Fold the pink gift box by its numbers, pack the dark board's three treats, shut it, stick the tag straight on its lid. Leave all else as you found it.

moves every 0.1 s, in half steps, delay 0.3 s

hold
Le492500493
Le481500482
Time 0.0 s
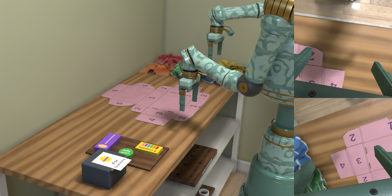C522 R587643737500600500447499415110e659579737 L546668635501600500447501415110e593623583

Le474500477
hold
R502498499
hold
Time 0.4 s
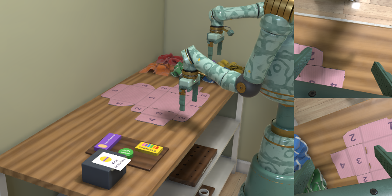C522 R587643737500600500447499415110e659579737 L545668636501600500447500415110e590623580

hold
hold
B501499499
B504497494
B508492486
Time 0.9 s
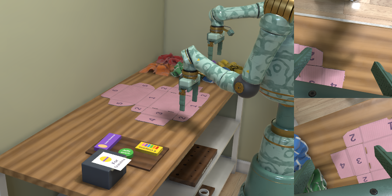C522 R587643737500600500447499415110e659579737 L546668636501600500447500415110e589623580

B513487477
B518482469
B521478463
B524475458
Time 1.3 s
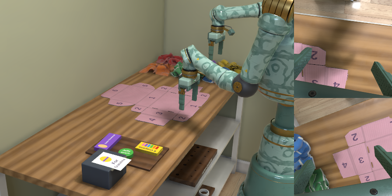C522 R590642742500600500445500417110e663579741 L545668641501600500445501417110e587623586

B525474456
B525474455
L501498499 B525474456
B524476458
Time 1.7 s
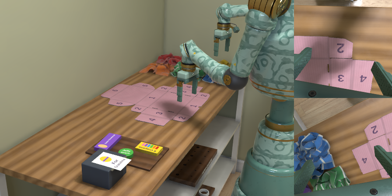C522 R603643761500600500435499424110e676579752 L547668667501600500435501424110e582623608

B521479464
B518482469
B513486477
B508492486
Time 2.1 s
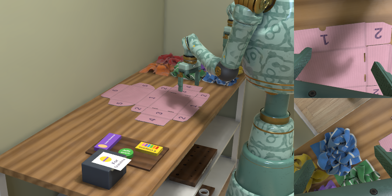C522 R620643781499600499426499433110e691579761 L553668694501600500426500433110e579623631

B503497494
hold
hold
hold
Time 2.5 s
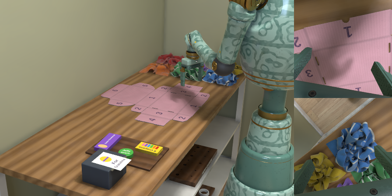C522 R629643789499600499422499437110e697579764 L557668707501600499422500437110e579623639

hold
E502499
E518494
E544486
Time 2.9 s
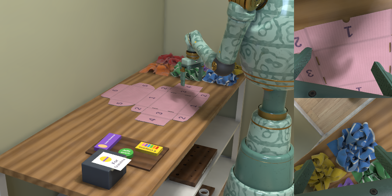C522 R629643788499600500422499438110e697579764 L556668707501600500422500437110e579623639

E567479
E571478
E552484
hold
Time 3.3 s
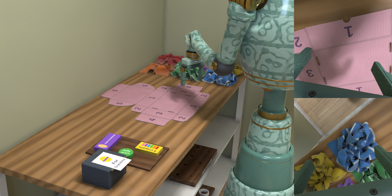C522 R629643788499600500422499437110e697579764 L556668707501600500422501437110e579623639

hold
hold
hold
hold
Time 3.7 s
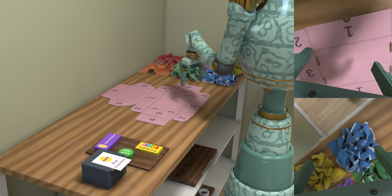C522 R629643789499600500422499437110e697579764 L556668707501600500422500437110e579623639

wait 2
L498498501501502502500
L489496506503506503500
L478494511507514505500e464496493
L466492515509524508500e440492484
L455492514509530511500e424486480
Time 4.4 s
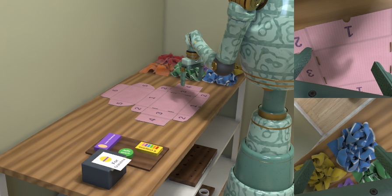C522 R629643789499600500422499438110e697579764 L556668707500600500421500438110e578623639

L442492511510536512500e410478475
L434492502509540514500e399468469
L427496490504542515500e393456461
L419500473500542513500e394444455
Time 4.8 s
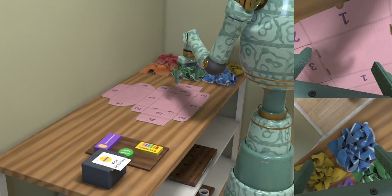C522 R629643789499600500422499438110e697579764 L547667710494600507411498455110e562620635

L411500454498538510500e397432447
L405500438496534508500e406424442
L404500426494528508500e418422441
L407496418492520506500e433424441
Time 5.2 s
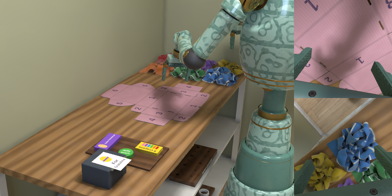C522 R629643789499600500422499438110e697579764 L530666707486598512402488485110e539608626

L415492417494514502500e449430444
L425490421494510502500e463436448
L442492432e474448459
L457492447498502501500e483460467
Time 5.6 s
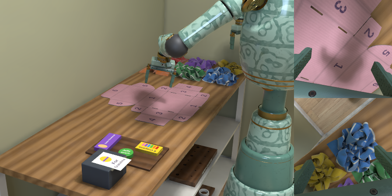C522 R629643789500600500422499438110e697579764 L510666690483598511402483504110e524591613

L473494467498502501500e492478481
L491498486e496492493
hold
hold
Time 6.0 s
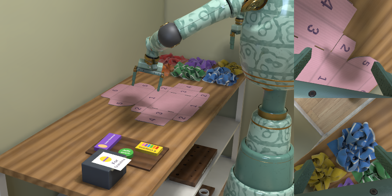C522 R629643788500600500422499438110e697579764 L498665677483598509402482509110e520582605

L500498500
hold
hold
R459514459504490505500
R416528419506482508494
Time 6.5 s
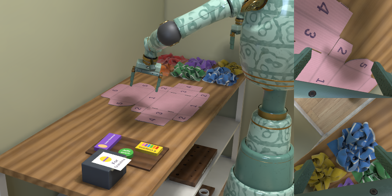C522 R629643789499600500422499438110e697579764 L497664676482598509402482509110e520582605

R397534403506478511500
R402532405506478511500
R403532404506476511500
R403532406507476512495
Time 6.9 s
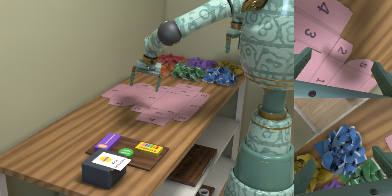C522 R615648775495600503429498429104e689584763 L497664676482598509402482509110e520582605

R403532406507478512500
R402532405506478511500
R403532406506478511500
R403532404507478512494
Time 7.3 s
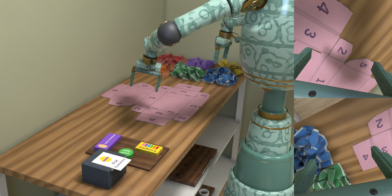C522 R593655754486599506443497418099e672594756 L497664676482598509402482509110e520582605

R403532404509478511500
R402532405509476511497
R402532405506476511500
R408530410506478511500
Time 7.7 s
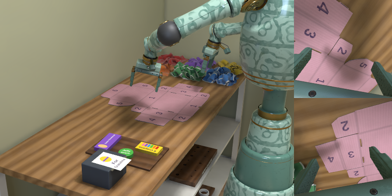C522 R571663733478597509458499409093e654600744 L497664676482598509402482509110e520582605

R446516446504488507500
R483504483
hold
hold
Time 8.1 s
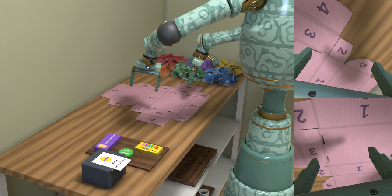C522 R553668716471595509471500404090e638601729 L497665676483598509402482509110e520582605

hold
hold
hold
hold
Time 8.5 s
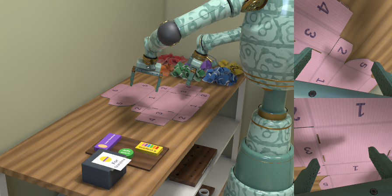C522 R553668716470595509471500404090e638601729 L497664676482598509402482509110e520582605

Re499502506 Le499502498
L500498500
Re499510508 Le496508495
Re500516510 Le496510495
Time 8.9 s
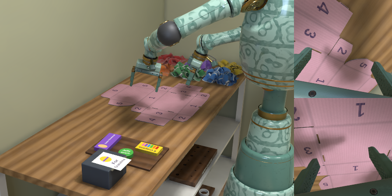C522 R553669716470595509471500404090e638602729 L497664676482598509402482509110e520582605

R500498500e500518510 L502498499e495512494
Re499516511 Le495510494
Re499520511 Le493512495
Re499524511 Le493514495
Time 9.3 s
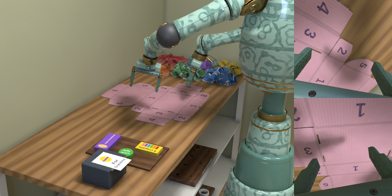C522 R553668716470595509471500404090e638604731 L497664676482598509402482509110e519584604

Re500524513 Le493516495
R500498500e499526514 Le492518494
Re496528514 Le492520494
R500498500e496530514 L502498499e492520494
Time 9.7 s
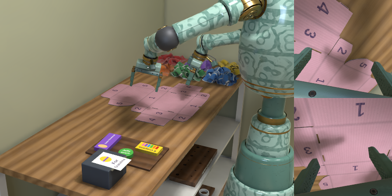C522 R553668716470595509471500404090e638609734 L497664676482598509402482509110e517587603

Re494530515 Le492522494
Re494532515 Le492524494
Re493530516 Le493522495
Re491528515 Le492522496
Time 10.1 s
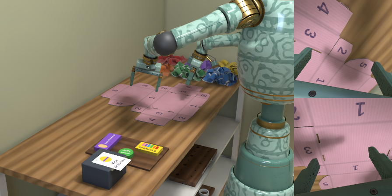C522 R553668716470595509472500404090e637616737 L497664676482598509402482509110e516592601

Re490530513 Le492524496
R500498500e490530513 Le492522496
Re489528514 Le492522496
Re487528516 Le493524498
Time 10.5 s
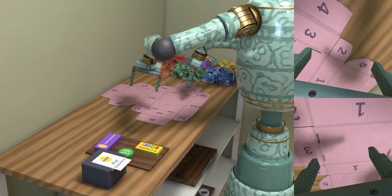C522 R553668716470595509472500404090e635623741 L497664676482598509402482509110e514597600

Re486528514 Le493524498
Re486528514 Le493526498
Re484526515 Le493526498
Re483524517 Le493526498
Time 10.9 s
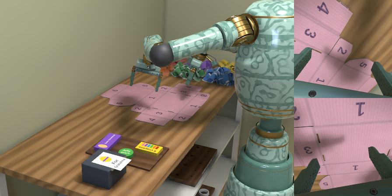C522 R553668716470595509472500404090e633629744 L497664676482598509402482509110e512602599

Re483524517 Le494526499
R500500500e481522515 Le493526501
Re481520515 L502500499e493526501
Re481518515 L502500499e493526501
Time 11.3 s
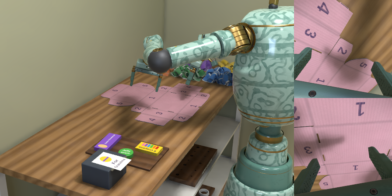C522 R553668716470595509472500404090e629635747 L497664676482598509402482509110e511608598

Re481516518 Le493526501
Re480516519 Le493528504
Re478514518 Le493528504
R499500498e480510516 Le493526504
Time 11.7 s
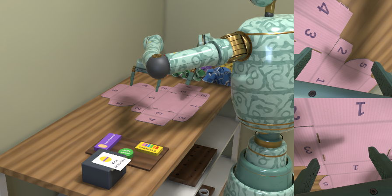C522 R553668716470595509472500404090e625639751 L497664676482598509402482509110e510613598

Re484506515 L502500499e495522504
Re487506513 Le495518504
Re490506510 L502502499e495516504
Re492504509 Le495514504
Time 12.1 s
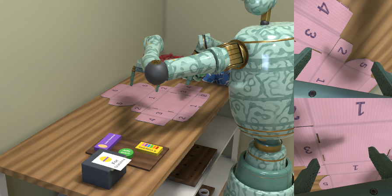C522 R553668716470595509472500404090e621641755 L497664676482598509402482509110e508619599

Re494504508 Le495512504
hold
R502502499e497502505 Le497508503
R502502499e497502505
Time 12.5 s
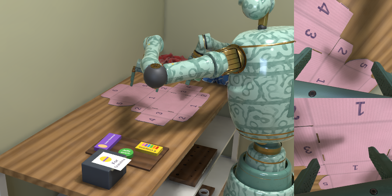C522 R553668716470595509472500404090e619642757 L497664676482598509402481509110e507622599

L501502502
hold
hold
hold
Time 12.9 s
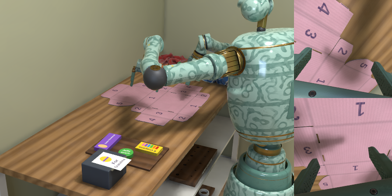C522 R553669716470595509472500404090e618642758 L497664676482598509402482509110e507623599

hold
R483528488504500515500 L468524531498500494500
R465554477508502529500 L437546562496498488500
R457562473509502534500 L426558574494498487500
R460558473511500535500 L427556572494500487500
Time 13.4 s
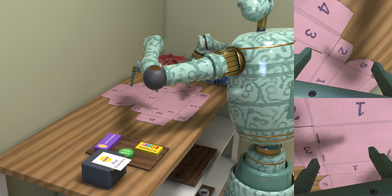C522 R552669716469594510472500404090e619646756 L496665677483598509402482509110e506625603

R468554474510498531500 L427554572496500488500
R476548481506498523500 L429552574497500490500
R486538489503500516500 L429552571495500491500
R493526495 L434548564495500491500
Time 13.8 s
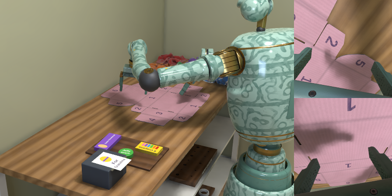C522 R544683710447583516471500404090e622661749 L480677693494600504401494509110e502635624

R499522498 L451546550496500493500
R499522498501498502500 L470544532497500497500
R499522498 L484540515
R500522500 L497538505
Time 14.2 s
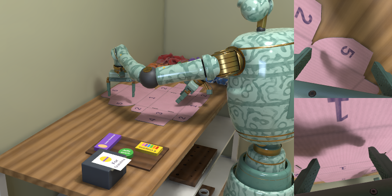C522 R541690708440578518471500404090e624665747 L466689707504600500401504509110e505638650

R502516499 L500526500501500502500
hold
hold
R502518499 L509508498
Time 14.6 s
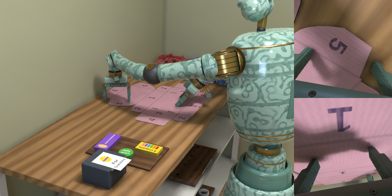C522 R540694708439577518472500404090e625666747 L463696711504600499401504509110e507640656

L517506496
L525506495
L526504494
L519504495
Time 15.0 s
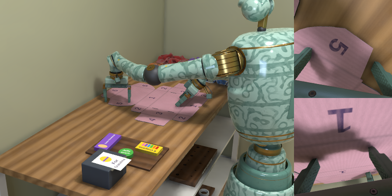C522 R540694708438576518472500404090e625666747 L464697711503600500400503509110e507641653

R498520501 L513502500
L510486500
L510464497
L515446493
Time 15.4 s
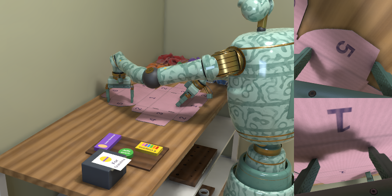C522 R541693708438577518472500404090e626666747 L467697709503600500400503509110e506642650

L521436494
L529428492
L538426487
L552428481
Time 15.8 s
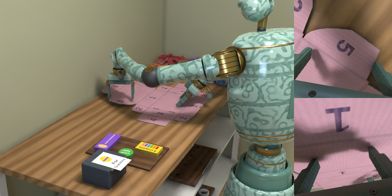C522 R541693707439577518472500404090e626666747 L468687708503600500400503509110e504638646

L555438479
L538466487
L512496498
L483528514
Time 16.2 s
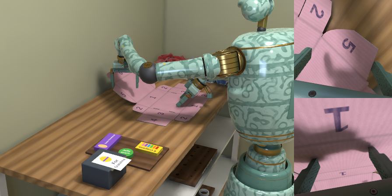C522 R541694707439577518472500404090e626666747 L476671704502600500400502508110e501630638

L461552524
L453564528499500493500
L451564525499500493500
L454560522499500493500
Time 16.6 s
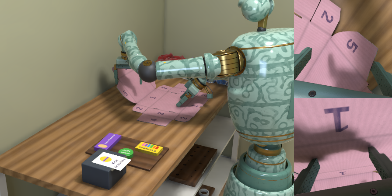C522 R541694707439577518472500404090e626666747 L476672705503600500400503509110e502632642

L457556520499500493500
L473536512499500496500
L491514505
hold
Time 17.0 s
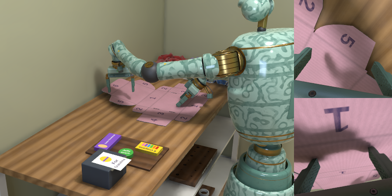C522 R541694707439577518472500404090e625666747 L466685710510600499401510509110e506635657

hold
hold
L496502501
L494504499
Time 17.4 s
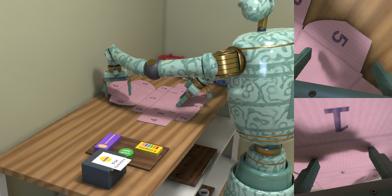C522 R541694707439577518472500404090e625666747 L464688711511599499401511509110e507635659

L496504501
hold
hold
hold
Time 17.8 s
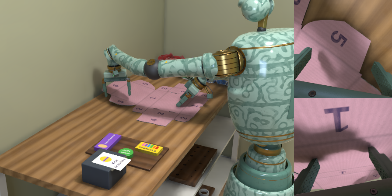C522 R541694707439577518472500404090e625666747 L464689711511599499401511508110e507635659

L509514492501500494500
L520526486501498492500
L521522485
L520508489500498497500
L518480493
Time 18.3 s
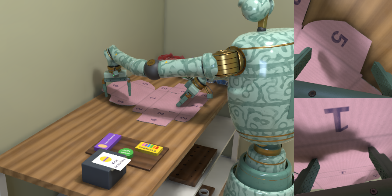C522 R541694707439577518472500404090e625666747 L466690710513599499401513508110e507637656

L518458493497500497500
L521448494498500494500
L523444494499502493500
L526442491499504493500
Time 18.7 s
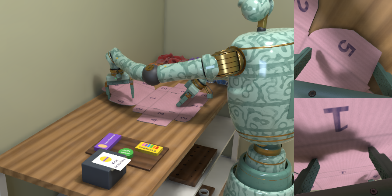C522 R541694707439577517472500404090e625666747 L469688707513599499401513507110e505637650

L534438488498504491500
L540436483498506491500
L542440479498510491500
L547442475497512490500
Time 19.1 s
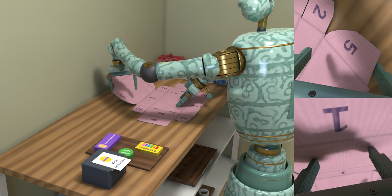C522 R541694707439577518472500404090e625666747 L474675705516599498402516508110e503632645

L551448471498514488500e493454457
L549460468522520482500
L540474467549524478497
L525494480563512479500
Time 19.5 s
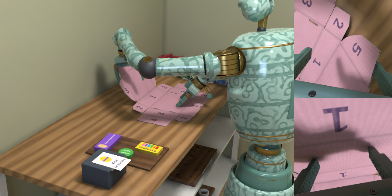C522 R541694707439577518472500404090e625666747 L484662700521598495404522515110e501623636

L509508498569496483483
L498514507571486483500
L494514508571482483481
L489512512571484483500
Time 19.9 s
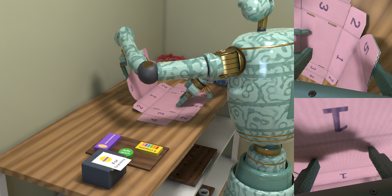C522 R541694707439577518472500404090e626666747 L492658694535590527409525534093e503630614

L484514515570486484473
L480514514558488486500
L483510511545492489500e515538487
L486508509541494490500e523578499
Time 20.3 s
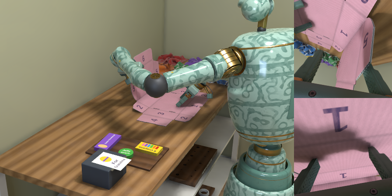C522 R541694707439577518472500404090e626666747 L491660696539558572408517536057e510632595

L487510506532494492467e526588507
L484510503516496495500e516558510
L488508504506498498485e504528512
L488506504e502518512
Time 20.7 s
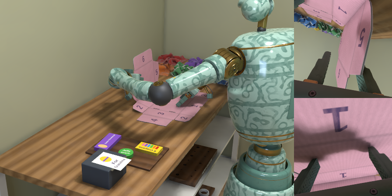C522 R541694707439577518472500404090e626666747 L488662698537526589407512535030e514644594

L494504502e503516510
hold
hold
hold
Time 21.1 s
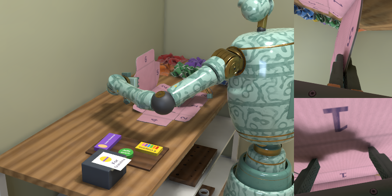C522 R541694707439577518472500404090e625666747 L485662699535522591406510534002e515649596

L525472490506502511500e515510480
L550442479513504523500e535526464
L568440470513504523500e548540461
L576454466511502520500e555540460
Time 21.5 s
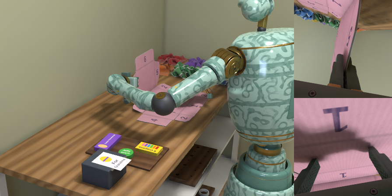C522 R541694707439577518472500404090e625666747 L486662699535522591406508534002e517650595

L582474464513502523500
L586490463514504527500
L586508463518504534500
L585522464522504539500
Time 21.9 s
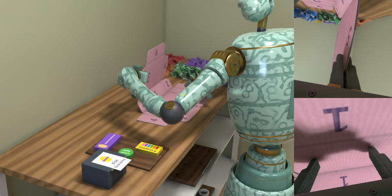C522 R541694707439577518472500404090e625666747 L501650691531521593407486534002e529658585

L583534466523504543500
L580542468524504545500
L576550469523504544500
L568554473522504539500
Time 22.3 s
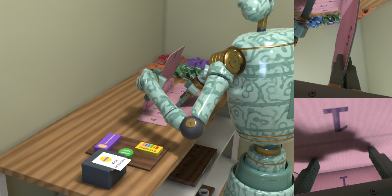C522 R541694707439577518472500404090e625666747 L519652683525517595417454530002e553673581

L543534486513504523500
L513508500503506500500
L475478517490508475500
L444456530480508454500
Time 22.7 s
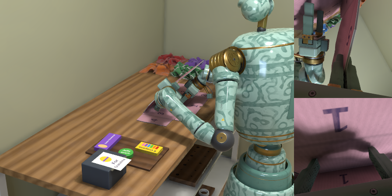C522 R541694707439577518472500404090e625666747 L533663676520509598437425520002e580682586

L429450537476508445500
L424456539473506442500
L419466543473504439500
L415476544472504437500
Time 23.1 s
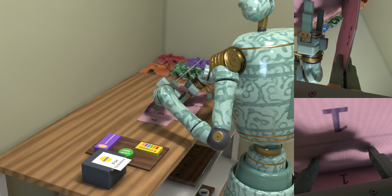C522 R541694707438577518472500404090e626666747 L526656679525515596425440529002e556674581

L413486545471504439500
L410496545469502440500e402430551
L410508545467502437500e420460573
L408520542466502433500e434484593
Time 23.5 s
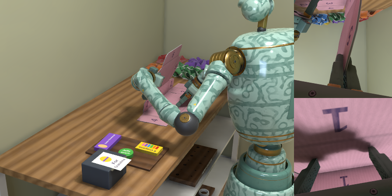C522 R541694707439577518472500404090e625666747 L508649688538519591410483541002e528656585

L412532538467502431500e453516613
L417542534467504431500e468536637
L430548531471504436500e480532640
L445548527476502442500e487512629
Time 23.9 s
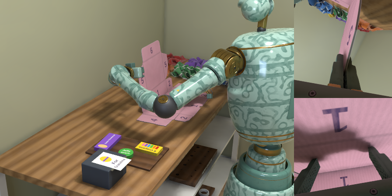C522 R541694707439577518472500404090e625666747 L489650697550517585416534542002e513653605

L458540519482500456528e488492605
L469514497489498493500e491484543
L472492469489496527522e492484484
L462482441476494540500
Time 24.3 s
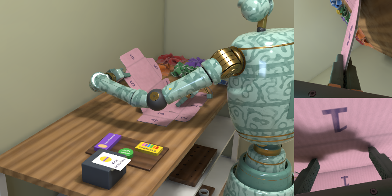C522 R541694707438577518472500404090e625666747 L476660702559510580441574534007e509655632

R503514503501498494500 L470486432472494541500
R517496505506484482500 L517496442487504544500
R532476505511470473500 L566504454502514547504
R541460503516462472500 L593504455509518552500e555560419
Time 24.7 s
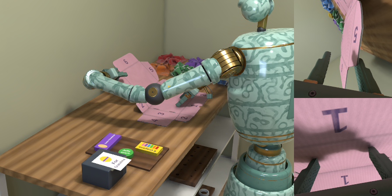C522 R541694707438577518472500404090e625666747 L469658693552532579427565522045e507650624

R544454503516458469500 L603504449511520558500e567564430
R543460506516454469500 L606512460508522558500e568562447
R539472507514450470500 L609522481500522554500e563558469
R536486509513448471500 L596536520487518541500e539542497
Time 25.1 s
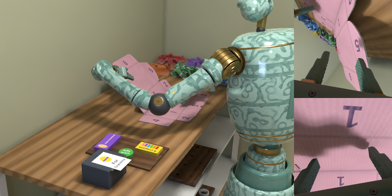C522 R548688708450586512496511401090e623658753 L483658682543550575410533529049e518662606

R533494512511450473500 L576546562477510526500e507522528
R531502513508450475500 L563550583470504517500e485508548
R530506512507448477500 L559552588467502514500e474498560
R530508512508448478500 L559550588467500514500e470494571
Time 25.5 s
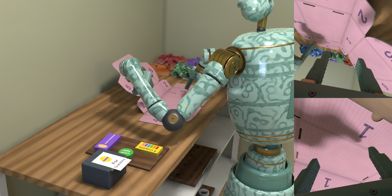C522 R556683710466594506536518408090e622650758 L504664682531567568409500541049e527671605

R530508514509448477500 L559550588467500514500e471494588
R531508516508448475500 L558550590467500514500e475492603
R530508514507448477500 L556548588469500515500e485490611
R520506509504464486500 L541532560479500512500e493492580
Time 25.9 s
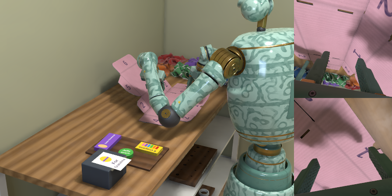C522 R563684712482598501571514431090e623648760 L517675701523584548409500542049e520670621

R508502504 L517512525491498505500e499496537
R502500499502498499500
hold
L501500502
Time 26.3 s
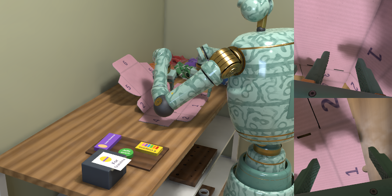C522 R568686715495600502590505457090e623647761 L527684716514594531409500542049e518668637

hold
L503498500
L506498501
hold
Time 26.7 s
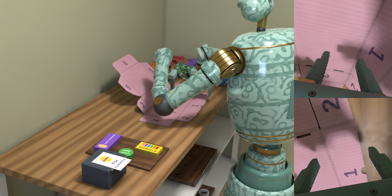C522 R568686715495600502590505457090e623646761 L527684716514594531409500542049e518668637

hold
hold
Le491490495
L502498499e475468485
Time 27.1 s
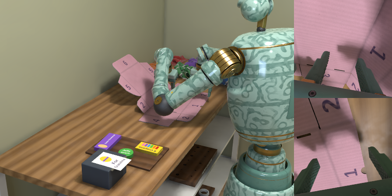C522 R568686715495600502590505457090e623646761 L528683717514594531409500542049e518668637

Le461448478
Le460440476
Le464438478
L500498500e468438483
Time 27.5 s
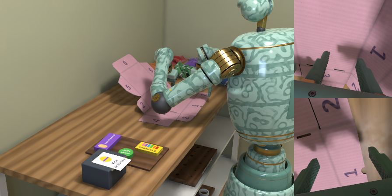C522 R568686715495600502590505457090e623646761 L528683717514594531409500542049e513662634

Le470438486
Le476438489
Le480440491
Le485454494
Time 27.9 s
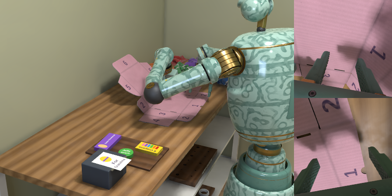C522 R568686715495600502590505457090e623647761 L528683717514594531409500542049e506648631

hold
hold
hold
hold
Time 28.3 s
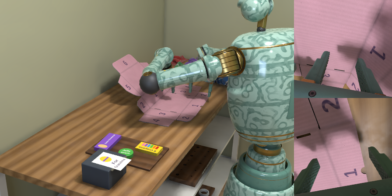C522 R568686715495600502590505457090e623647761 L528683717514594531409500542049e503639629

R501498502 L501500502
R503500503 L501500504500502500500 B500500502
R504500505500502500500 L504498507 B499500505
R505500506 L505498509500502500500 B499499507
R506498508500504500500 L507498512500504500500 B499499508
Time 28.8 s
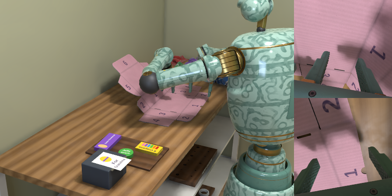C522 R568686715495600502590505457090e623646761 L527683717514594531409500542049e503640629

R506498511 L507498518500504500500 B498499510
R506500513500504500500 L506500521500504500500 B498499511
R508500514500506500500 L507500519500506500500 B498498513
R510500517500506500500 L510498523500506500500 B498498515
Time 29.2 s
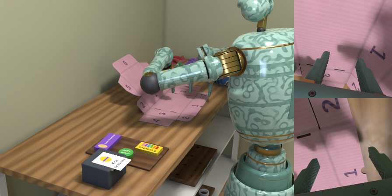C522 R568686715495600502590505457090e623646762 L527683717515594531409500542049e504640629

R510498517500506500500 L510498527500506500500 B497498516
R510498517500508500500 L511498529501508502500 B497498517
R512500521500508500500e516504513 L512498531501508502500 B497498519
R513500523500508500500e518504512 L513500533500508500500 B497498520
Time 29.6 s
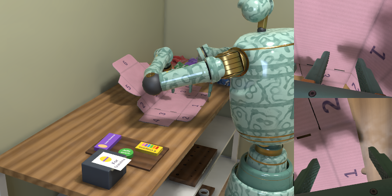C522 R568686715495600502590505457090e622646763 L528683717515594530409501542049e507641629

R513500523500508500500e517500515 L513500534500508500500 B497497521
R512498523500508500500e517498515 L514498536500508500500 B497497522
R513498525500510500500e519498516 L514498538500508500500 B496497523
R513498525500510500500 L513498538501508502500 B496498523
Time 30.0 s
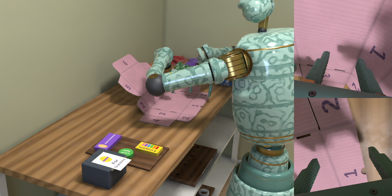C522 R568686715495600502590505457090e620646765 L528683717515594531409500542049e511642629

R515500526502508499500 L515498538501510502500 B496498523
R514500526502508499500 L514500538500510500500 B496497523
R514500527500510500500 L515500537500508500500 B496497524
R515498526500510500500 L515498539502508499500 B497497524
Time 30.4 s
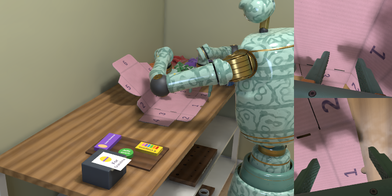C522 R568686715495600502590505457090e618645766 L528683717514594531409500542049e515642628

R514498524500510500500 L514498538502510499500 B497497524
R513500525500510500500 L513498538500510500500 B496497523
R515500524500508500500 L516498537501508502500 B496497522
R514498523500508500500 L516498534501508502500 B497498521
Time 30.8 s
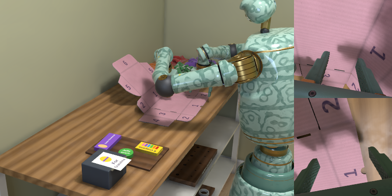C522 R568686715495600502590505457090e616644769 L527683717515594531409501542049e520642628

R511500523500508500500e518504514 L511500534500508500500 B497498521
R510500522499508498500e518504513 L510500533500508500500 B497498520
R512498521500508500500 L513498531500508500500 B497497519
R511498520500506500500 L512496530501506502500 B497498518
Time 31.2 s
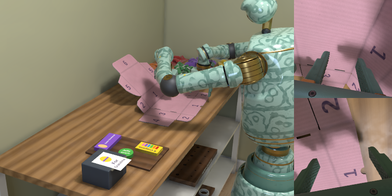C522 R568686715495600502590505457090e614644770 L527684716515594531409500542049e526642628

R510500518500506500500 L511498528500506500500 B497498517
R508500514500506500500 L509498522502506499500 B497498515
R508498514500506500500 L508500521502506499500 B498498513
R508498512500506500500 L507500519 B498499512
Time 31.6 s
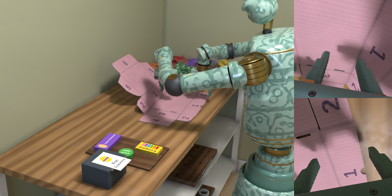C522 R568686715495600502590505458090e613644771 L528683716515594530409501542049e530641629

R505500511 L505498517500502500500 B499499510
R504500507502502499500 L505498513501504502500 B499499508
R504498507500502500500 L504498509 B499499506
R503498505500502500500 L504500507 B499500505
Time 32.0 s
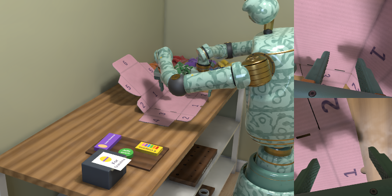C522 R568686715495600502590505457090e612644772 L527683716515594531409501541049e533641629

L503498503500500500500
R502500500
hold
hold
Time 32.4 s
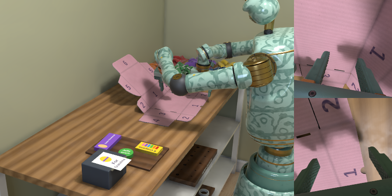C522 R568686715495600502590505458090e611643772 L528683716514594531409500542049e534641629

hold
R502530501500496500500 L505536495500498500500
R503558503500494500500 L511568493500496500500
R503552503500496500500 L509560494500496500500
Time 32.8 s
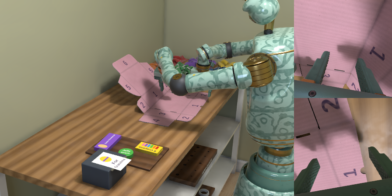C522 R568686715495600502590505458090e611643772 L528683716514594531409500542049e534641629

R500528500 L503534497
R492512502 L501526498
R485510506 L500522500
R478508509 L500522500
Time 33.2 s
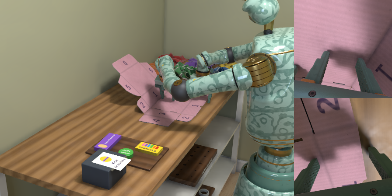C522 R568695716496600502592505460090e614650771 L529695715514594531408500539049e536648627

R472508513
R480508509 L500522500
R487508505
hold
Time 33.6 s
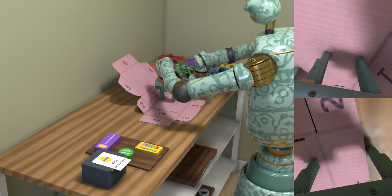C522 R565695717497600501592503461090e613650771 L529695715514594532408500540049e537648627

hold
R487504507
R483498508
R482486510
R481470508e492486502
R481458507
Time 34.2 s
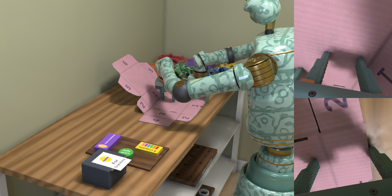C522 R565695717497600501592503461092e613650771 L529695715514594532408500539049e537648627

R479458507
R481472507
R490492502501502504500
R517516492502502508500
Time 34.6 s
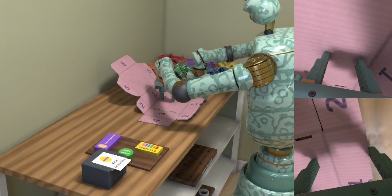C522 R563689718497600502592503461092e611646771 L529695715514594532408500539048e536648627

R539530483502502510500
R534522486502500508500
hold
hold
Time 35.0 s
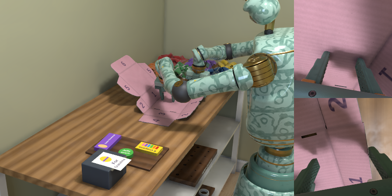C522 R565690717494600503592506461090e613648772 L528695715514594532408500539048e536648627

R500500500
R498502500
R489512507502498500500
R480520513502496501500
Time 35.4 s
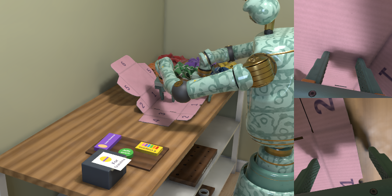C522 R568692715492600503592509461090e614648772 L529695715514594532408500539048e536648627

R477516514e506520492
R476502512
R478484509
R481464507
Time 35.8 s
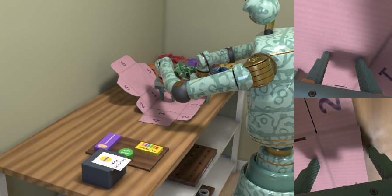C522 R565694717491600504592509463091e614651771 L529695715514594532408500539048e537648627

R474450510496502501500
R462448515489502498500
R447458521483502498500
R438474525477500499500
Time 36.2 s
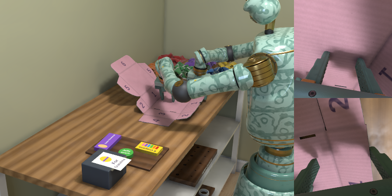C522 R562688719493600502593507463092e612646772 L529695715514594532408500539048e537648627

R431494529478500503500e499526488
R431508529481500507500
R433520528483500508500
R440528526488502509500
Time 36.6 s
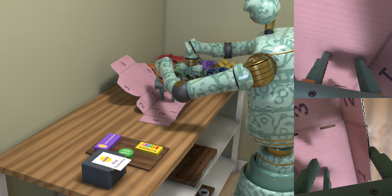C522 R550681723496599487593499463091e610645771 L529695715514594532408500539048e537648627

R465522517
R491508504499500504500
R528492489492500502500
R561484481484500502500
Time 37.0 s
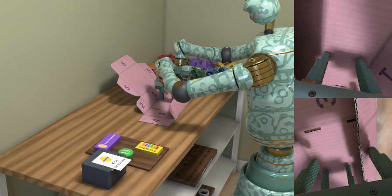C522 R539685727492597477593499462091e609650767 L529695715514594532408500539048e537648627

R581490504489500505500
R588498533498500509493
R581506555504500509500e597512547
R569510564506500507487e593508536
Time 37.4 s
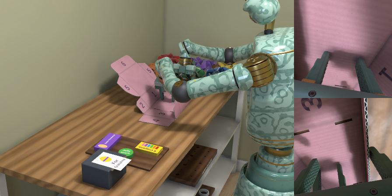C522 R550683726490595470593498462090e618652773 L529695715514594532408500539048e537648627

R555516569503500505500
R542518566503502505500
R524512540
R507504513
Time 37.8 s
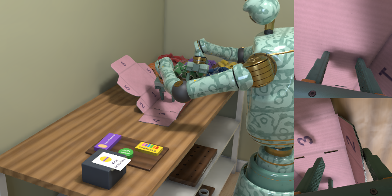C522 R565685739483595473592506462070e639653782 L529695715514594532408500539048e537648627

hold
hold
R466490506498500500500
R432480508494500501500
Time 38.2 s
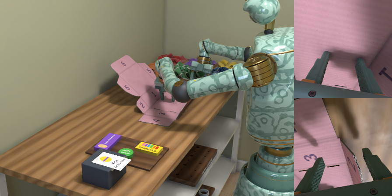C522 R569687744482595474592507461070e644653783 L529695715514594532408500539048e537648627

R421478498492500502500
R426480481493500504500
R437484457494500501500
R449490440496500499500
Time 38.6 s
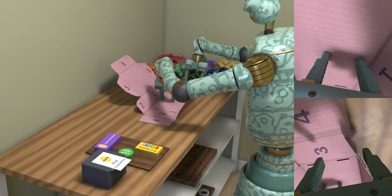C522 R557683745481594471592506461070e634652781 L529695715514594532408500539048e537648627

R472502433495498495500e452510470
R492512430494498493500e465514473
R509518434496498491500e479514480
R518518446496500491500e490512484
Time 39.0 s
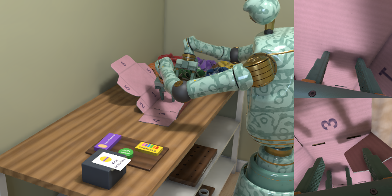C522 R547681733483593467592503462070e621653775 L529695715514594532408500539048e537648627

R513514470497500495500
R502502500
R488484546493500506500
R479472593488502509510
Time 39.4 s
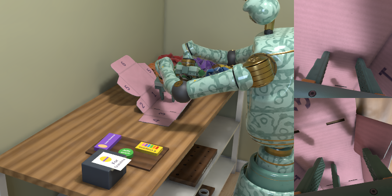C522 R549685722489593464593497463070e618655771 L529695715514594532408500539048e537648627

R497480616481500508500
R515496618479500505515
R519508617480500503500
R512512610482500502505
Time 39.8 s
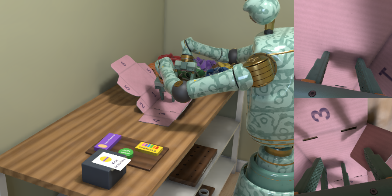C522 R547680739484588456593498463080e624653776 L529695715514594532408500539048e537648627

R479522585488500503500
R444532560497500505505
R426538542503500503500
R425538530504502501500
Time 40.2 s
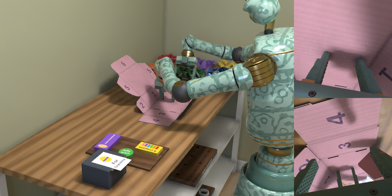C522 R548683762482581445593496463095e628652779 L529695715514594532408500539048e537648627

R448524496504502499500
R471512464503500495500
R482508451501498494500
R486502450499498496500
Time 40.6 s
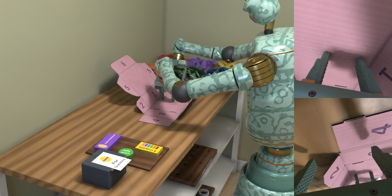C522 R534690767481581445593497463100e612649770 L529695715514594532408500539048e537648627

R511478458
R537456465501500498500
R543454455505500497500
R529460442509500496500
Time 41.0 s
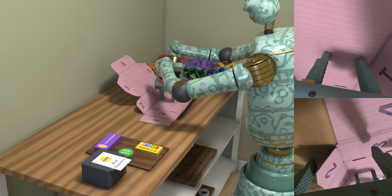C522 R533689757484582445593494464100e612651769 L529695715514594532408500539048e537648627

R510472430513498493500
R491484426517498492500e469494483
R474500432517498492500
R464512443517498494500
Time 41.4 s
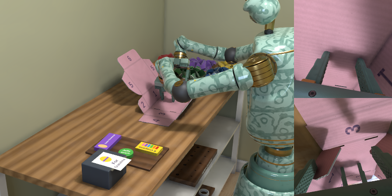C522 R540680745487586451593494463100e617651773 L529695715514594532408500539048e537648627

R457522459515498494500
R458528471513498495500
R474520486
R494500499504500499500
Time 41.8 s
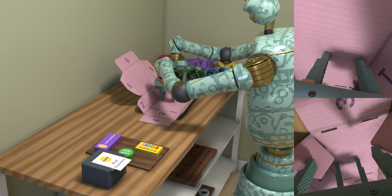C522 R532682732492592463593493463100e606649765 L529695715514594532408500539048e536648627

R514466517514500499500
R530434530526500498500
R539424528534500494500
R543430525535500490508
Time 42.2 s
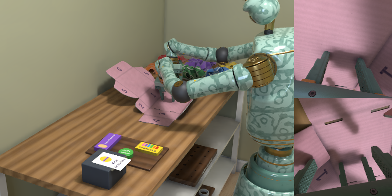C522 R531682732494595470593494463100e603646763 L529695715514594532408500539048e536648627

R524462542527500483500
R502492559518498479500
R494502543509498486500
R497500515503500495500
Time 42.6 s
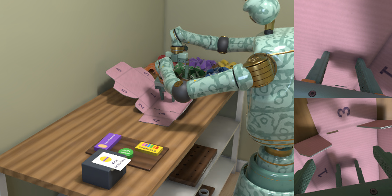C522 R538668739501600494592497462108e602632769 L529695715514594532408500539048e537648627

hold
hold
hold
hold
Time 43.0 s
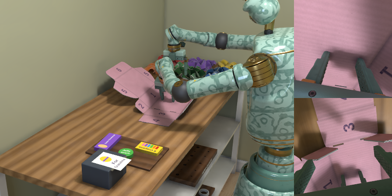C522 R538668744507600497592493462108e601630767 L529695715514594532408500539048e536648627

hold
hold
R499502502
hold
R498502500
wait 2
R500508502500500498500
R499516502
R498520500500500498500
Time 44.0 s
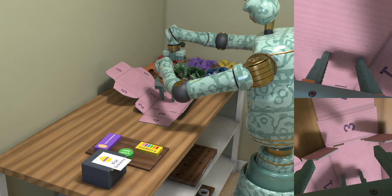C522 R537669744507600497592493462108e601630767 L529695715514594532408500539048e536648627

R502520500
R513514495500500498500
R525514492497500495500
R530514489496500493500
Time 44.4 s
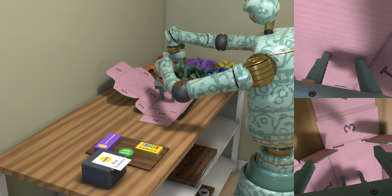C522 R537672744508600497592492462108e601632767 L529695715514594532408500539048e537648627

R532516488496500491500
R534516488
R530518489
R519520492500498502500e514522507
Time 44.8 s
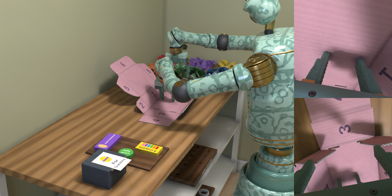C522 R542672742508600497592491462108e604632770 L529695715514594532408500539048e537648627

R505522497504500509500
R493522504505500511500
R485520508504498507474
R489522505
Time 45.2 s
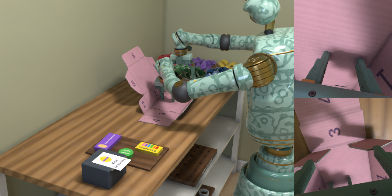C522 R547674740505600498592494462108e608635773 L529695715514594532408500539048e537648627

R494518501500500500500
hold
hold
hold
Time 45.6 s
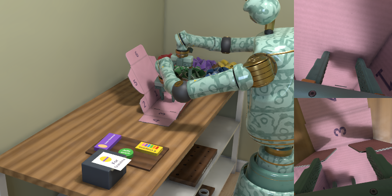C522 R545675741499600501593501463081e608637772 L529695715514594532408500539048e537648627

R498520499 L502508500
R497528495498500499472 L498494500498498500500
R496538493 L496480501
R498544492499500496460 L493466497500498502490
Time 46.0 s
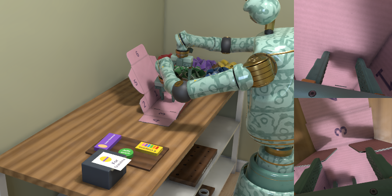C522 R545675741499600501593502462081e608637772 L529695715514594532408500539048e537648627

R499532496499500496475 L502450465501498504500
R500522498 L515434433502498508487
L520428417500498510500
L521430413500498508489
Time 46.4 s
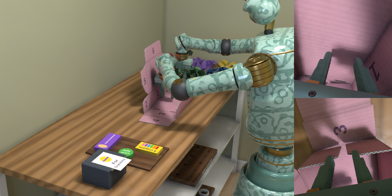C522 R544679740499600500593501462025e608639771 L529688712511594532407498538039e534645623

L524442408499498506500
L526454401499500506483
L529478397
L532500394
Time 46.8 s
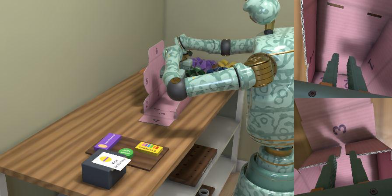C522 R544679739499600500593501462025e608639771 L533673693503594533407491536017e529637604

L534510391
L531510398
L520508436498500499500
hold
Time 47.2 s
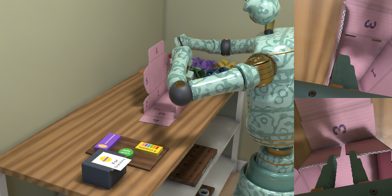C522 R544679739499600500593501462025e608639771 L540671670502594533407489536000e533634581

hold
hold
hold
hold
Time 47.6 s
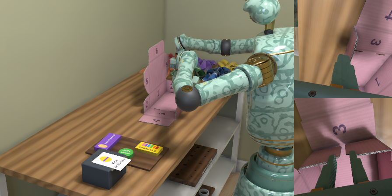C522 R544679739499600500593501462025e608639771 L543671662502594533407489536000e536633573

L498502500
L498502499
hold
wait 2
R500512502500500498508 L496530501
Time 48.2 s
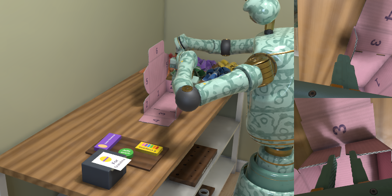C522 R544679739499600500593501462025e608639771 L542672661502595533407490536000e536633572

R500510502 L494560501
R500510502 L496570499
L490562502
L469538518502500500500
L449510535506500499500
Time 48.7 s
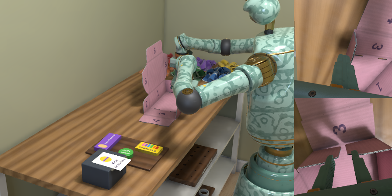C522 R544678739500600500593500462031e608639771 L542680661502595532407490536000e538639571

L448496551508500498500
L461494563508500498500
L480494571505500497500
L499496572503500495500
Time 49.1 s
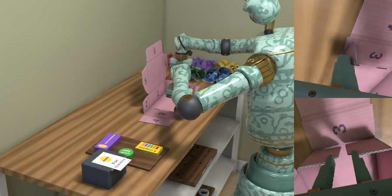C522 R544678739500600500593500462031e608639771 L534686666503594535407490536000e537643576

L520498567501500494500
L536500557498502492500
L543502543496502491500
R500514502 L545502533496502491500
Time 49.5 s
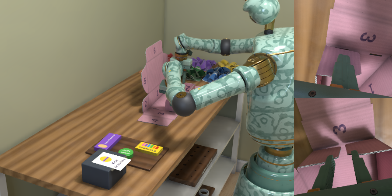C522 R544678739500600500593500462031e607639771 L532686681507592538407492536000e533645591

L529502518
L504500501502500500500e504510499
L461496472512498507500
L426492446524496515535
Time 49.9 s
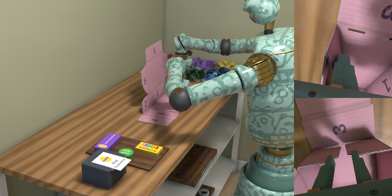C522 R544678739500600500593500462031e607639771 L541686690513593535407499538000e532645599

L422490432526496514500
L432492430520498508540
L439494432519498502532
L440496436518498500537
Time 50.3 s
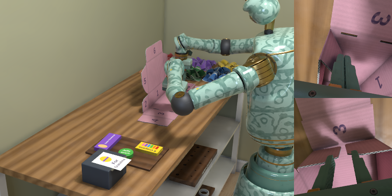C522 R544678739500600500593500462031e608639771 L531684682506589546407488535031e536647583

L434502446516500500500
L431510467516502498507
L427520497516500496500
L433526522512500497500
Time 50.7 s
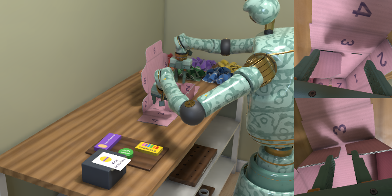C522 R544678739500600500593500462031e608639771 L517683667504581558407482531092e543647568

L468522540506500499500
L503510549502500500500
L522504548
L527504545
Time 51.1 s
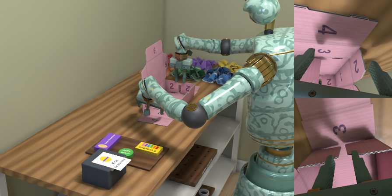C522 R544678739500600500593500462031e607639771 L503688668506575566407481530100e541651574

L550500527
L569496515498500500497
L570496527491498504500
L561498549483498508493
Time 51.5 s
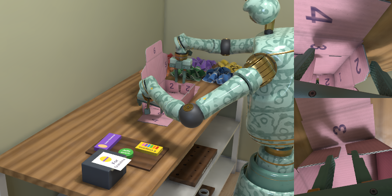C522 R544678739500600500593500462031e607639771 L508689677506574566407481530100e541653577

L544498564478498511500
L530500565474498510500
L513502565475498508500
L502502561480500503500
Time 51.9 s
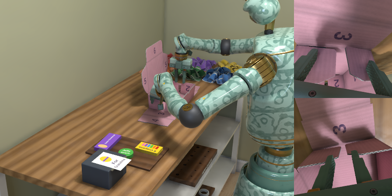C522 R544678739500600500593500462031e607639771 L522688684501580560407479530090e538652584

L499502537488500501500
L499494506494500501490
L507464470493496504500
L513434441485486506490
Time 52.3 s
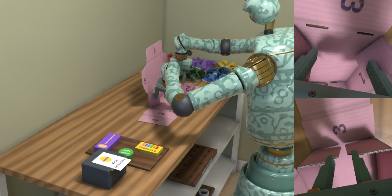C522 R544678739500600500593500462031e607639771 L525688697497589546408480532090e534649601

L505422433477468499472
L488428433474450488460
L471464419480428478480
L459500403486412475478
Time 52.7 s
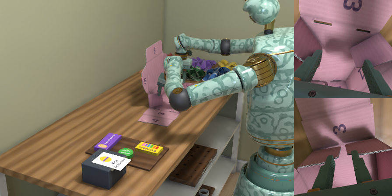C522 R544678739500600500593500462031e607639771 L526678689490592537406480526060e530638597

L455518396486406475500
L453522396486404475488
L457532405489410478500
L461544413490418482500
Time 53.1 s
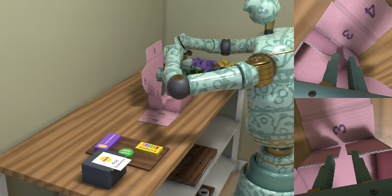C522 R544678739500600500593500462031e608639771 L520673670490598518404495472012e530627586

L463564422489426486500
L468574434488436491500
L480548459491462496500
L493514487498488500500
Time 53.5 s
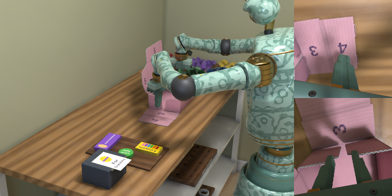C522 R544678739500600500593500462031e607639771 L510681649498600505442503419000e533627577

hold
L499500502
L499504502
L499516506
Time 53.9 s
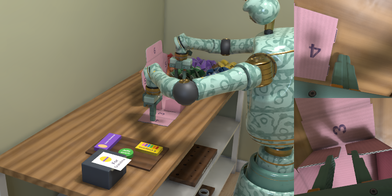C522 R544678739500600500593500462031e607639771 L507689642500600500463500407000e534628575

L499528513
L499534515
L499532513500502500500
L501520514
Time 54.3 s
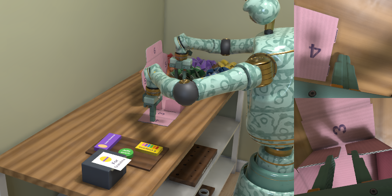C522 R544678739500600500593500462031e607639771 L507692643500600500462500407000e534630576

L504506516
L503498512
L502494508
L502480508
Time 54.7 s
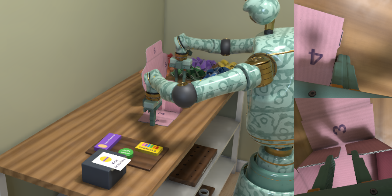C522 R544678739500600500593500462031e607639771 L507697646500600500462500408000e533632579

L504466509
L506458515
L509456520
L513456528
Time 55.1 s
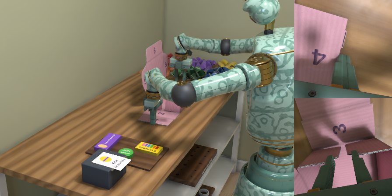C522 R544678739500600500593500462031e607639771 L507694646499600500462500408000e533630579

L513460530
L507478523
L502498508
L495520487
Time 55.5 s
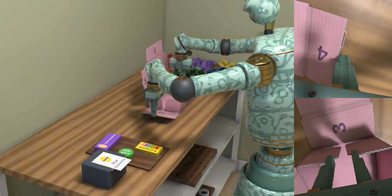C522 R544678739500600500593500462031e607639771 L509684650499600500462500408000e531626582

L487542472
L487554470
L491556478
L495534487
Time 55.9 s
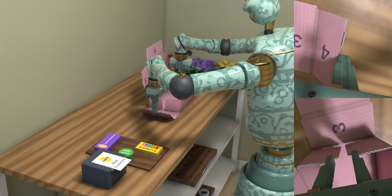C522 R544678739500600500593500462031e607639771 L509686649499600500462500408000e532628580

hold
L500500500
hold
L500502502
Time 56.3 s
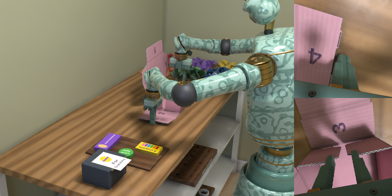C522 R544678739500600500593500462031e607639771 L507695645500600500462500408000e533631578

L502506508
L503506514
L504484518507500496500
L506458517517500492500
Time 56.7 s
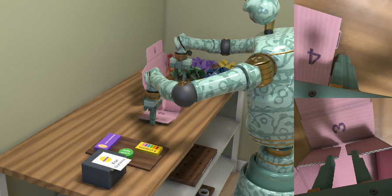C522 R544678739500600500593500462031e607639771 L507696646500600500462500408000e533632578

L508444519520500491500
L510440524519500492500
L512436532513500495500
L515432540507500496500
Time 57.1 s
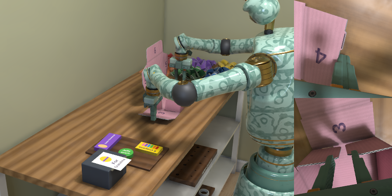C522 R544678739500600500593500462031e607639771 L509688649504599510462511408000e534630576

L520434549498500500500
L522438557487500505500
L525448562483500508500
L526458568481500508500
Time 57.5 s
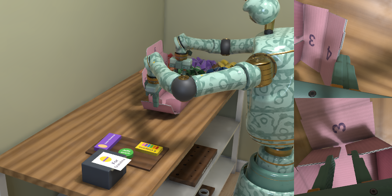C522 R544678739500600500593500462031e607639771 L512674657506599515462517409000e531623580

L526470566485500508500
L526478566491500506500
R502514501 L523488562495500505500
L522500559499500506519
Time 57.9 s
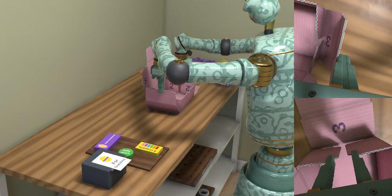C522 R544678739500600500593500462031e607639771 L518664671500600503462503408000e528614598

L515518546505500513500
L507536531508500519540e498532511
L502550518512500524532
L498556511513500530524
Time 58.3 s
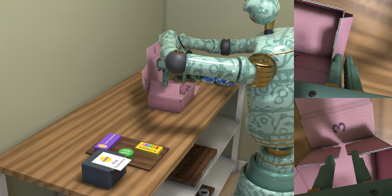C522 R544678739499600500593500462031e607639771 L522664683494600502462499408019e528611609

L498562509514500532500
L498560511513500530500
L497560503511500530500
L493558496511502528477
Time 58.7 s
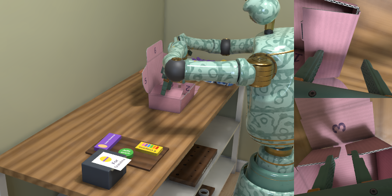C522 R544678739500600500593500462031e607639771 L523675686473596511462500407070e527621608

L493554489508502519500
L492548483502500510460
L493528487499500504466
L493512489496500501482
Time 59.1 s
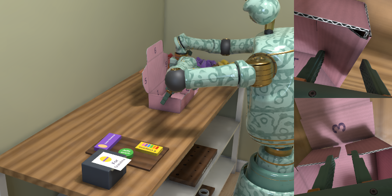C522 R544678739500600500593500462031e607639771 L522687686455587520461501408047e528630606

L494508491
L496504493
L497500495
L498498499
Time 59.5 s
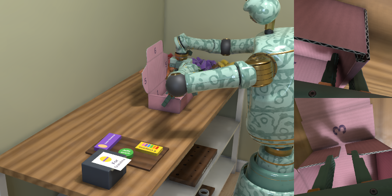C522 R544678740500600500593500462031e608639771 L522689685454586522461503408015e529632604

L498496500
L498498500500500498497
hold
hold
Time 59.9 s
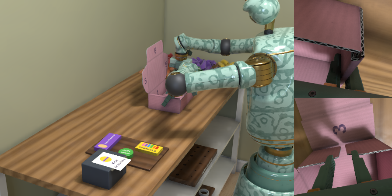C522 R544678740500600500593500462031e607639771 L521689685453586519461500408009e528631604

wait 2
L500512500
L500526500
L500536500
L500548498
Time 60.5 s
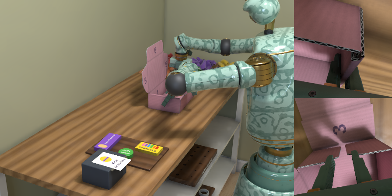C522 R544678739500600500593500462031e607639771 L521689685453586520461500408009e528632604

L500548498498500499506
L500542498
hold
hold
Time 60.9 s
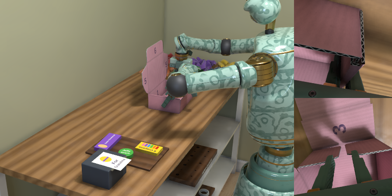C522 R544678739499600500593501462031e607639771 L521692684453586520461500408010e529634604

hold
hold
L498522500
L498526500
hold
L498526500
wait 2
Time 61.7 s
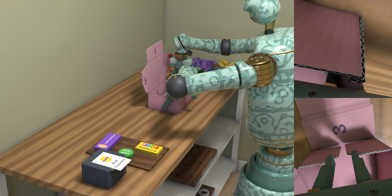C522 R544678739499600500593501462031e607639771 L521693684454587519461500408009e529635604

R500486500
R501462506500506500492
R514468534499540502500
R529488563497574503490e549484544
R534500576495590503500e562492545
R532502577495592503486
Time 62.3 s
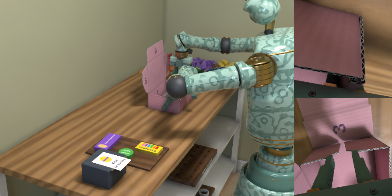C522 R545673741499600500590501457023e609634774 L521693684454587519461500408009e529635604

R532506577494592501500
R534512576494590501500
R530522573498582499500
R527538570499574496500
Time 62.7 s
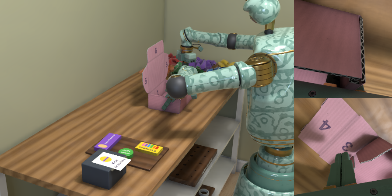C522 R553673757496600498542500409000e623632784 L521693685454587519461500408009e529635604

R524560568501568494500
R521572563502558491500
R511548538503534493500
R503518514
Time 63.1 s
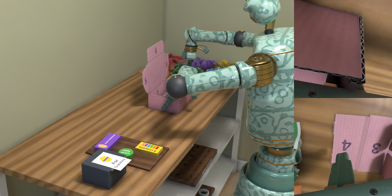C522 R560679773496600499482498402000e633632787 L521693685454587519461500408009e529635604

hold
hold
hold
hold
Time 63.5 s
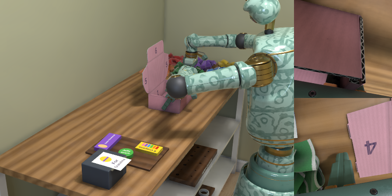C522 R562688780499600500461500408000e634634787 L521693685454587519461500408009e529635604

R496502501
R494502499
hold
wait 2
R498516499
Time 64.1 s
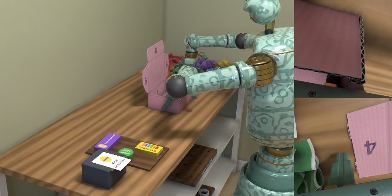C522 R562688779499600500461500408000e634634787 L521693685454587519461500408009e529635604

R495532495
R494540491500500498500
R494538491
R493522489
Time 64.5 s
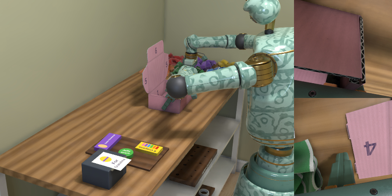C522 R561691779499600500461500408000e633635787 L521693685454587519461500408009e529635604

R493506487
R493502487
R494496493
R494482493
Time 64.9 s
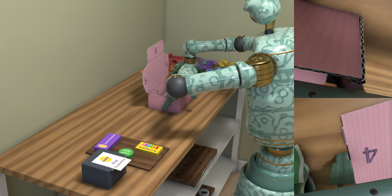C522 R561695777500600501461501408000e632638786 L521693685454587519461500408009e529635604

R494468491
R492460485
R489456480
R485458473
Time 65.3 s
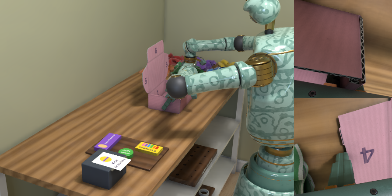C522 R560692776501600501461501408000e631636786 L521693685454587519461500408009e529635604

R485462471
R489478478
R494498493
R503522514
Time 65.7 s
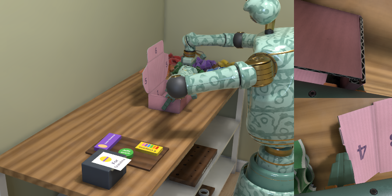C522 R559682772500600501461501408000e629631786 L521693685454587519461500408009e529635604

R509542531
R511556530
R507558523
R503538514
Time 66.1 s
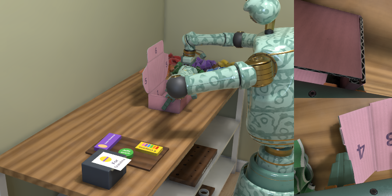C522 R559686774500600501461501408000e630633786 L521693684454587519461500408009e529635604

R501514506
hold
hold
hold
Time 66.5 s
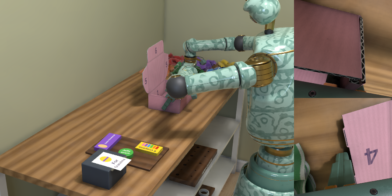C522 R561694778500600500461500408000e632637786 L521693684454587519461500408009e529635604

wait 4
R497500495
R495494487498500500500
R492476483489500505500
R490458484481500508500
R487446478478500509500
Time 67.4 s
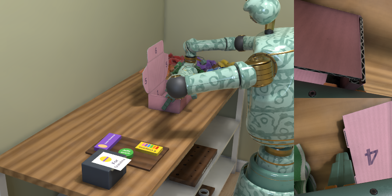C522 R561694777500600500461500408000e632637786 L521693684454587519461500408009e529635604

R485440471481500507500
R482436465489500505500
R478434458
R474438451505502497500
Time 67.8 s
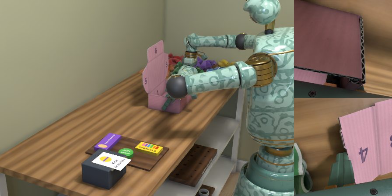C522 R559684772494599487462486409000e633633787 L521693685454587519461500408009e529635604

R473444445513500493500
R469452439517500492500
R468462436517500494500
R468474436514500497500
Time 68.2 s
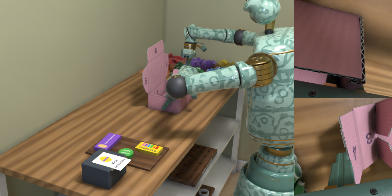C522 R555670763495599488461487409000e625625785 L521694685454587519461500408009e529635604

R471484439510500498500e449486469
R472494443505500503500
R473504447504500507522
R479522462505500513500
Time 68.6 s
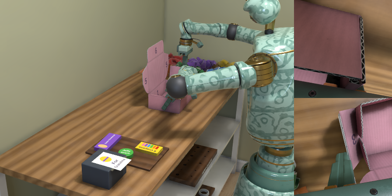C522 R549662749499600500461499408000e613618779 L521694685454587519461500408009e529635605

R485540479507500519540
R489554490510500524532
R491558496511500528524
R493562496511500530500
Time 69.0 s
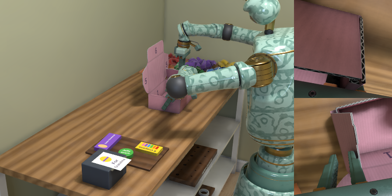C522 R544664739491600504461501408037e609622776 L521694685454587519461500408009e529635605

R493560496513498530500
R494560499513498530500
R497558507511500528476
R501552514508500519500
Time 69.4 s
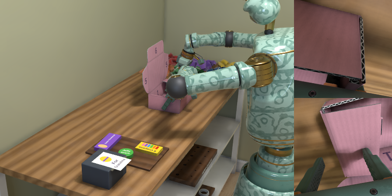C522 R543676737470595513461500408070e614633778 L521694685454587519461500408009e529635604

R505546519506500507460
R504530516502500501467
R503516514501500498484
R503512512
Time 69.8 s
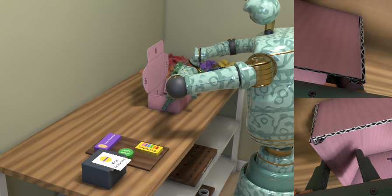C522 R543687738454587519461500408032e619642779 L521694685454587519461500408009e529635604

R502506510
R502502510
R499502506
R499502502
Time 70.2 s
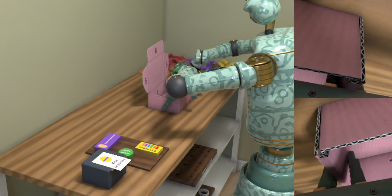C522 R543688739452586517461497408018e621642780 L521694685454587519461500408009e529635604

hold
hold
R498516500
R496530501
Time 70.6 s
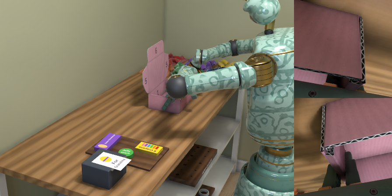C522 R543687740453586519461500408009e620642780 L521694685454587519461500408009e529635605

R496542501
R496552501
R496546501
hold
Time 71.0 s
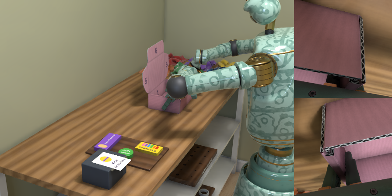C522 R543688740453586520461500408010e621643779 L521694685454587519461500408009e529635605

hold
R498516500500500500517 L494512501500500500517
R498508500 L490500500
R498500500 L488492501
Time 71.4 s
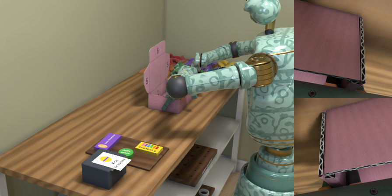C522 R543692740454586520461500408009e621644779 L521694685454587519461500408009e529635605

R500488502500500500504 L496484501503500503504
R512454497 L513452495
R521422493500502498500 L522420491500500498500
R526406496494502483500 L521406485492500481500
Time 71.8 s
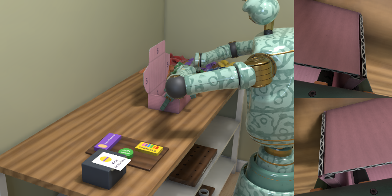C522 R543692740454587519462500408031e621644779 L520693685454587519461500408030e529634604

R524406505486496468500 L514410474486500468505
R516420525486472475500 L494446438489498472500
R510440543485446487500 L470488398493496481506
R508452552484434493500 L459506378495494487500
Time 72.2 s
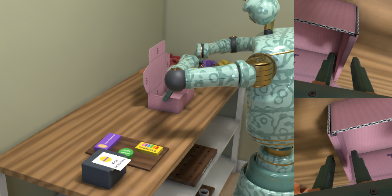C522 R547675739462591516461500408031e619631781 L524675682462591516461500408035e527620602

R506454552485432495500 L457510377495494489506
R499456548489432496500 L455510379495494489500
R491456541493430497505 L457510379495494489506
R477454532498430500500 L455510379495494489500
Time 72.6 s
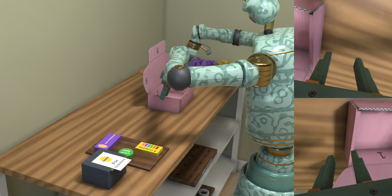C522 R550662748470595492500491400031e629628787 L517672660474596511464501407047e532620579

R465454525505432503504e443484475 L457512381495494489505
R452454515511432504500 L457512377495494489500
R442456507514432507505 L457508379495494489506
R437456505516434508500 L457508381495494489500
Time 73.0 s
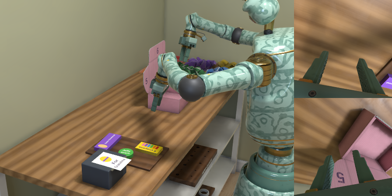C522 R546651757480594474551487415040e622625784 L507674634482598507468501405058e542621559

R439460504516438508500 L457510381495494489506
R461476501512460505500 L455510379495494489500
R487492499 L458508383496494491506
L458506383496494491500
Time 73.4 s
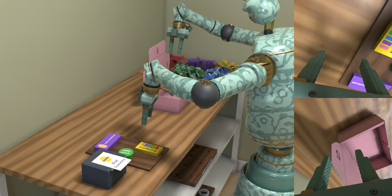C522 R533641759488596474587497450045e604617772 L497676607491599504472501404070e551621549

L461506388494496491500
L476506432497498495500
L491502480
L500498500
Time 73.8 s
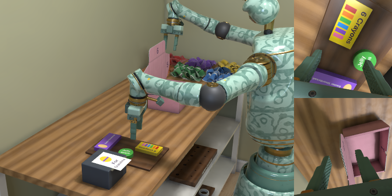C522 R530639759490597476592500460045e602616770 L487678581499600502476501403076e553621547

hold
hold
hold
R504500499
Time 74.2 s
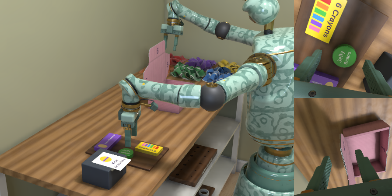C522 R530639759490597476592500460045e602616770 L485679576500600501477501403076e553621547

R504498499 L502498501
hold
R501498498
hold
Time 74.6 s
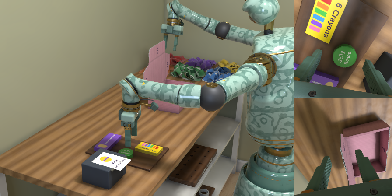C522 R530639759490597477592500460045e602616770 L485679576500600501477501403076e553621547

hold
L483528496
L468556493
L474566494
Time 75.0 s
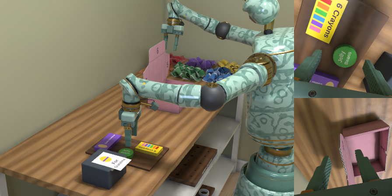C522 R530639758490597477592500460045e602616770 L485679576500600501477501403076e553621547

L487560497498500500497
L498536499
L500514500500498502497
L500504500500498502497
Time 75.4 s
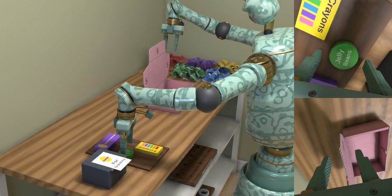C522 R530639759490597477592500460045e602616770 L480690575501600500477501403076e548626552

L500500500500500500497
L502498500500500500497
L502498500500500500497
L502498500500500500497
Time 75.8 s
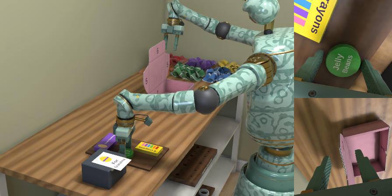C522 R530639758490597477592500460045e602616770 L480694575500600500478500403069e548626552

L500498500500500500497
L500498500500500500497
L500498500500500500497
L502498500500500500497
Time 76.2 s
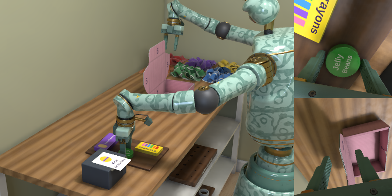C522 R530639758490597477592500460045e602616770 L480694575500600500478500403063e548626552

L502500500500500500497
L502500500500500500497
hold
hold
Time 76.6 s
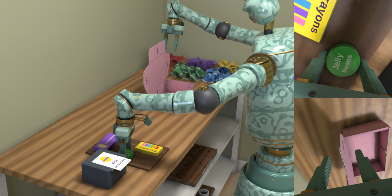C522 R530639758490597477592500460045e602616770 L480694575500600500478500403058e548626552

L502490501
L507448511e504478493
L513414528
L531420563500502500500
L549446593500506500500
L557468610500506500500
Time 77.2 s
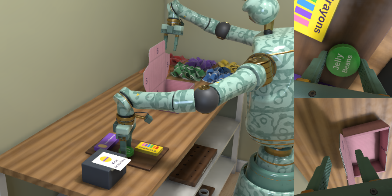C522 R530639758490597477592500460045e602616770 L481686576500600500478500403057e549622551

L561480621500506500500
L562484623500506500500
L562484623501506498500
L561486621501506498500e462488548
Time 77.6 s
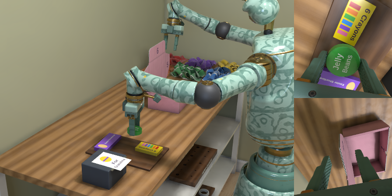C522 R530639758490597477592500460045e602616770 L491676597499600500474500403057e548621552

L564486625502506500500
L564484623502506500500
L563484621500508498500
L561486621500506498500
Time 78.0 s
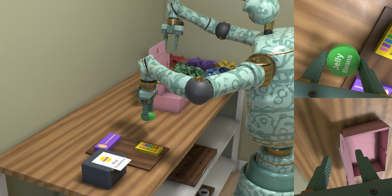C522 R530639758490597477592500460045e602616770 L505673624499600500470500405057e540619562

L560486624502506500500
L557490620502506501500
L552492617
L548496616503502503500
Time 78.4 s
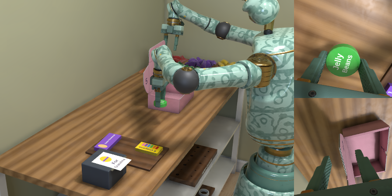C522 R530639759490597477592500460045e602616770 L518670650500600499466499406057e531615582

L541500614503502503500
L539502614503504503500
L542504616505502505500e512508610
L542506616505502505500
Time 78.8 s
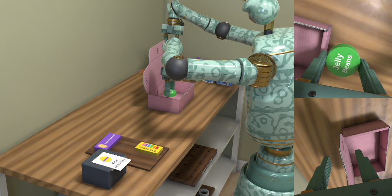C522 R530639759490597477592500460045e602616770 L529669676498600500463499407057e527612607

L537514606503502505500
L523540571
L512566534
L503574512501500498500
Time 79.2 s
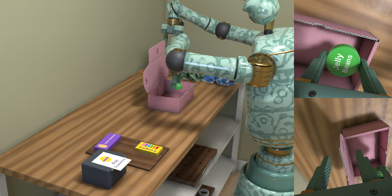C522 R530639759490597477592500460045e602616770 L538670701495600502461499408057e532613631

L499574502501500494500
L500574500498502492500
L500564498498502492500
L500538498499500496500
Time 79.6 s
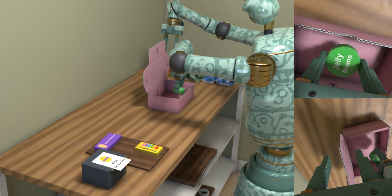C522 R530639758490597477592500460045e602616770 L541684708495600501461499408057e534624636

L500512500500500500509
L502502500
hold
L500500498
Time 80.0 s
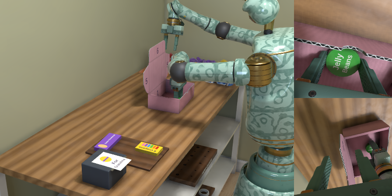C522 R530639759490597477592500460045e602616770 L541695709500600500461500408057e535630637

hold
hold
hold
hold
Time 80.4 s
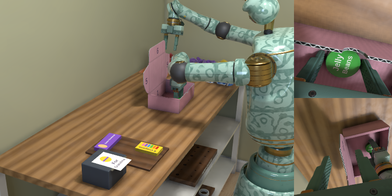C522 R530639759490597476592500460045e602616770 L541696708500600500461500408066e535630637

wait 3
L501498498
hold
hold
L502492500
L502454500503500505500
L500412500505500511500
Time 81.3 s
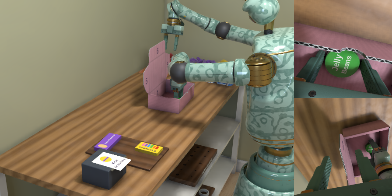C522 R530639759490597476592500460045e602616770 L541695708500600500461500408066e535630636

L502388500504500509500
L498388492e496432491
L478428458e486460458
L454472420497498497500e475488422
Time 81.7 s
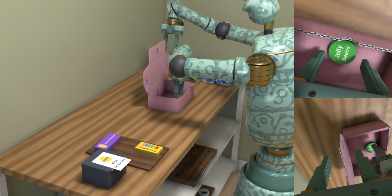C522 R530639759490597476592500460045e602616770 L541679708494600503461500408066e533619635

L444492400497498495500
L441494397497500495500
L446494400
L446494400497500495500
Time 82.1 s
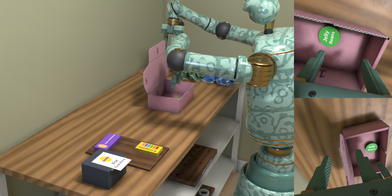C522 R530639758490597476592500460045e602616770 L532670694495600502461500408066e529614620

L444496400497500495500
L445498396497500495500
L464504389497502497500
L483510383498504500500e524520392
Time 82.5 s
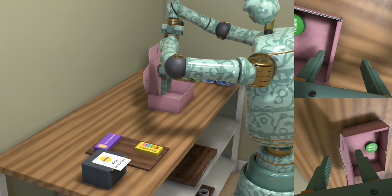C522 R530639759490597476592500460045e602616770 L520668672499600501461500408066e528614599

L490514381
L492516379500504500503
L492518379
L491518377498504499500
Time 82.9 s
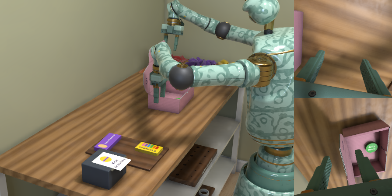C522 R530639758490597476592500460045e602616770 L514670647500600501459500409066e533618577

L492516379498504499500
L490514381498504500500
L489516377498504500500
L490516379500504500504
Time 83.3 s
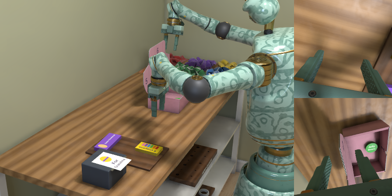C522 R530639758490597476592500460045e602616770 L512674621500600501456501410069e545620556

L490514379500504500500
L492514387498504500500
L497508433
L499502478
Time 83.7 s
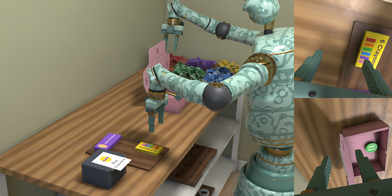C522 R530639758490597476592500460045e602616770 L509677594500600501453501412073e560620541

hold
hold
hold
hold
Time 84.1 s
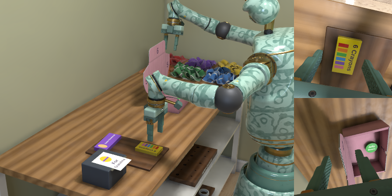C522 R530639759490597476592500460045e602616770 L508679585500600500453500412073e564619538

L482526500500498500500
L463554499500496500500
L471566499500496500500
L487560499500498500497
L498536499
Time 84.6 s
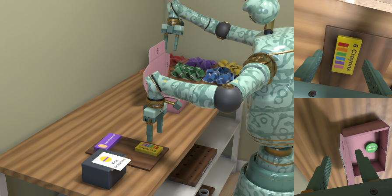C522 R531639759489597477592500460045e602616770 L506683585500600500454500411073e561620540

L500514500500500502497
hold
L500498500500500500497
hold
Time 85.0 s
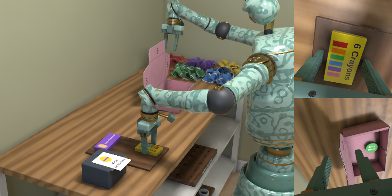C522 R530639758490597477592500460045e602616770 L503693585501600500455500411067e559622542

L502498500500500500497
hold
L502500500500500502497
hold
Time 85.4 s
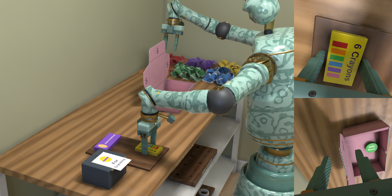C522 R530639759490597477592500460045e602616770 L502693585500600500455500411061e559622542

L500498500500500500497
L500490502
L505454511500500500497
L510416526
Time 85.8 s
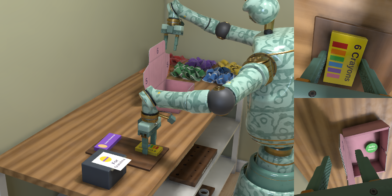C522 R530639758490597477592500460045e602616770 L503694585500600500455500411055e559622542

L514420560500498500500
L517442597
L520464619500498498500e440496551
L520476629
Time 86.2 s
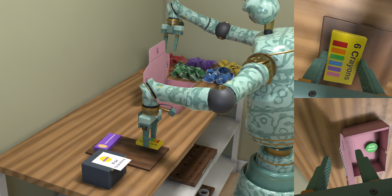C522 R530639758490597477592500460045e602616770 L504682589499600500455500411054e558621543

L520480629500496500500
L522482628
L523482632502498500500
L523482632502498500500
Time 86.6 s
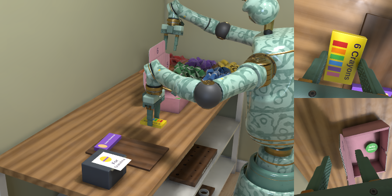C522 R530639759490597477592500460045e602616770 L508674615500600500456500410054e545620556

L523484630
L522484626502496501500
L525486625
L529492623503498503500
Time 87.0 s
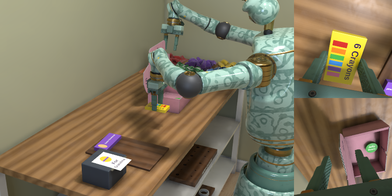C522 R530639759490597477592500460045e602616770 L513671644500600499458500409054e532618578

L532498620503498505500
L533502615503498505500
L533508613504500507500
L531516606506500507500
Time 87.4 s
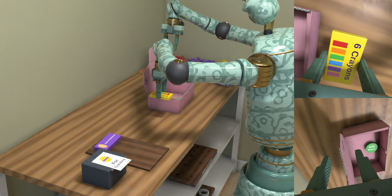C522 R530639759490597477592500460045e602616770 L519669672498600500460499408054e527615602

L520540569
L510564533
L502574510501500498500
L498572500499500494500
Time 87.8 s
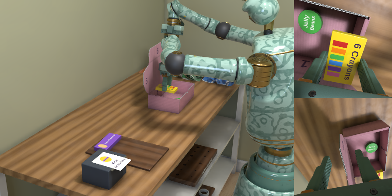C522 R530639759490597477592500460045e602616770 L526672695494600502461499408054e529617622

L500572498498500492500
L500566498498500492500
L501540498
L502514500500500500509
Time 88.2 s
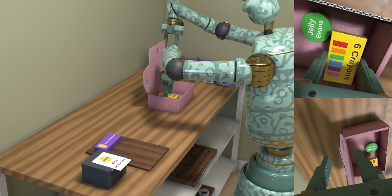C522 R530639759490597477592500460045e602616770 L526688698497600501461500408054e530627625

L502504500
hold
L500500498
hold
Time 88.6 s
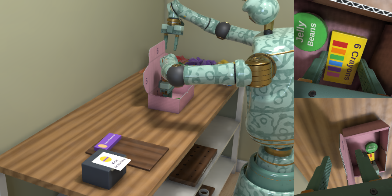C522 R531639758489597477592500460045e602616770 L527695698500600500461500408063e531630626

hold
hold
hold
hold
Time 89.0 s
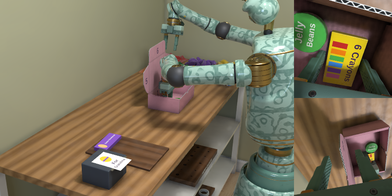C522 R530639759490597476592500460045e602616770 L526696698500600500461500408063e531631625

L500454500501500506500
L500408500505500511500
L502384500504500509500e493434487
L502388491
L488426458
L473470420499500496500
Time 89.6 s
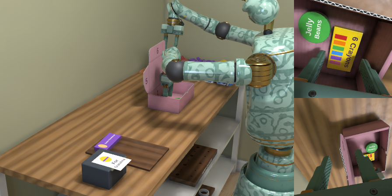C522 R530639759490597476592500460045e602616770 L526680698494600503461500408063e529621623

L468490401498500492500
L467492397496500493500
L468492399496500493500
L464494400497504495500
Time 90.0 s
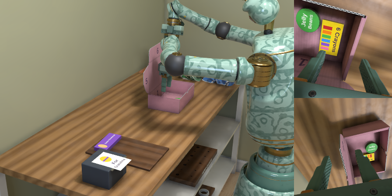C522 R530639758490597476592500460045e602616770 L521669683496600502461501408063e527615609

L447504395497528497500
L429512391498552499504
L418516390498564500500e518540430
L417516392498568500500
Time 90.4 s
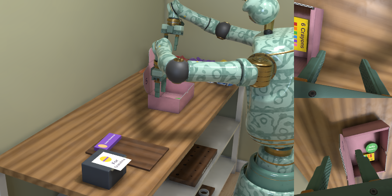C522 R531639759489597476592500460045e602616770 L512669661500600501453501412063e529616590

L417516390498570500500
L418516390499570502503
L419516392499570502500
L417514392499570502500
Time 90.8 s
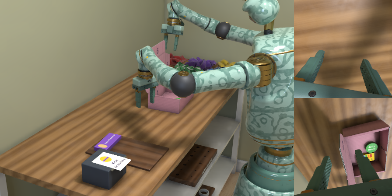C522 R530639759490597476592500460045e602616770 L494672637501600501416501446067e533623576

L417514390499570502500
L417516392499568502504
L420514396499566502500
L426514404497558503500
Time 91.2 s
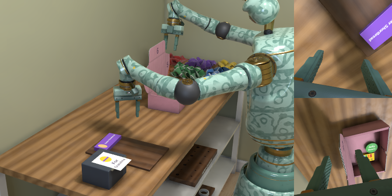C522 R530639759490597477592500460045e602616770 L476675613501600501400501496070e535628572

L452510435497538503500
L482504477
L496498499499502502500
L500498500
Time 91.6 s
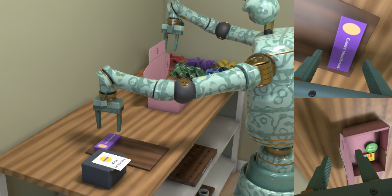C522 R530639759490597477592500460045e602616770 L461679594501600501407501537074e532628580

L500502500
L502524508
L506550517500502500500
L506564515
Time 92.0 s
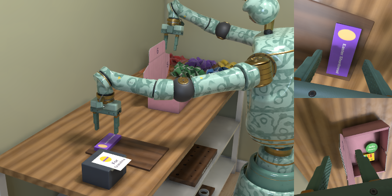C522 R530639758490597477592500460045e602616770 L460679593500600500408500538074e532628581

L502560508500500502497
L500538502
L502516500500500500500
hold
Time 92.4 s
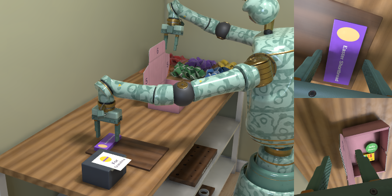C522 R530639759490597476592500460045e602616770 L461691596500600500408500539074e532634582

L502500500500500500497
L500498500500500500497
L500498500500500500497
L502498500500500500497
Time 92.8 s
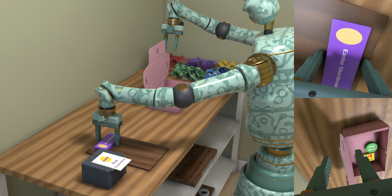C522 R530639759490597477592500460045e602616770 L461694596500600500408500539070e532635582

L502498500500500500497
L501498498500500500497
L500498500500500500497
L500498500500500500497
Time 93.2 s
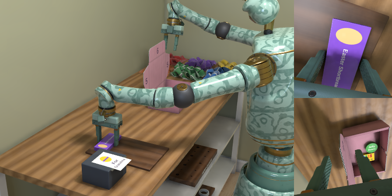C522 R530639759490597477592500460045e602616770 L461694596500600500408500539064e532635582

L502498500500500500497
L502500500500500500497
L502500500500500500497
L500498500500500500497
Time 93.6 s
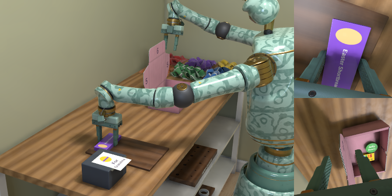C522 R530639759490597476592500460045e602616770 L461693596500600500408500539058e532635583

hold
hold
L505482503
L509440510
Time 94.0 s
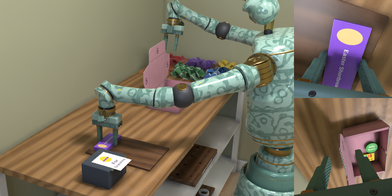C522 R530639759490597477592500460045e602616770 L461694596500600500408500539055e532635583

L519412528500490502500
L542422558500472502500e509472461
L564448581500458500500
L578468595501448498500
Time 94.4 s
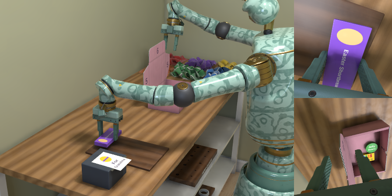C522 R530639758490597476592500460045e602616770 L463683599500600500407500536055e533631579

L584480602501442498500
L586484603501440498500
L586484603501440498500
L584484603503438497500
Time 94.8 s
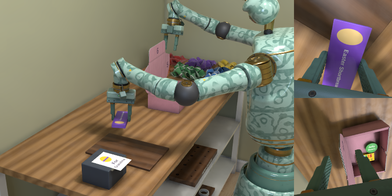C522 R530639758490597476592500460045e602616770 L478675619499600499400499499055e535628573

L584482603504438499500
L586482603502440500500
L584484603501442498500
L581486606501446498500
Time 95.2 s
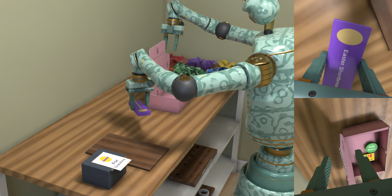C522 R530639759490597477592500460045e602616770 L497672641499600500411499455055e532624578

L575488608502454500500
L565490608502466501500
L555494610502474501500
L544498609504482501500
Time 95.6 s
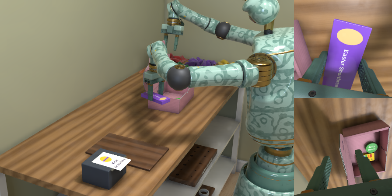C522 R530639759490597477592500460045e602616770 L514669664499600500436499423055e528618593

L540502610505488503500
L541502612503490503500
L541500614503488503500
L541500614505488503500e532504608
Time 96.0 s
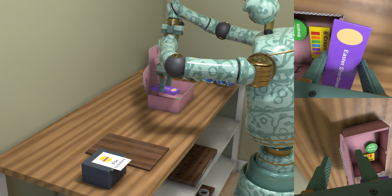C522 R530639759490597477592500460045e602616770 L524669688498600501448499414055e528614615

L541504612505488503500
L540508610503488503500
L533520595503490503500
L520546559
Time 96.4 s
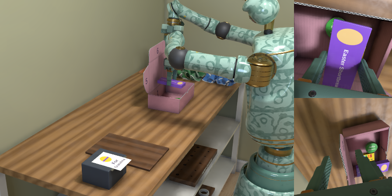C522 R530639759490597477592500460045e602616770 L533670712496600502457500410055e535614639

L507566521
L501574504501500498500
L500570500499500494500
L500570500496500493500
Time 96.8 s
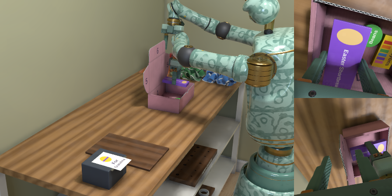C522 R530639759490597477592500460045e602616770 L538679726494600502461499408055e543620652

L500556500498500492500
L500532498
L502510500500500500509
hold
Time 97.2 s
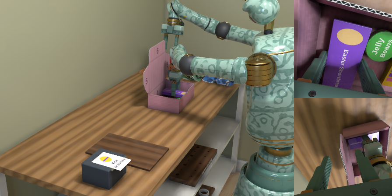C522 R530639759490597476592500460045e602616770 L538694726500600500461500408055e546630655

hold
L500500498
hold
hold
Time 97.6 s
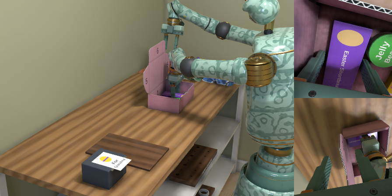C522 R530639759490597476592500460045e602616770 L538695726500600500461500408064e546630655

L500498500
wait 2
L502454500503500505500
L502408500505500511500
L501382498504500509500
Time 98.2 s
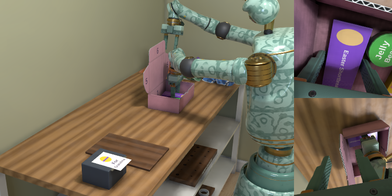C522 R530639759490597476592500460045e602616770 L538695726500600500461500408064e546630655

L500382492503502505500
L491404455502512501500
L482430414504522499500
L475442393508526498500
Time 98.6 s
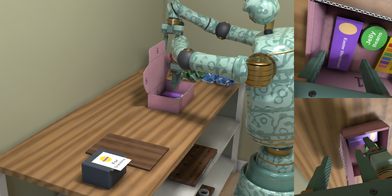C522 R531639759490597476592500460045e602616770 L538673726493600503461500408064e542617651

L474444391508528500500
L467446397511536502500
L457450405515544503500
L446456410520554506500
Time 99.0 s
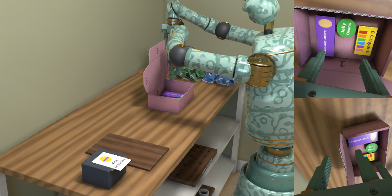C522 R530639758490597476592500460045e602616770 L533659705494599510445505417064e531611627

L439462418525560509500
L437464426529562508500
L439466434529562508500
L441472440529562510500
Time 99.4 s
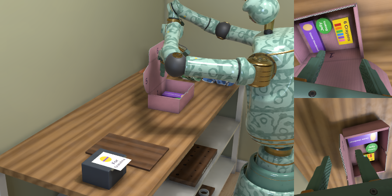C522 R530639759490597476592500460045e602616770 L522649686497596528417513446064e527616601

L443478450531560511491e511546460
L442488471536558512500
L444502491538554512490
L447514510540554511500
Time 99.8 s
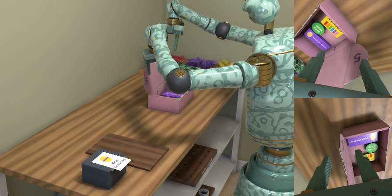C522 R530639759489597476592500460045e602616770 L508642673509587549401514493055e530626586

L451518520540548511500
L471514515527530508500
hold
hold
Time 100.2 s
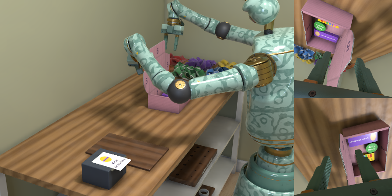C522 R530639759490597477592500460045e602616770 L496645674526571566406503534045e530635592

hold
hold
hold
R498526492500502500493 L508516519500500500493
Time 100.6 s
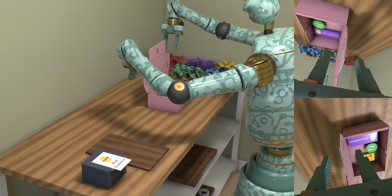C522 R530639758489597477592500460045e602616770 L495645674528568568408500539045e530636593

R494552485500504498485 L513534538500500498485
R490562484500504498500 L513544548
R490556484498504499494 L512540542500500498494
R497532488 L510522524
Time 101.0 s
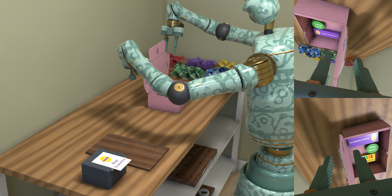C522 R530645757490597477591500459030e602619770 L496649678529568567408500539030e530638596

R501508496500500500476 L506506507500500500476
hold
hold
hold
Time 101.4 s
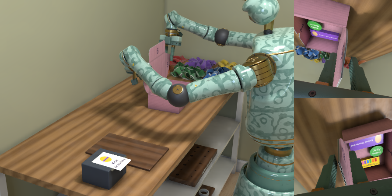C522 R528653755490597476590498457002e602624769 L498655685529568567408502539002e531641600

R504498499500506500500 L502498500500494502500
R510498491502530500500 L510498500499468502500
R517498486502558500500 L522498499499440502500
R520498481502570500500e533508527 L531500499498430500500
R520498479502570500500 L533500500498430500500
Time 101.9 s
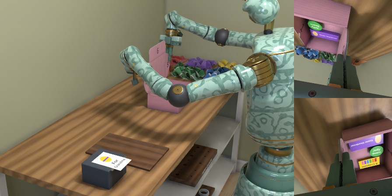C522 R528653755489597477588499453002e604625771 L498655685526568569406502534002e532643596

R515498476500570498500 L530500505498430500500e510506473
R511496475500570498500 L529500510498430499500e501502504
R508496473502570500500 L526500514498430499500e491498531
R508498471502570500500 L526502516498430500500
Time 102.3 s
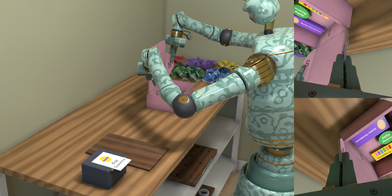C522 R532653751478597486553499415002e610625777 L504655684486568572402501481002e536647583

R504498472500568502500 L523502517498430500500
R499498471500570502500 L521502520500430500500
R497498472501570504500 L520504522502430501500
R499500471504566509500 L521506520504434507500
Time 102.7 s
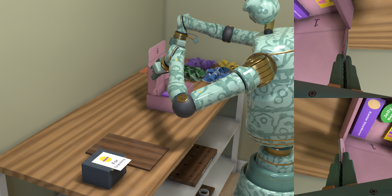C522 R534653745475597499502500400002e610620777 L509655686450569553427500432002e533646593

R515510478508540525500 L527514508512462524500
R531520482515512539500 L532524495517488539500
R541526482521498544500 L536530485517500547500
R537530483521496544500e537550524 L533532484515504548500e510526471
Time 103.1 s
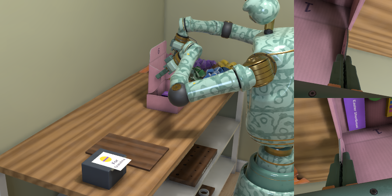C522 R534654740471595515454500411002e608615775 L514655690426563524470501405002e533647612

R534534486523492546500 L529534483514508550500e503512470
R530532489522488542500 L523532486511510547500e501506477
R519516493512492524500 L515520492504506528500e502504491
R507504496 L505508497
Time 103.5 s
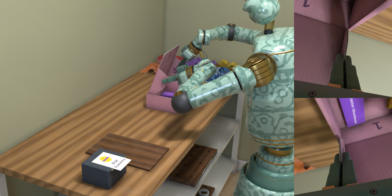C522 R542660737441575528454497411002e617625781 L521662687410530532468504405002e535653606

R501498496498498500500
hold
R501498498498498500524 L500500500499498502500
R503500495
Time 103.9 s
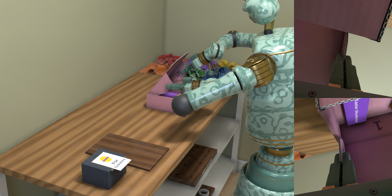C522 R546664736429563532458499409002e619630782 L524665686408513537463503407002e535653604

R509506494497498497500
R530530487490500482500
R551550488486500466500
R559536542496506472500
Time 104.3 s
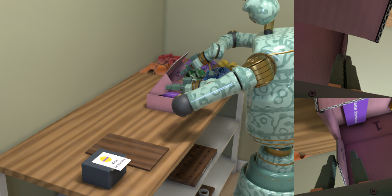C522 R546664735429563531459498409026e619630782 L524666686408512536464502407002e536654604

R557506595506508482500
R531460587506486480500
R498420552500460473500
R482402535497446470500
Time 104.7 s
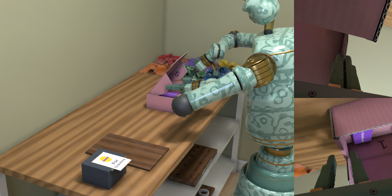C522 R557672740443576530456502410026e630629787 L523666686408513536464502407002e536654604

R481398533495444470500
R485398532493446471500
R483400523495444470525
R464412469499436480500 L500498500
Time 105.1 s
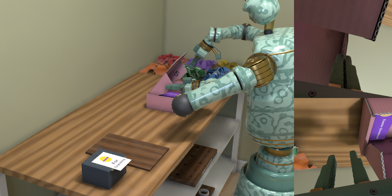C522 R557655752452587514485507401026e639617790 L523665686408512536464502407002e536654605

R445426414502432489530
R436440388505434495500
R435454382505438497504
R433478380503444495500
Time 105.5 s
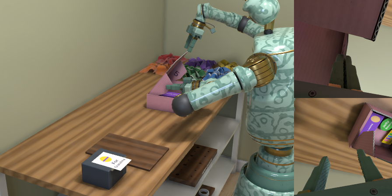C522 R550634751467594492532504405066e625607785 L523665686407513536464502407002e536654605

R432504376501452496500
R432522376501460496500
R433530380501464496500
R433532380501464496500
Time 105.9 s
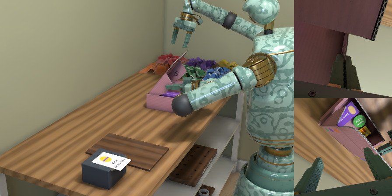C522 R536626725477596482571503429075e602603767 L523665686407512536464502407002e536654605

R440532387500466498503
R479536421500480500500
R520540462
R534546486
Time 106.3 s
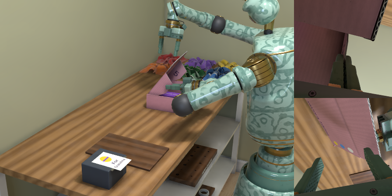C522 R521632698488597477588500453076e585605741 L523665686407513536464502407002e536654605

R530554489
R519560492
R507562496500500500500
R493562506
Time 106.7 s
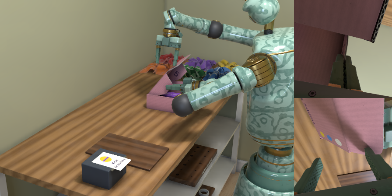C522 R524641690489597477591500458077e585611744 L524666686407512536464502407002e536654605

R480558511 L498494500500500498500
R484536510
R495512505
R518480496
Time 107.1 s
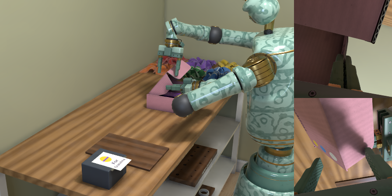C522 R523653690490597476591499458078e585619745 L523666686408512536464502407002e536654605

R532460488 L504498499500500502524
R525468492 L506500499
L511508495500500500500
L530526487498500492500
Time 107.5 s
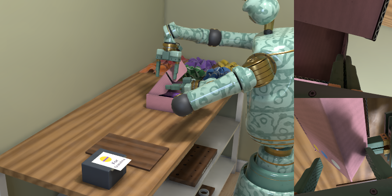C522 R524652689490597476591500458078e586617746 L523665686408513536464502407003e535653604

L545536471495496489500
L519524434492478494500e555582464
L477504405489464498500e564578440
L432492421483490488500e502482413
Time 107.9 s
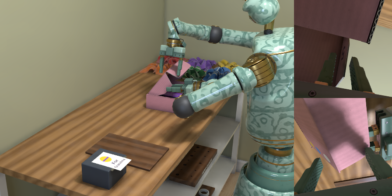C522 R527650688489597477591500458078e586616747 L528669684408516536464502407026e539660603

L403482455479526474500
L397478473480542466500
L404478475479544464504
R502502500 L420482492476550467500
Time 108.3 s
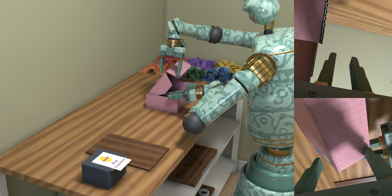C522 R527650689489597477591500458078e586616747 L519670668407527525473494404026e540656584

R503506497 L444492515471562474504
R505510497 L459498526468568479500
R505512497 L463498527469568481500
R504510499 L465498527471566480503
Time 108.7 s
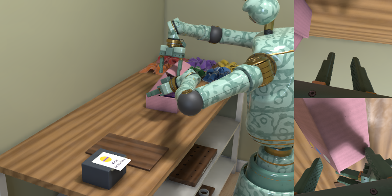C522 R527650688489597477591500458078e586616747 L500667665430554547439489422034e538630566

R504510499 L466498529469568481500
R505510497 L469498536469568483500
R505510497 L481500550472568484500
R505510497500500500503 L493500567476564487503
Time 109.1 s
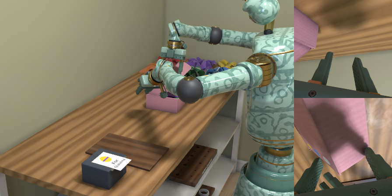C522 R528652688489597477591500458078e586618747 L492667671468575558407487465037e534621573

R505512497 L504502585482556492500
R505510497 L512510596485548495500
L518520594487540499500
L520536584492530500500
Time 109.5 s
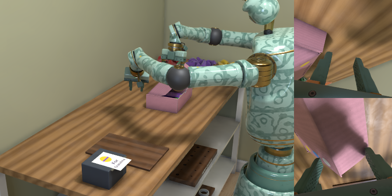C522 R529655687490597477591500458081e586619748 L488667684504587549401496516040e527620602

L521556563496514501500
L522562540
L522546515
L521524503e495506481
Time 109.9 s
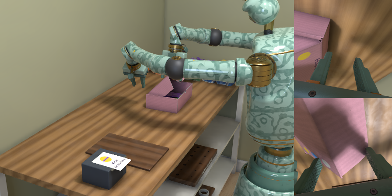C522 R529656687490597477591500458081e586620748 L492673703519590539410500543040e531623629

Re500508498 L512508499
hold
hold
hold
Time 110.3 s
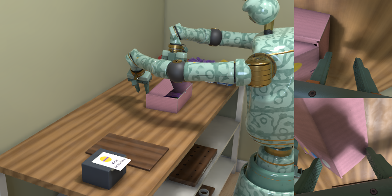C522 R529655687490597477591500458081e586620748 L497682707518591538410500543040e531626628

hold
R499518502500496502495
R497538505501494504487
R492544508508498519500
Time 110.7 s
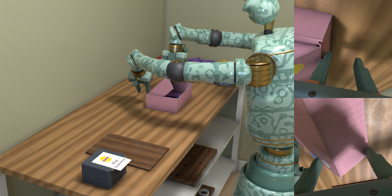C522 R529656687490597477591500458081e586621748 L497682707518591539409500542040e531626628

R490540509514502534490
R493522506510502526492
R497510503505502511500
R500514502504502509500
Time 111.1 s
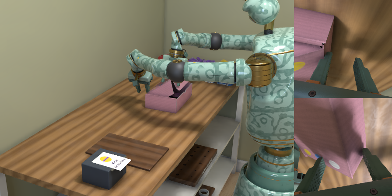C522 R528663688477596482590514460059e588627750 L497682707518591539409500542040e531626628

R504524499505502513500
R508528498506502515500
R512526497505502513500
R515526494502500501500
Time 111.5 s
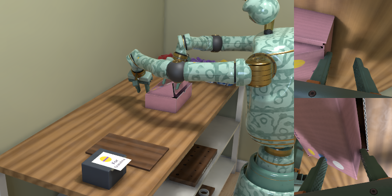C522 R528667688469594485588523459061e589630752 L497682707517591539409499542040e531626628

R517524494497498488511
R520520491491498478500
R522516489486496468500
R517522492486496466500 L502498500
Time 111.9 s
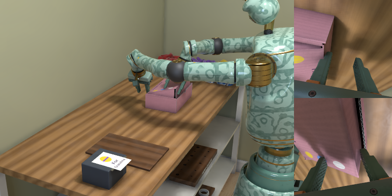C522 R531672687466593487588526460073e590633753 L497682707518591539409500542040e531626628

R509528496489496472500
R503520497494498483500
hold
hold
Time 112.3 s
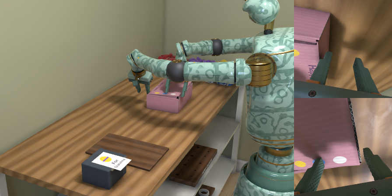C522 R533676686487597477592503461073e590634750 L497682707518591539409500542040e531626627

hold
R502484500 L485464481500496500500
R501464504500500500489 L473428455500490502500
R494464520504500499500 L473426420499490513500
R488476538507500496481 L476440391497494521500e485456374
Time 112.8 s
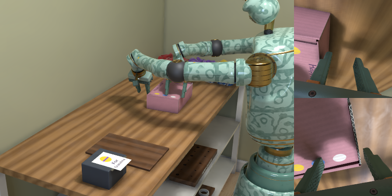C522 R534676686490597477592500461073e589634750 L497681706518591538409500542040e530625626

R484484545509500496500 L479450377496494526500
R483486549509500496490 L482456373497494530500
R485486549509500496500 L488472369499496529500
R486486546509498496489 L494488368503496528500
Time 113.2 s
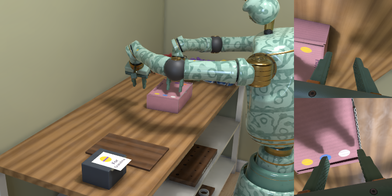C522 R532670692491598480592500461052e589628751 L490666687504592538407489536040e527615601

R484486547509500496500 L499500365503496528500
R484486547510500498490 L501506366504498528500
R487486548510500498500 L502508368505498530500
R487486548509500496479 L502510368505496530496
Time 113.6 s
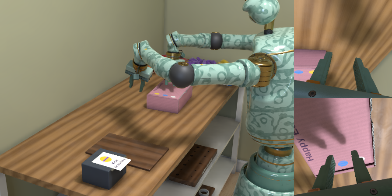C522 R528667702495599487592500462031e589624752 L488661658482590539411468532040e535616570

R484484547509500496500 L502508368505496530500
R484486547510500498500 L504508368505496530500
R485486549510500498500 L504506368507496529500
R488486544509500496500 L504506368507496529500e614492436
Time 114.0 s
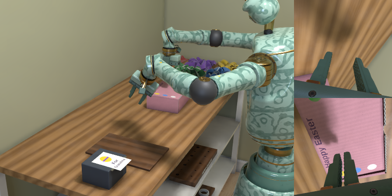C522 R524664713498600493592500462000e588620751 L488663629461582542420448528036e555619545

R492492527 L502506368505496532500e612496451
L501506366505496532497e603500465
L504504368507498531500e593506476
L504504368507496531500e585526484
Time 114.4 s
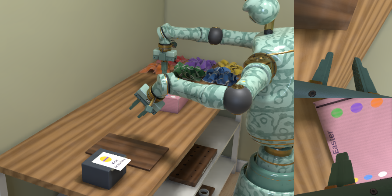C522 R521662723500600499592499462000e587618750 L488664600442569544433429523036e580618531

L503502364505496532500e581568493
L504504368503496530500
L504506370505498530500
L506504369505498532497e528620532
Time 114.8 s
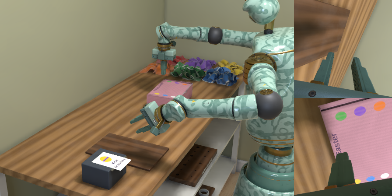C522 R521661723500600500592500462000e587618750 L488665570426551545451414516033e600625527

L505502372505496532500e497614542
L503504382504496528500e474582537
L503504427504498516500e476540520
L501498477
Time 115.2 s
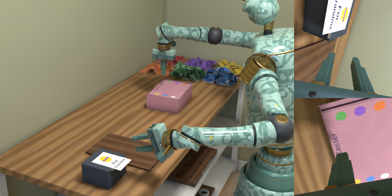C522 R521661723500600500592500462000e587617750 L489666541416530545472405512030e606650533

hold
hold
L500498498
hold
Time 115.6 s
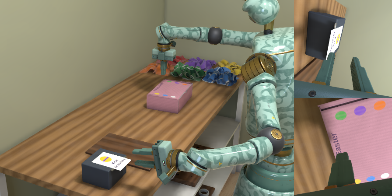C522 R521662723500600500592500462000e587618750 L490667528413521545481402509030e602656536

L491516504
L474552510500498500500
L459560518500496500500
L450534524
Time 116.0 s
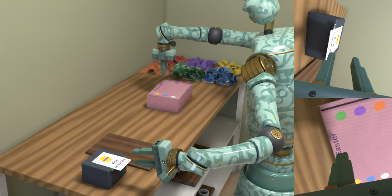C522 R521661723500600500592500462000e587618750 L489667528413521544481402509030e601656536

L458508520498500500496
L480500511
hold
R502498500 L502498500
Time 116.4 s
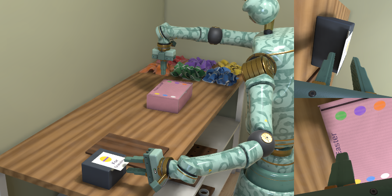C522 R521662723500600500592500462000e587618750 L480677532412521543481402509030e593660540

hold
hold
L500498500500500500474
hold
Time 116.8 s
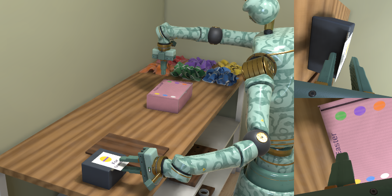C522 R521661723500600500592500462000e587618750 L479677533412521543481402509026e592660540

hold
hold
L509498496
L522490489
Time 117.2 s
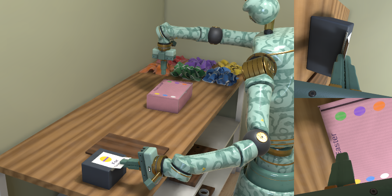C522 R521661723500600500592500462000e587618750 L478676533412521543482402509000e592660540

L537472483
L543454482
L544444479
L546434477
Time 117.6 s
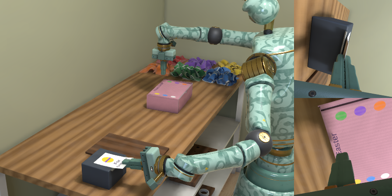C522 R521661723500600500592500462000e587618750 L483674531412521543481402509000e596659538

L535446483e533472484
L517474492
hold
L500498500
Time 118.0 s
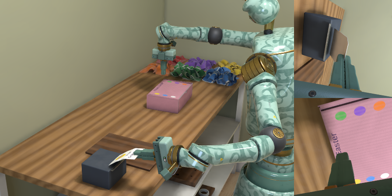C522 R521661723500600500592500462000e587618750 L492661526412521543481402509000e605653535

hold
hold
hold
hold
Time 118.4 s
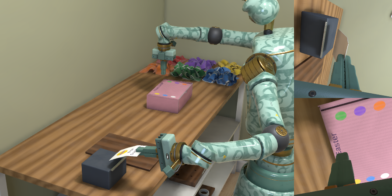C522 R521661723500600500592500462000e587618750 L492660526412521543481402509000e605653534

L500502500
hold
hold
hold
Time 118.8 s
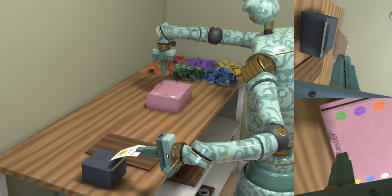C522 R521661723500600500592500462000e587618750 L492661526412521543481402509000e605653534

L499490556497504497500
L497482610494510491500
L496478630491514490500
L496478630491514490500
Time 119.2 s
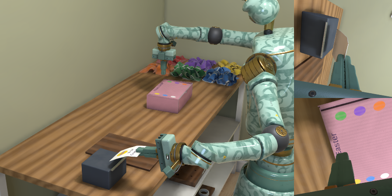C522 R521661723500600500592500462000e587618750 L492660531413522544480403510000e606652534

L495480628491514488500
L495480628491516488500
L496480630491516490500
L495478628491514490500
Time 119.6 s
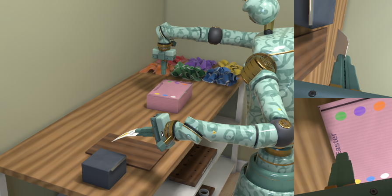C522 R521661723500600500592500462000e587618750 L490656559420533551473406519000e607642530

L495478627491514490500
L495480628491516490500
L497480626491514490500e413468514
L497480626491512490500e409478524
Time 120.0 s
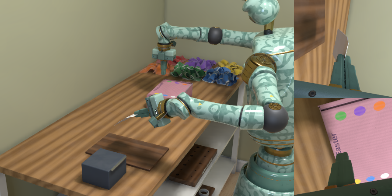C522 R521661723500600500592500462000e587618750 L489652588429543556468410529000e595627528

L499480628494512491500
L505484626494510491500
L515490624495506495500
L521492624497502497500
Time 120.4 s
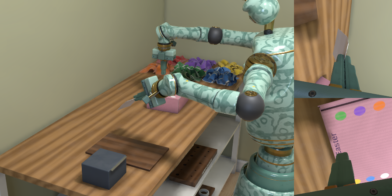C522 R521661723500600500592500462000e587618750 L489648616439552560465414538000e575621533

L530498618
L537502613502496501500e426482563
L544508607505492505500e430488568
L550512597506488509500e432498578
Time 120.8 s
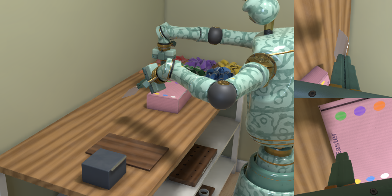C522 R521661723500600500592500462000e587618750 L493647643443555560464417542000e556616545

L557516593509486510500
L560518591511484510500
L564522588511482512500
L565522583511480514500
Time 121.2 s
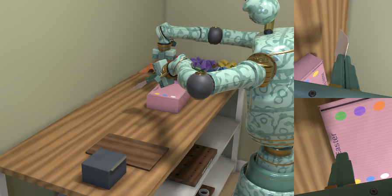C522 R521661723500600500592500462000e587617750 L504650666435549558466413536000e540616562

L569524582511480514500e463558655
L568524580512480516500e484572658
L571524582512480516500e509592658
L570522580511480514500e534606646
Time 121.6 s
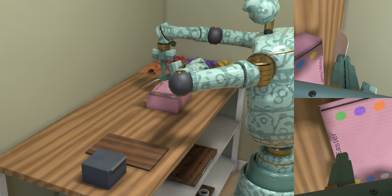C522 R521662723500600500592500462000e587618750 L518655685423538551470408524000e529626592

L570522580510480514500e561610636
L565520575510482514500e572596614
L544512545507488511500e551554566
Le517516521
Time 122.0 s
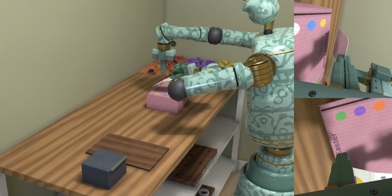C522 R521661723500600500592500462000e587618750 L533661703413526541477403512000e535648624

hold
hold
L500498500
hold
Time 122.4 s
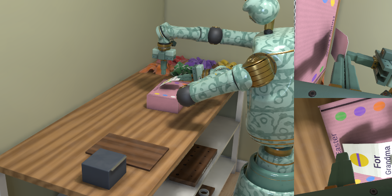C522 R521661723500600500592500462000e587618750 L539663709409521537481402508000e542655633

L500498500
hold
L500498500
hold
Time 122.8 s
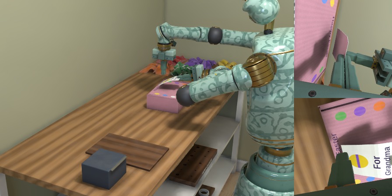C522 R521661723500600500592500462000e587618750 L539662709409521537481402508000e542655633

hold
R502516489 L496510501500498500500
R501532479 L495524503500496500500
R500538473500498500500 L500530500
R502536475 L507530496
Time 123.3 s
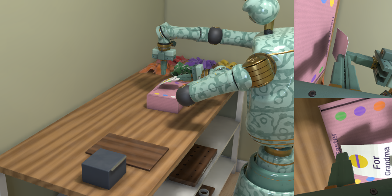C522 R521663722500600500592500462000e587618750 L538663709409521537481402508000e542655633

R504538472 L511530495
R502536475 L511528495
R501528485 L507516496
R501524496
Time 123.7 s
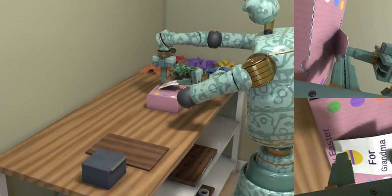C522 R521672716500600500593500462000e586624747 L539670709409521535481402508000e544658633

R502522500
R502520500 L500498500500500500513
R502520501 L502500500
L506500499
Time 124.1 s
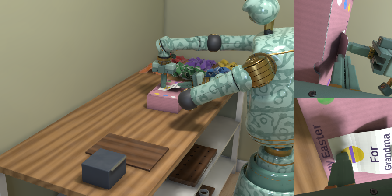C522 R521676715500600500593500462000e586627746 L540672708409521535481402508000e544659632

R502520501 L523496493
R502518501 L535492482
R506504499 L506482457e509534459
R512490497500500498515 L466470434e481508426
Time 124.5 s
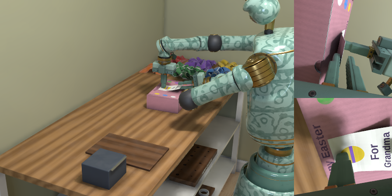C522 R521677715499600500593501462000e586627746 L542672707409521535481402508013e546661632

R528488489 L442468413498496500500e464488408
R547490481500500500514 L435470400499492502519e462474398
R555494479 L430472395499492502500e460456390
R551498480 L428474396499490502529e463440387
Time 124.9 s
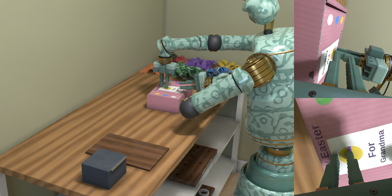C522 R524675713500600500593500462015e587626749 L538667694409522535480402508013e543664618

R534516486 L428474396500482510500e480450400
R515530494 L436474404502476516500e497470418
R504524499 L459482440501482512500
hold
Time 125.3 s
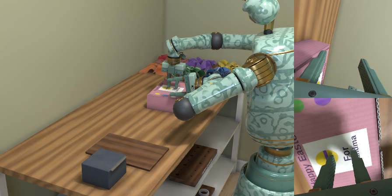C522 R534676710499600500593501462029e591627755 L522661671405518527483402507060e536653595

L496502499
hold
R502518500503500503500
R502518500504500509500
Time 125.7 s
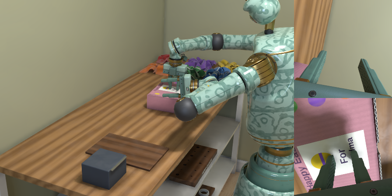C522 R534677710498600500593502462029e591627755 L517659664403513520488401506060e537651588

hold
hold
hold
hold
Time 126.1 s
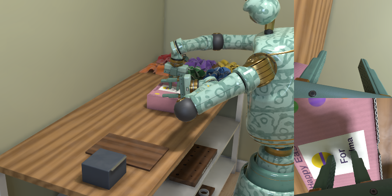C522 R534677710493600502592507462029e592627756 L517659663403513519488401506060e537651589

hold
L498500500
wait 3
R499488502499500496500
R498458509498500490509
R497434530498500492500
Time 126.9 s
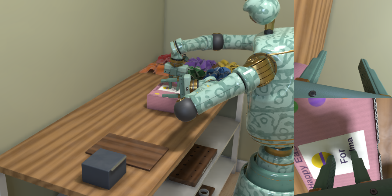C522 R534677710494600502592506462029e592627756 L517659663403513519488401506060e536651589

R502434553497500497511
R503442575498500499500
R503450583500500498511
R504450585
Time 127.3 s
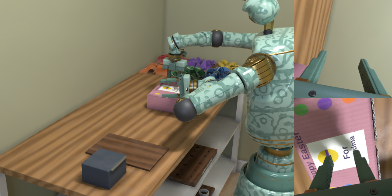C522 R534667714500600501593501462049e592619758 L517659663403513519488401506060e536651588

R505454581
R504472551
R502490516
hold
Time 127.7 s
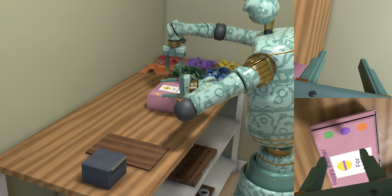C522 R534656732500600499593500462060e598613766 L517659664403513519488401506060e536651588

hold
hold
hold
hold
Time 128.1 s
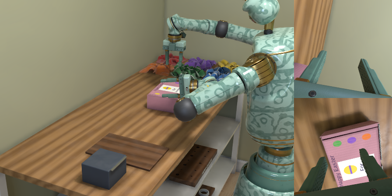C522 R535654736500600500593500462060e599613766 L517659663403513519488401506060e536651588

hold
hold
hold
hold
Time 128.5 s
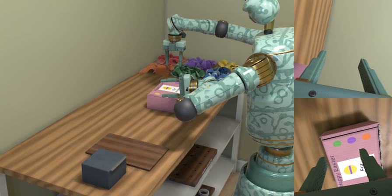C522 R535654736500600500593500462060e599613766 L517659664403513519488401506060e536651589

hold
hold
hold
hold
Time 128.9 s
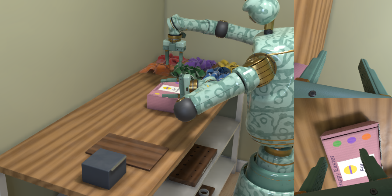C522 R535654736500600500593500462060e599613766 L517659664403513519488401506060e536651589

done
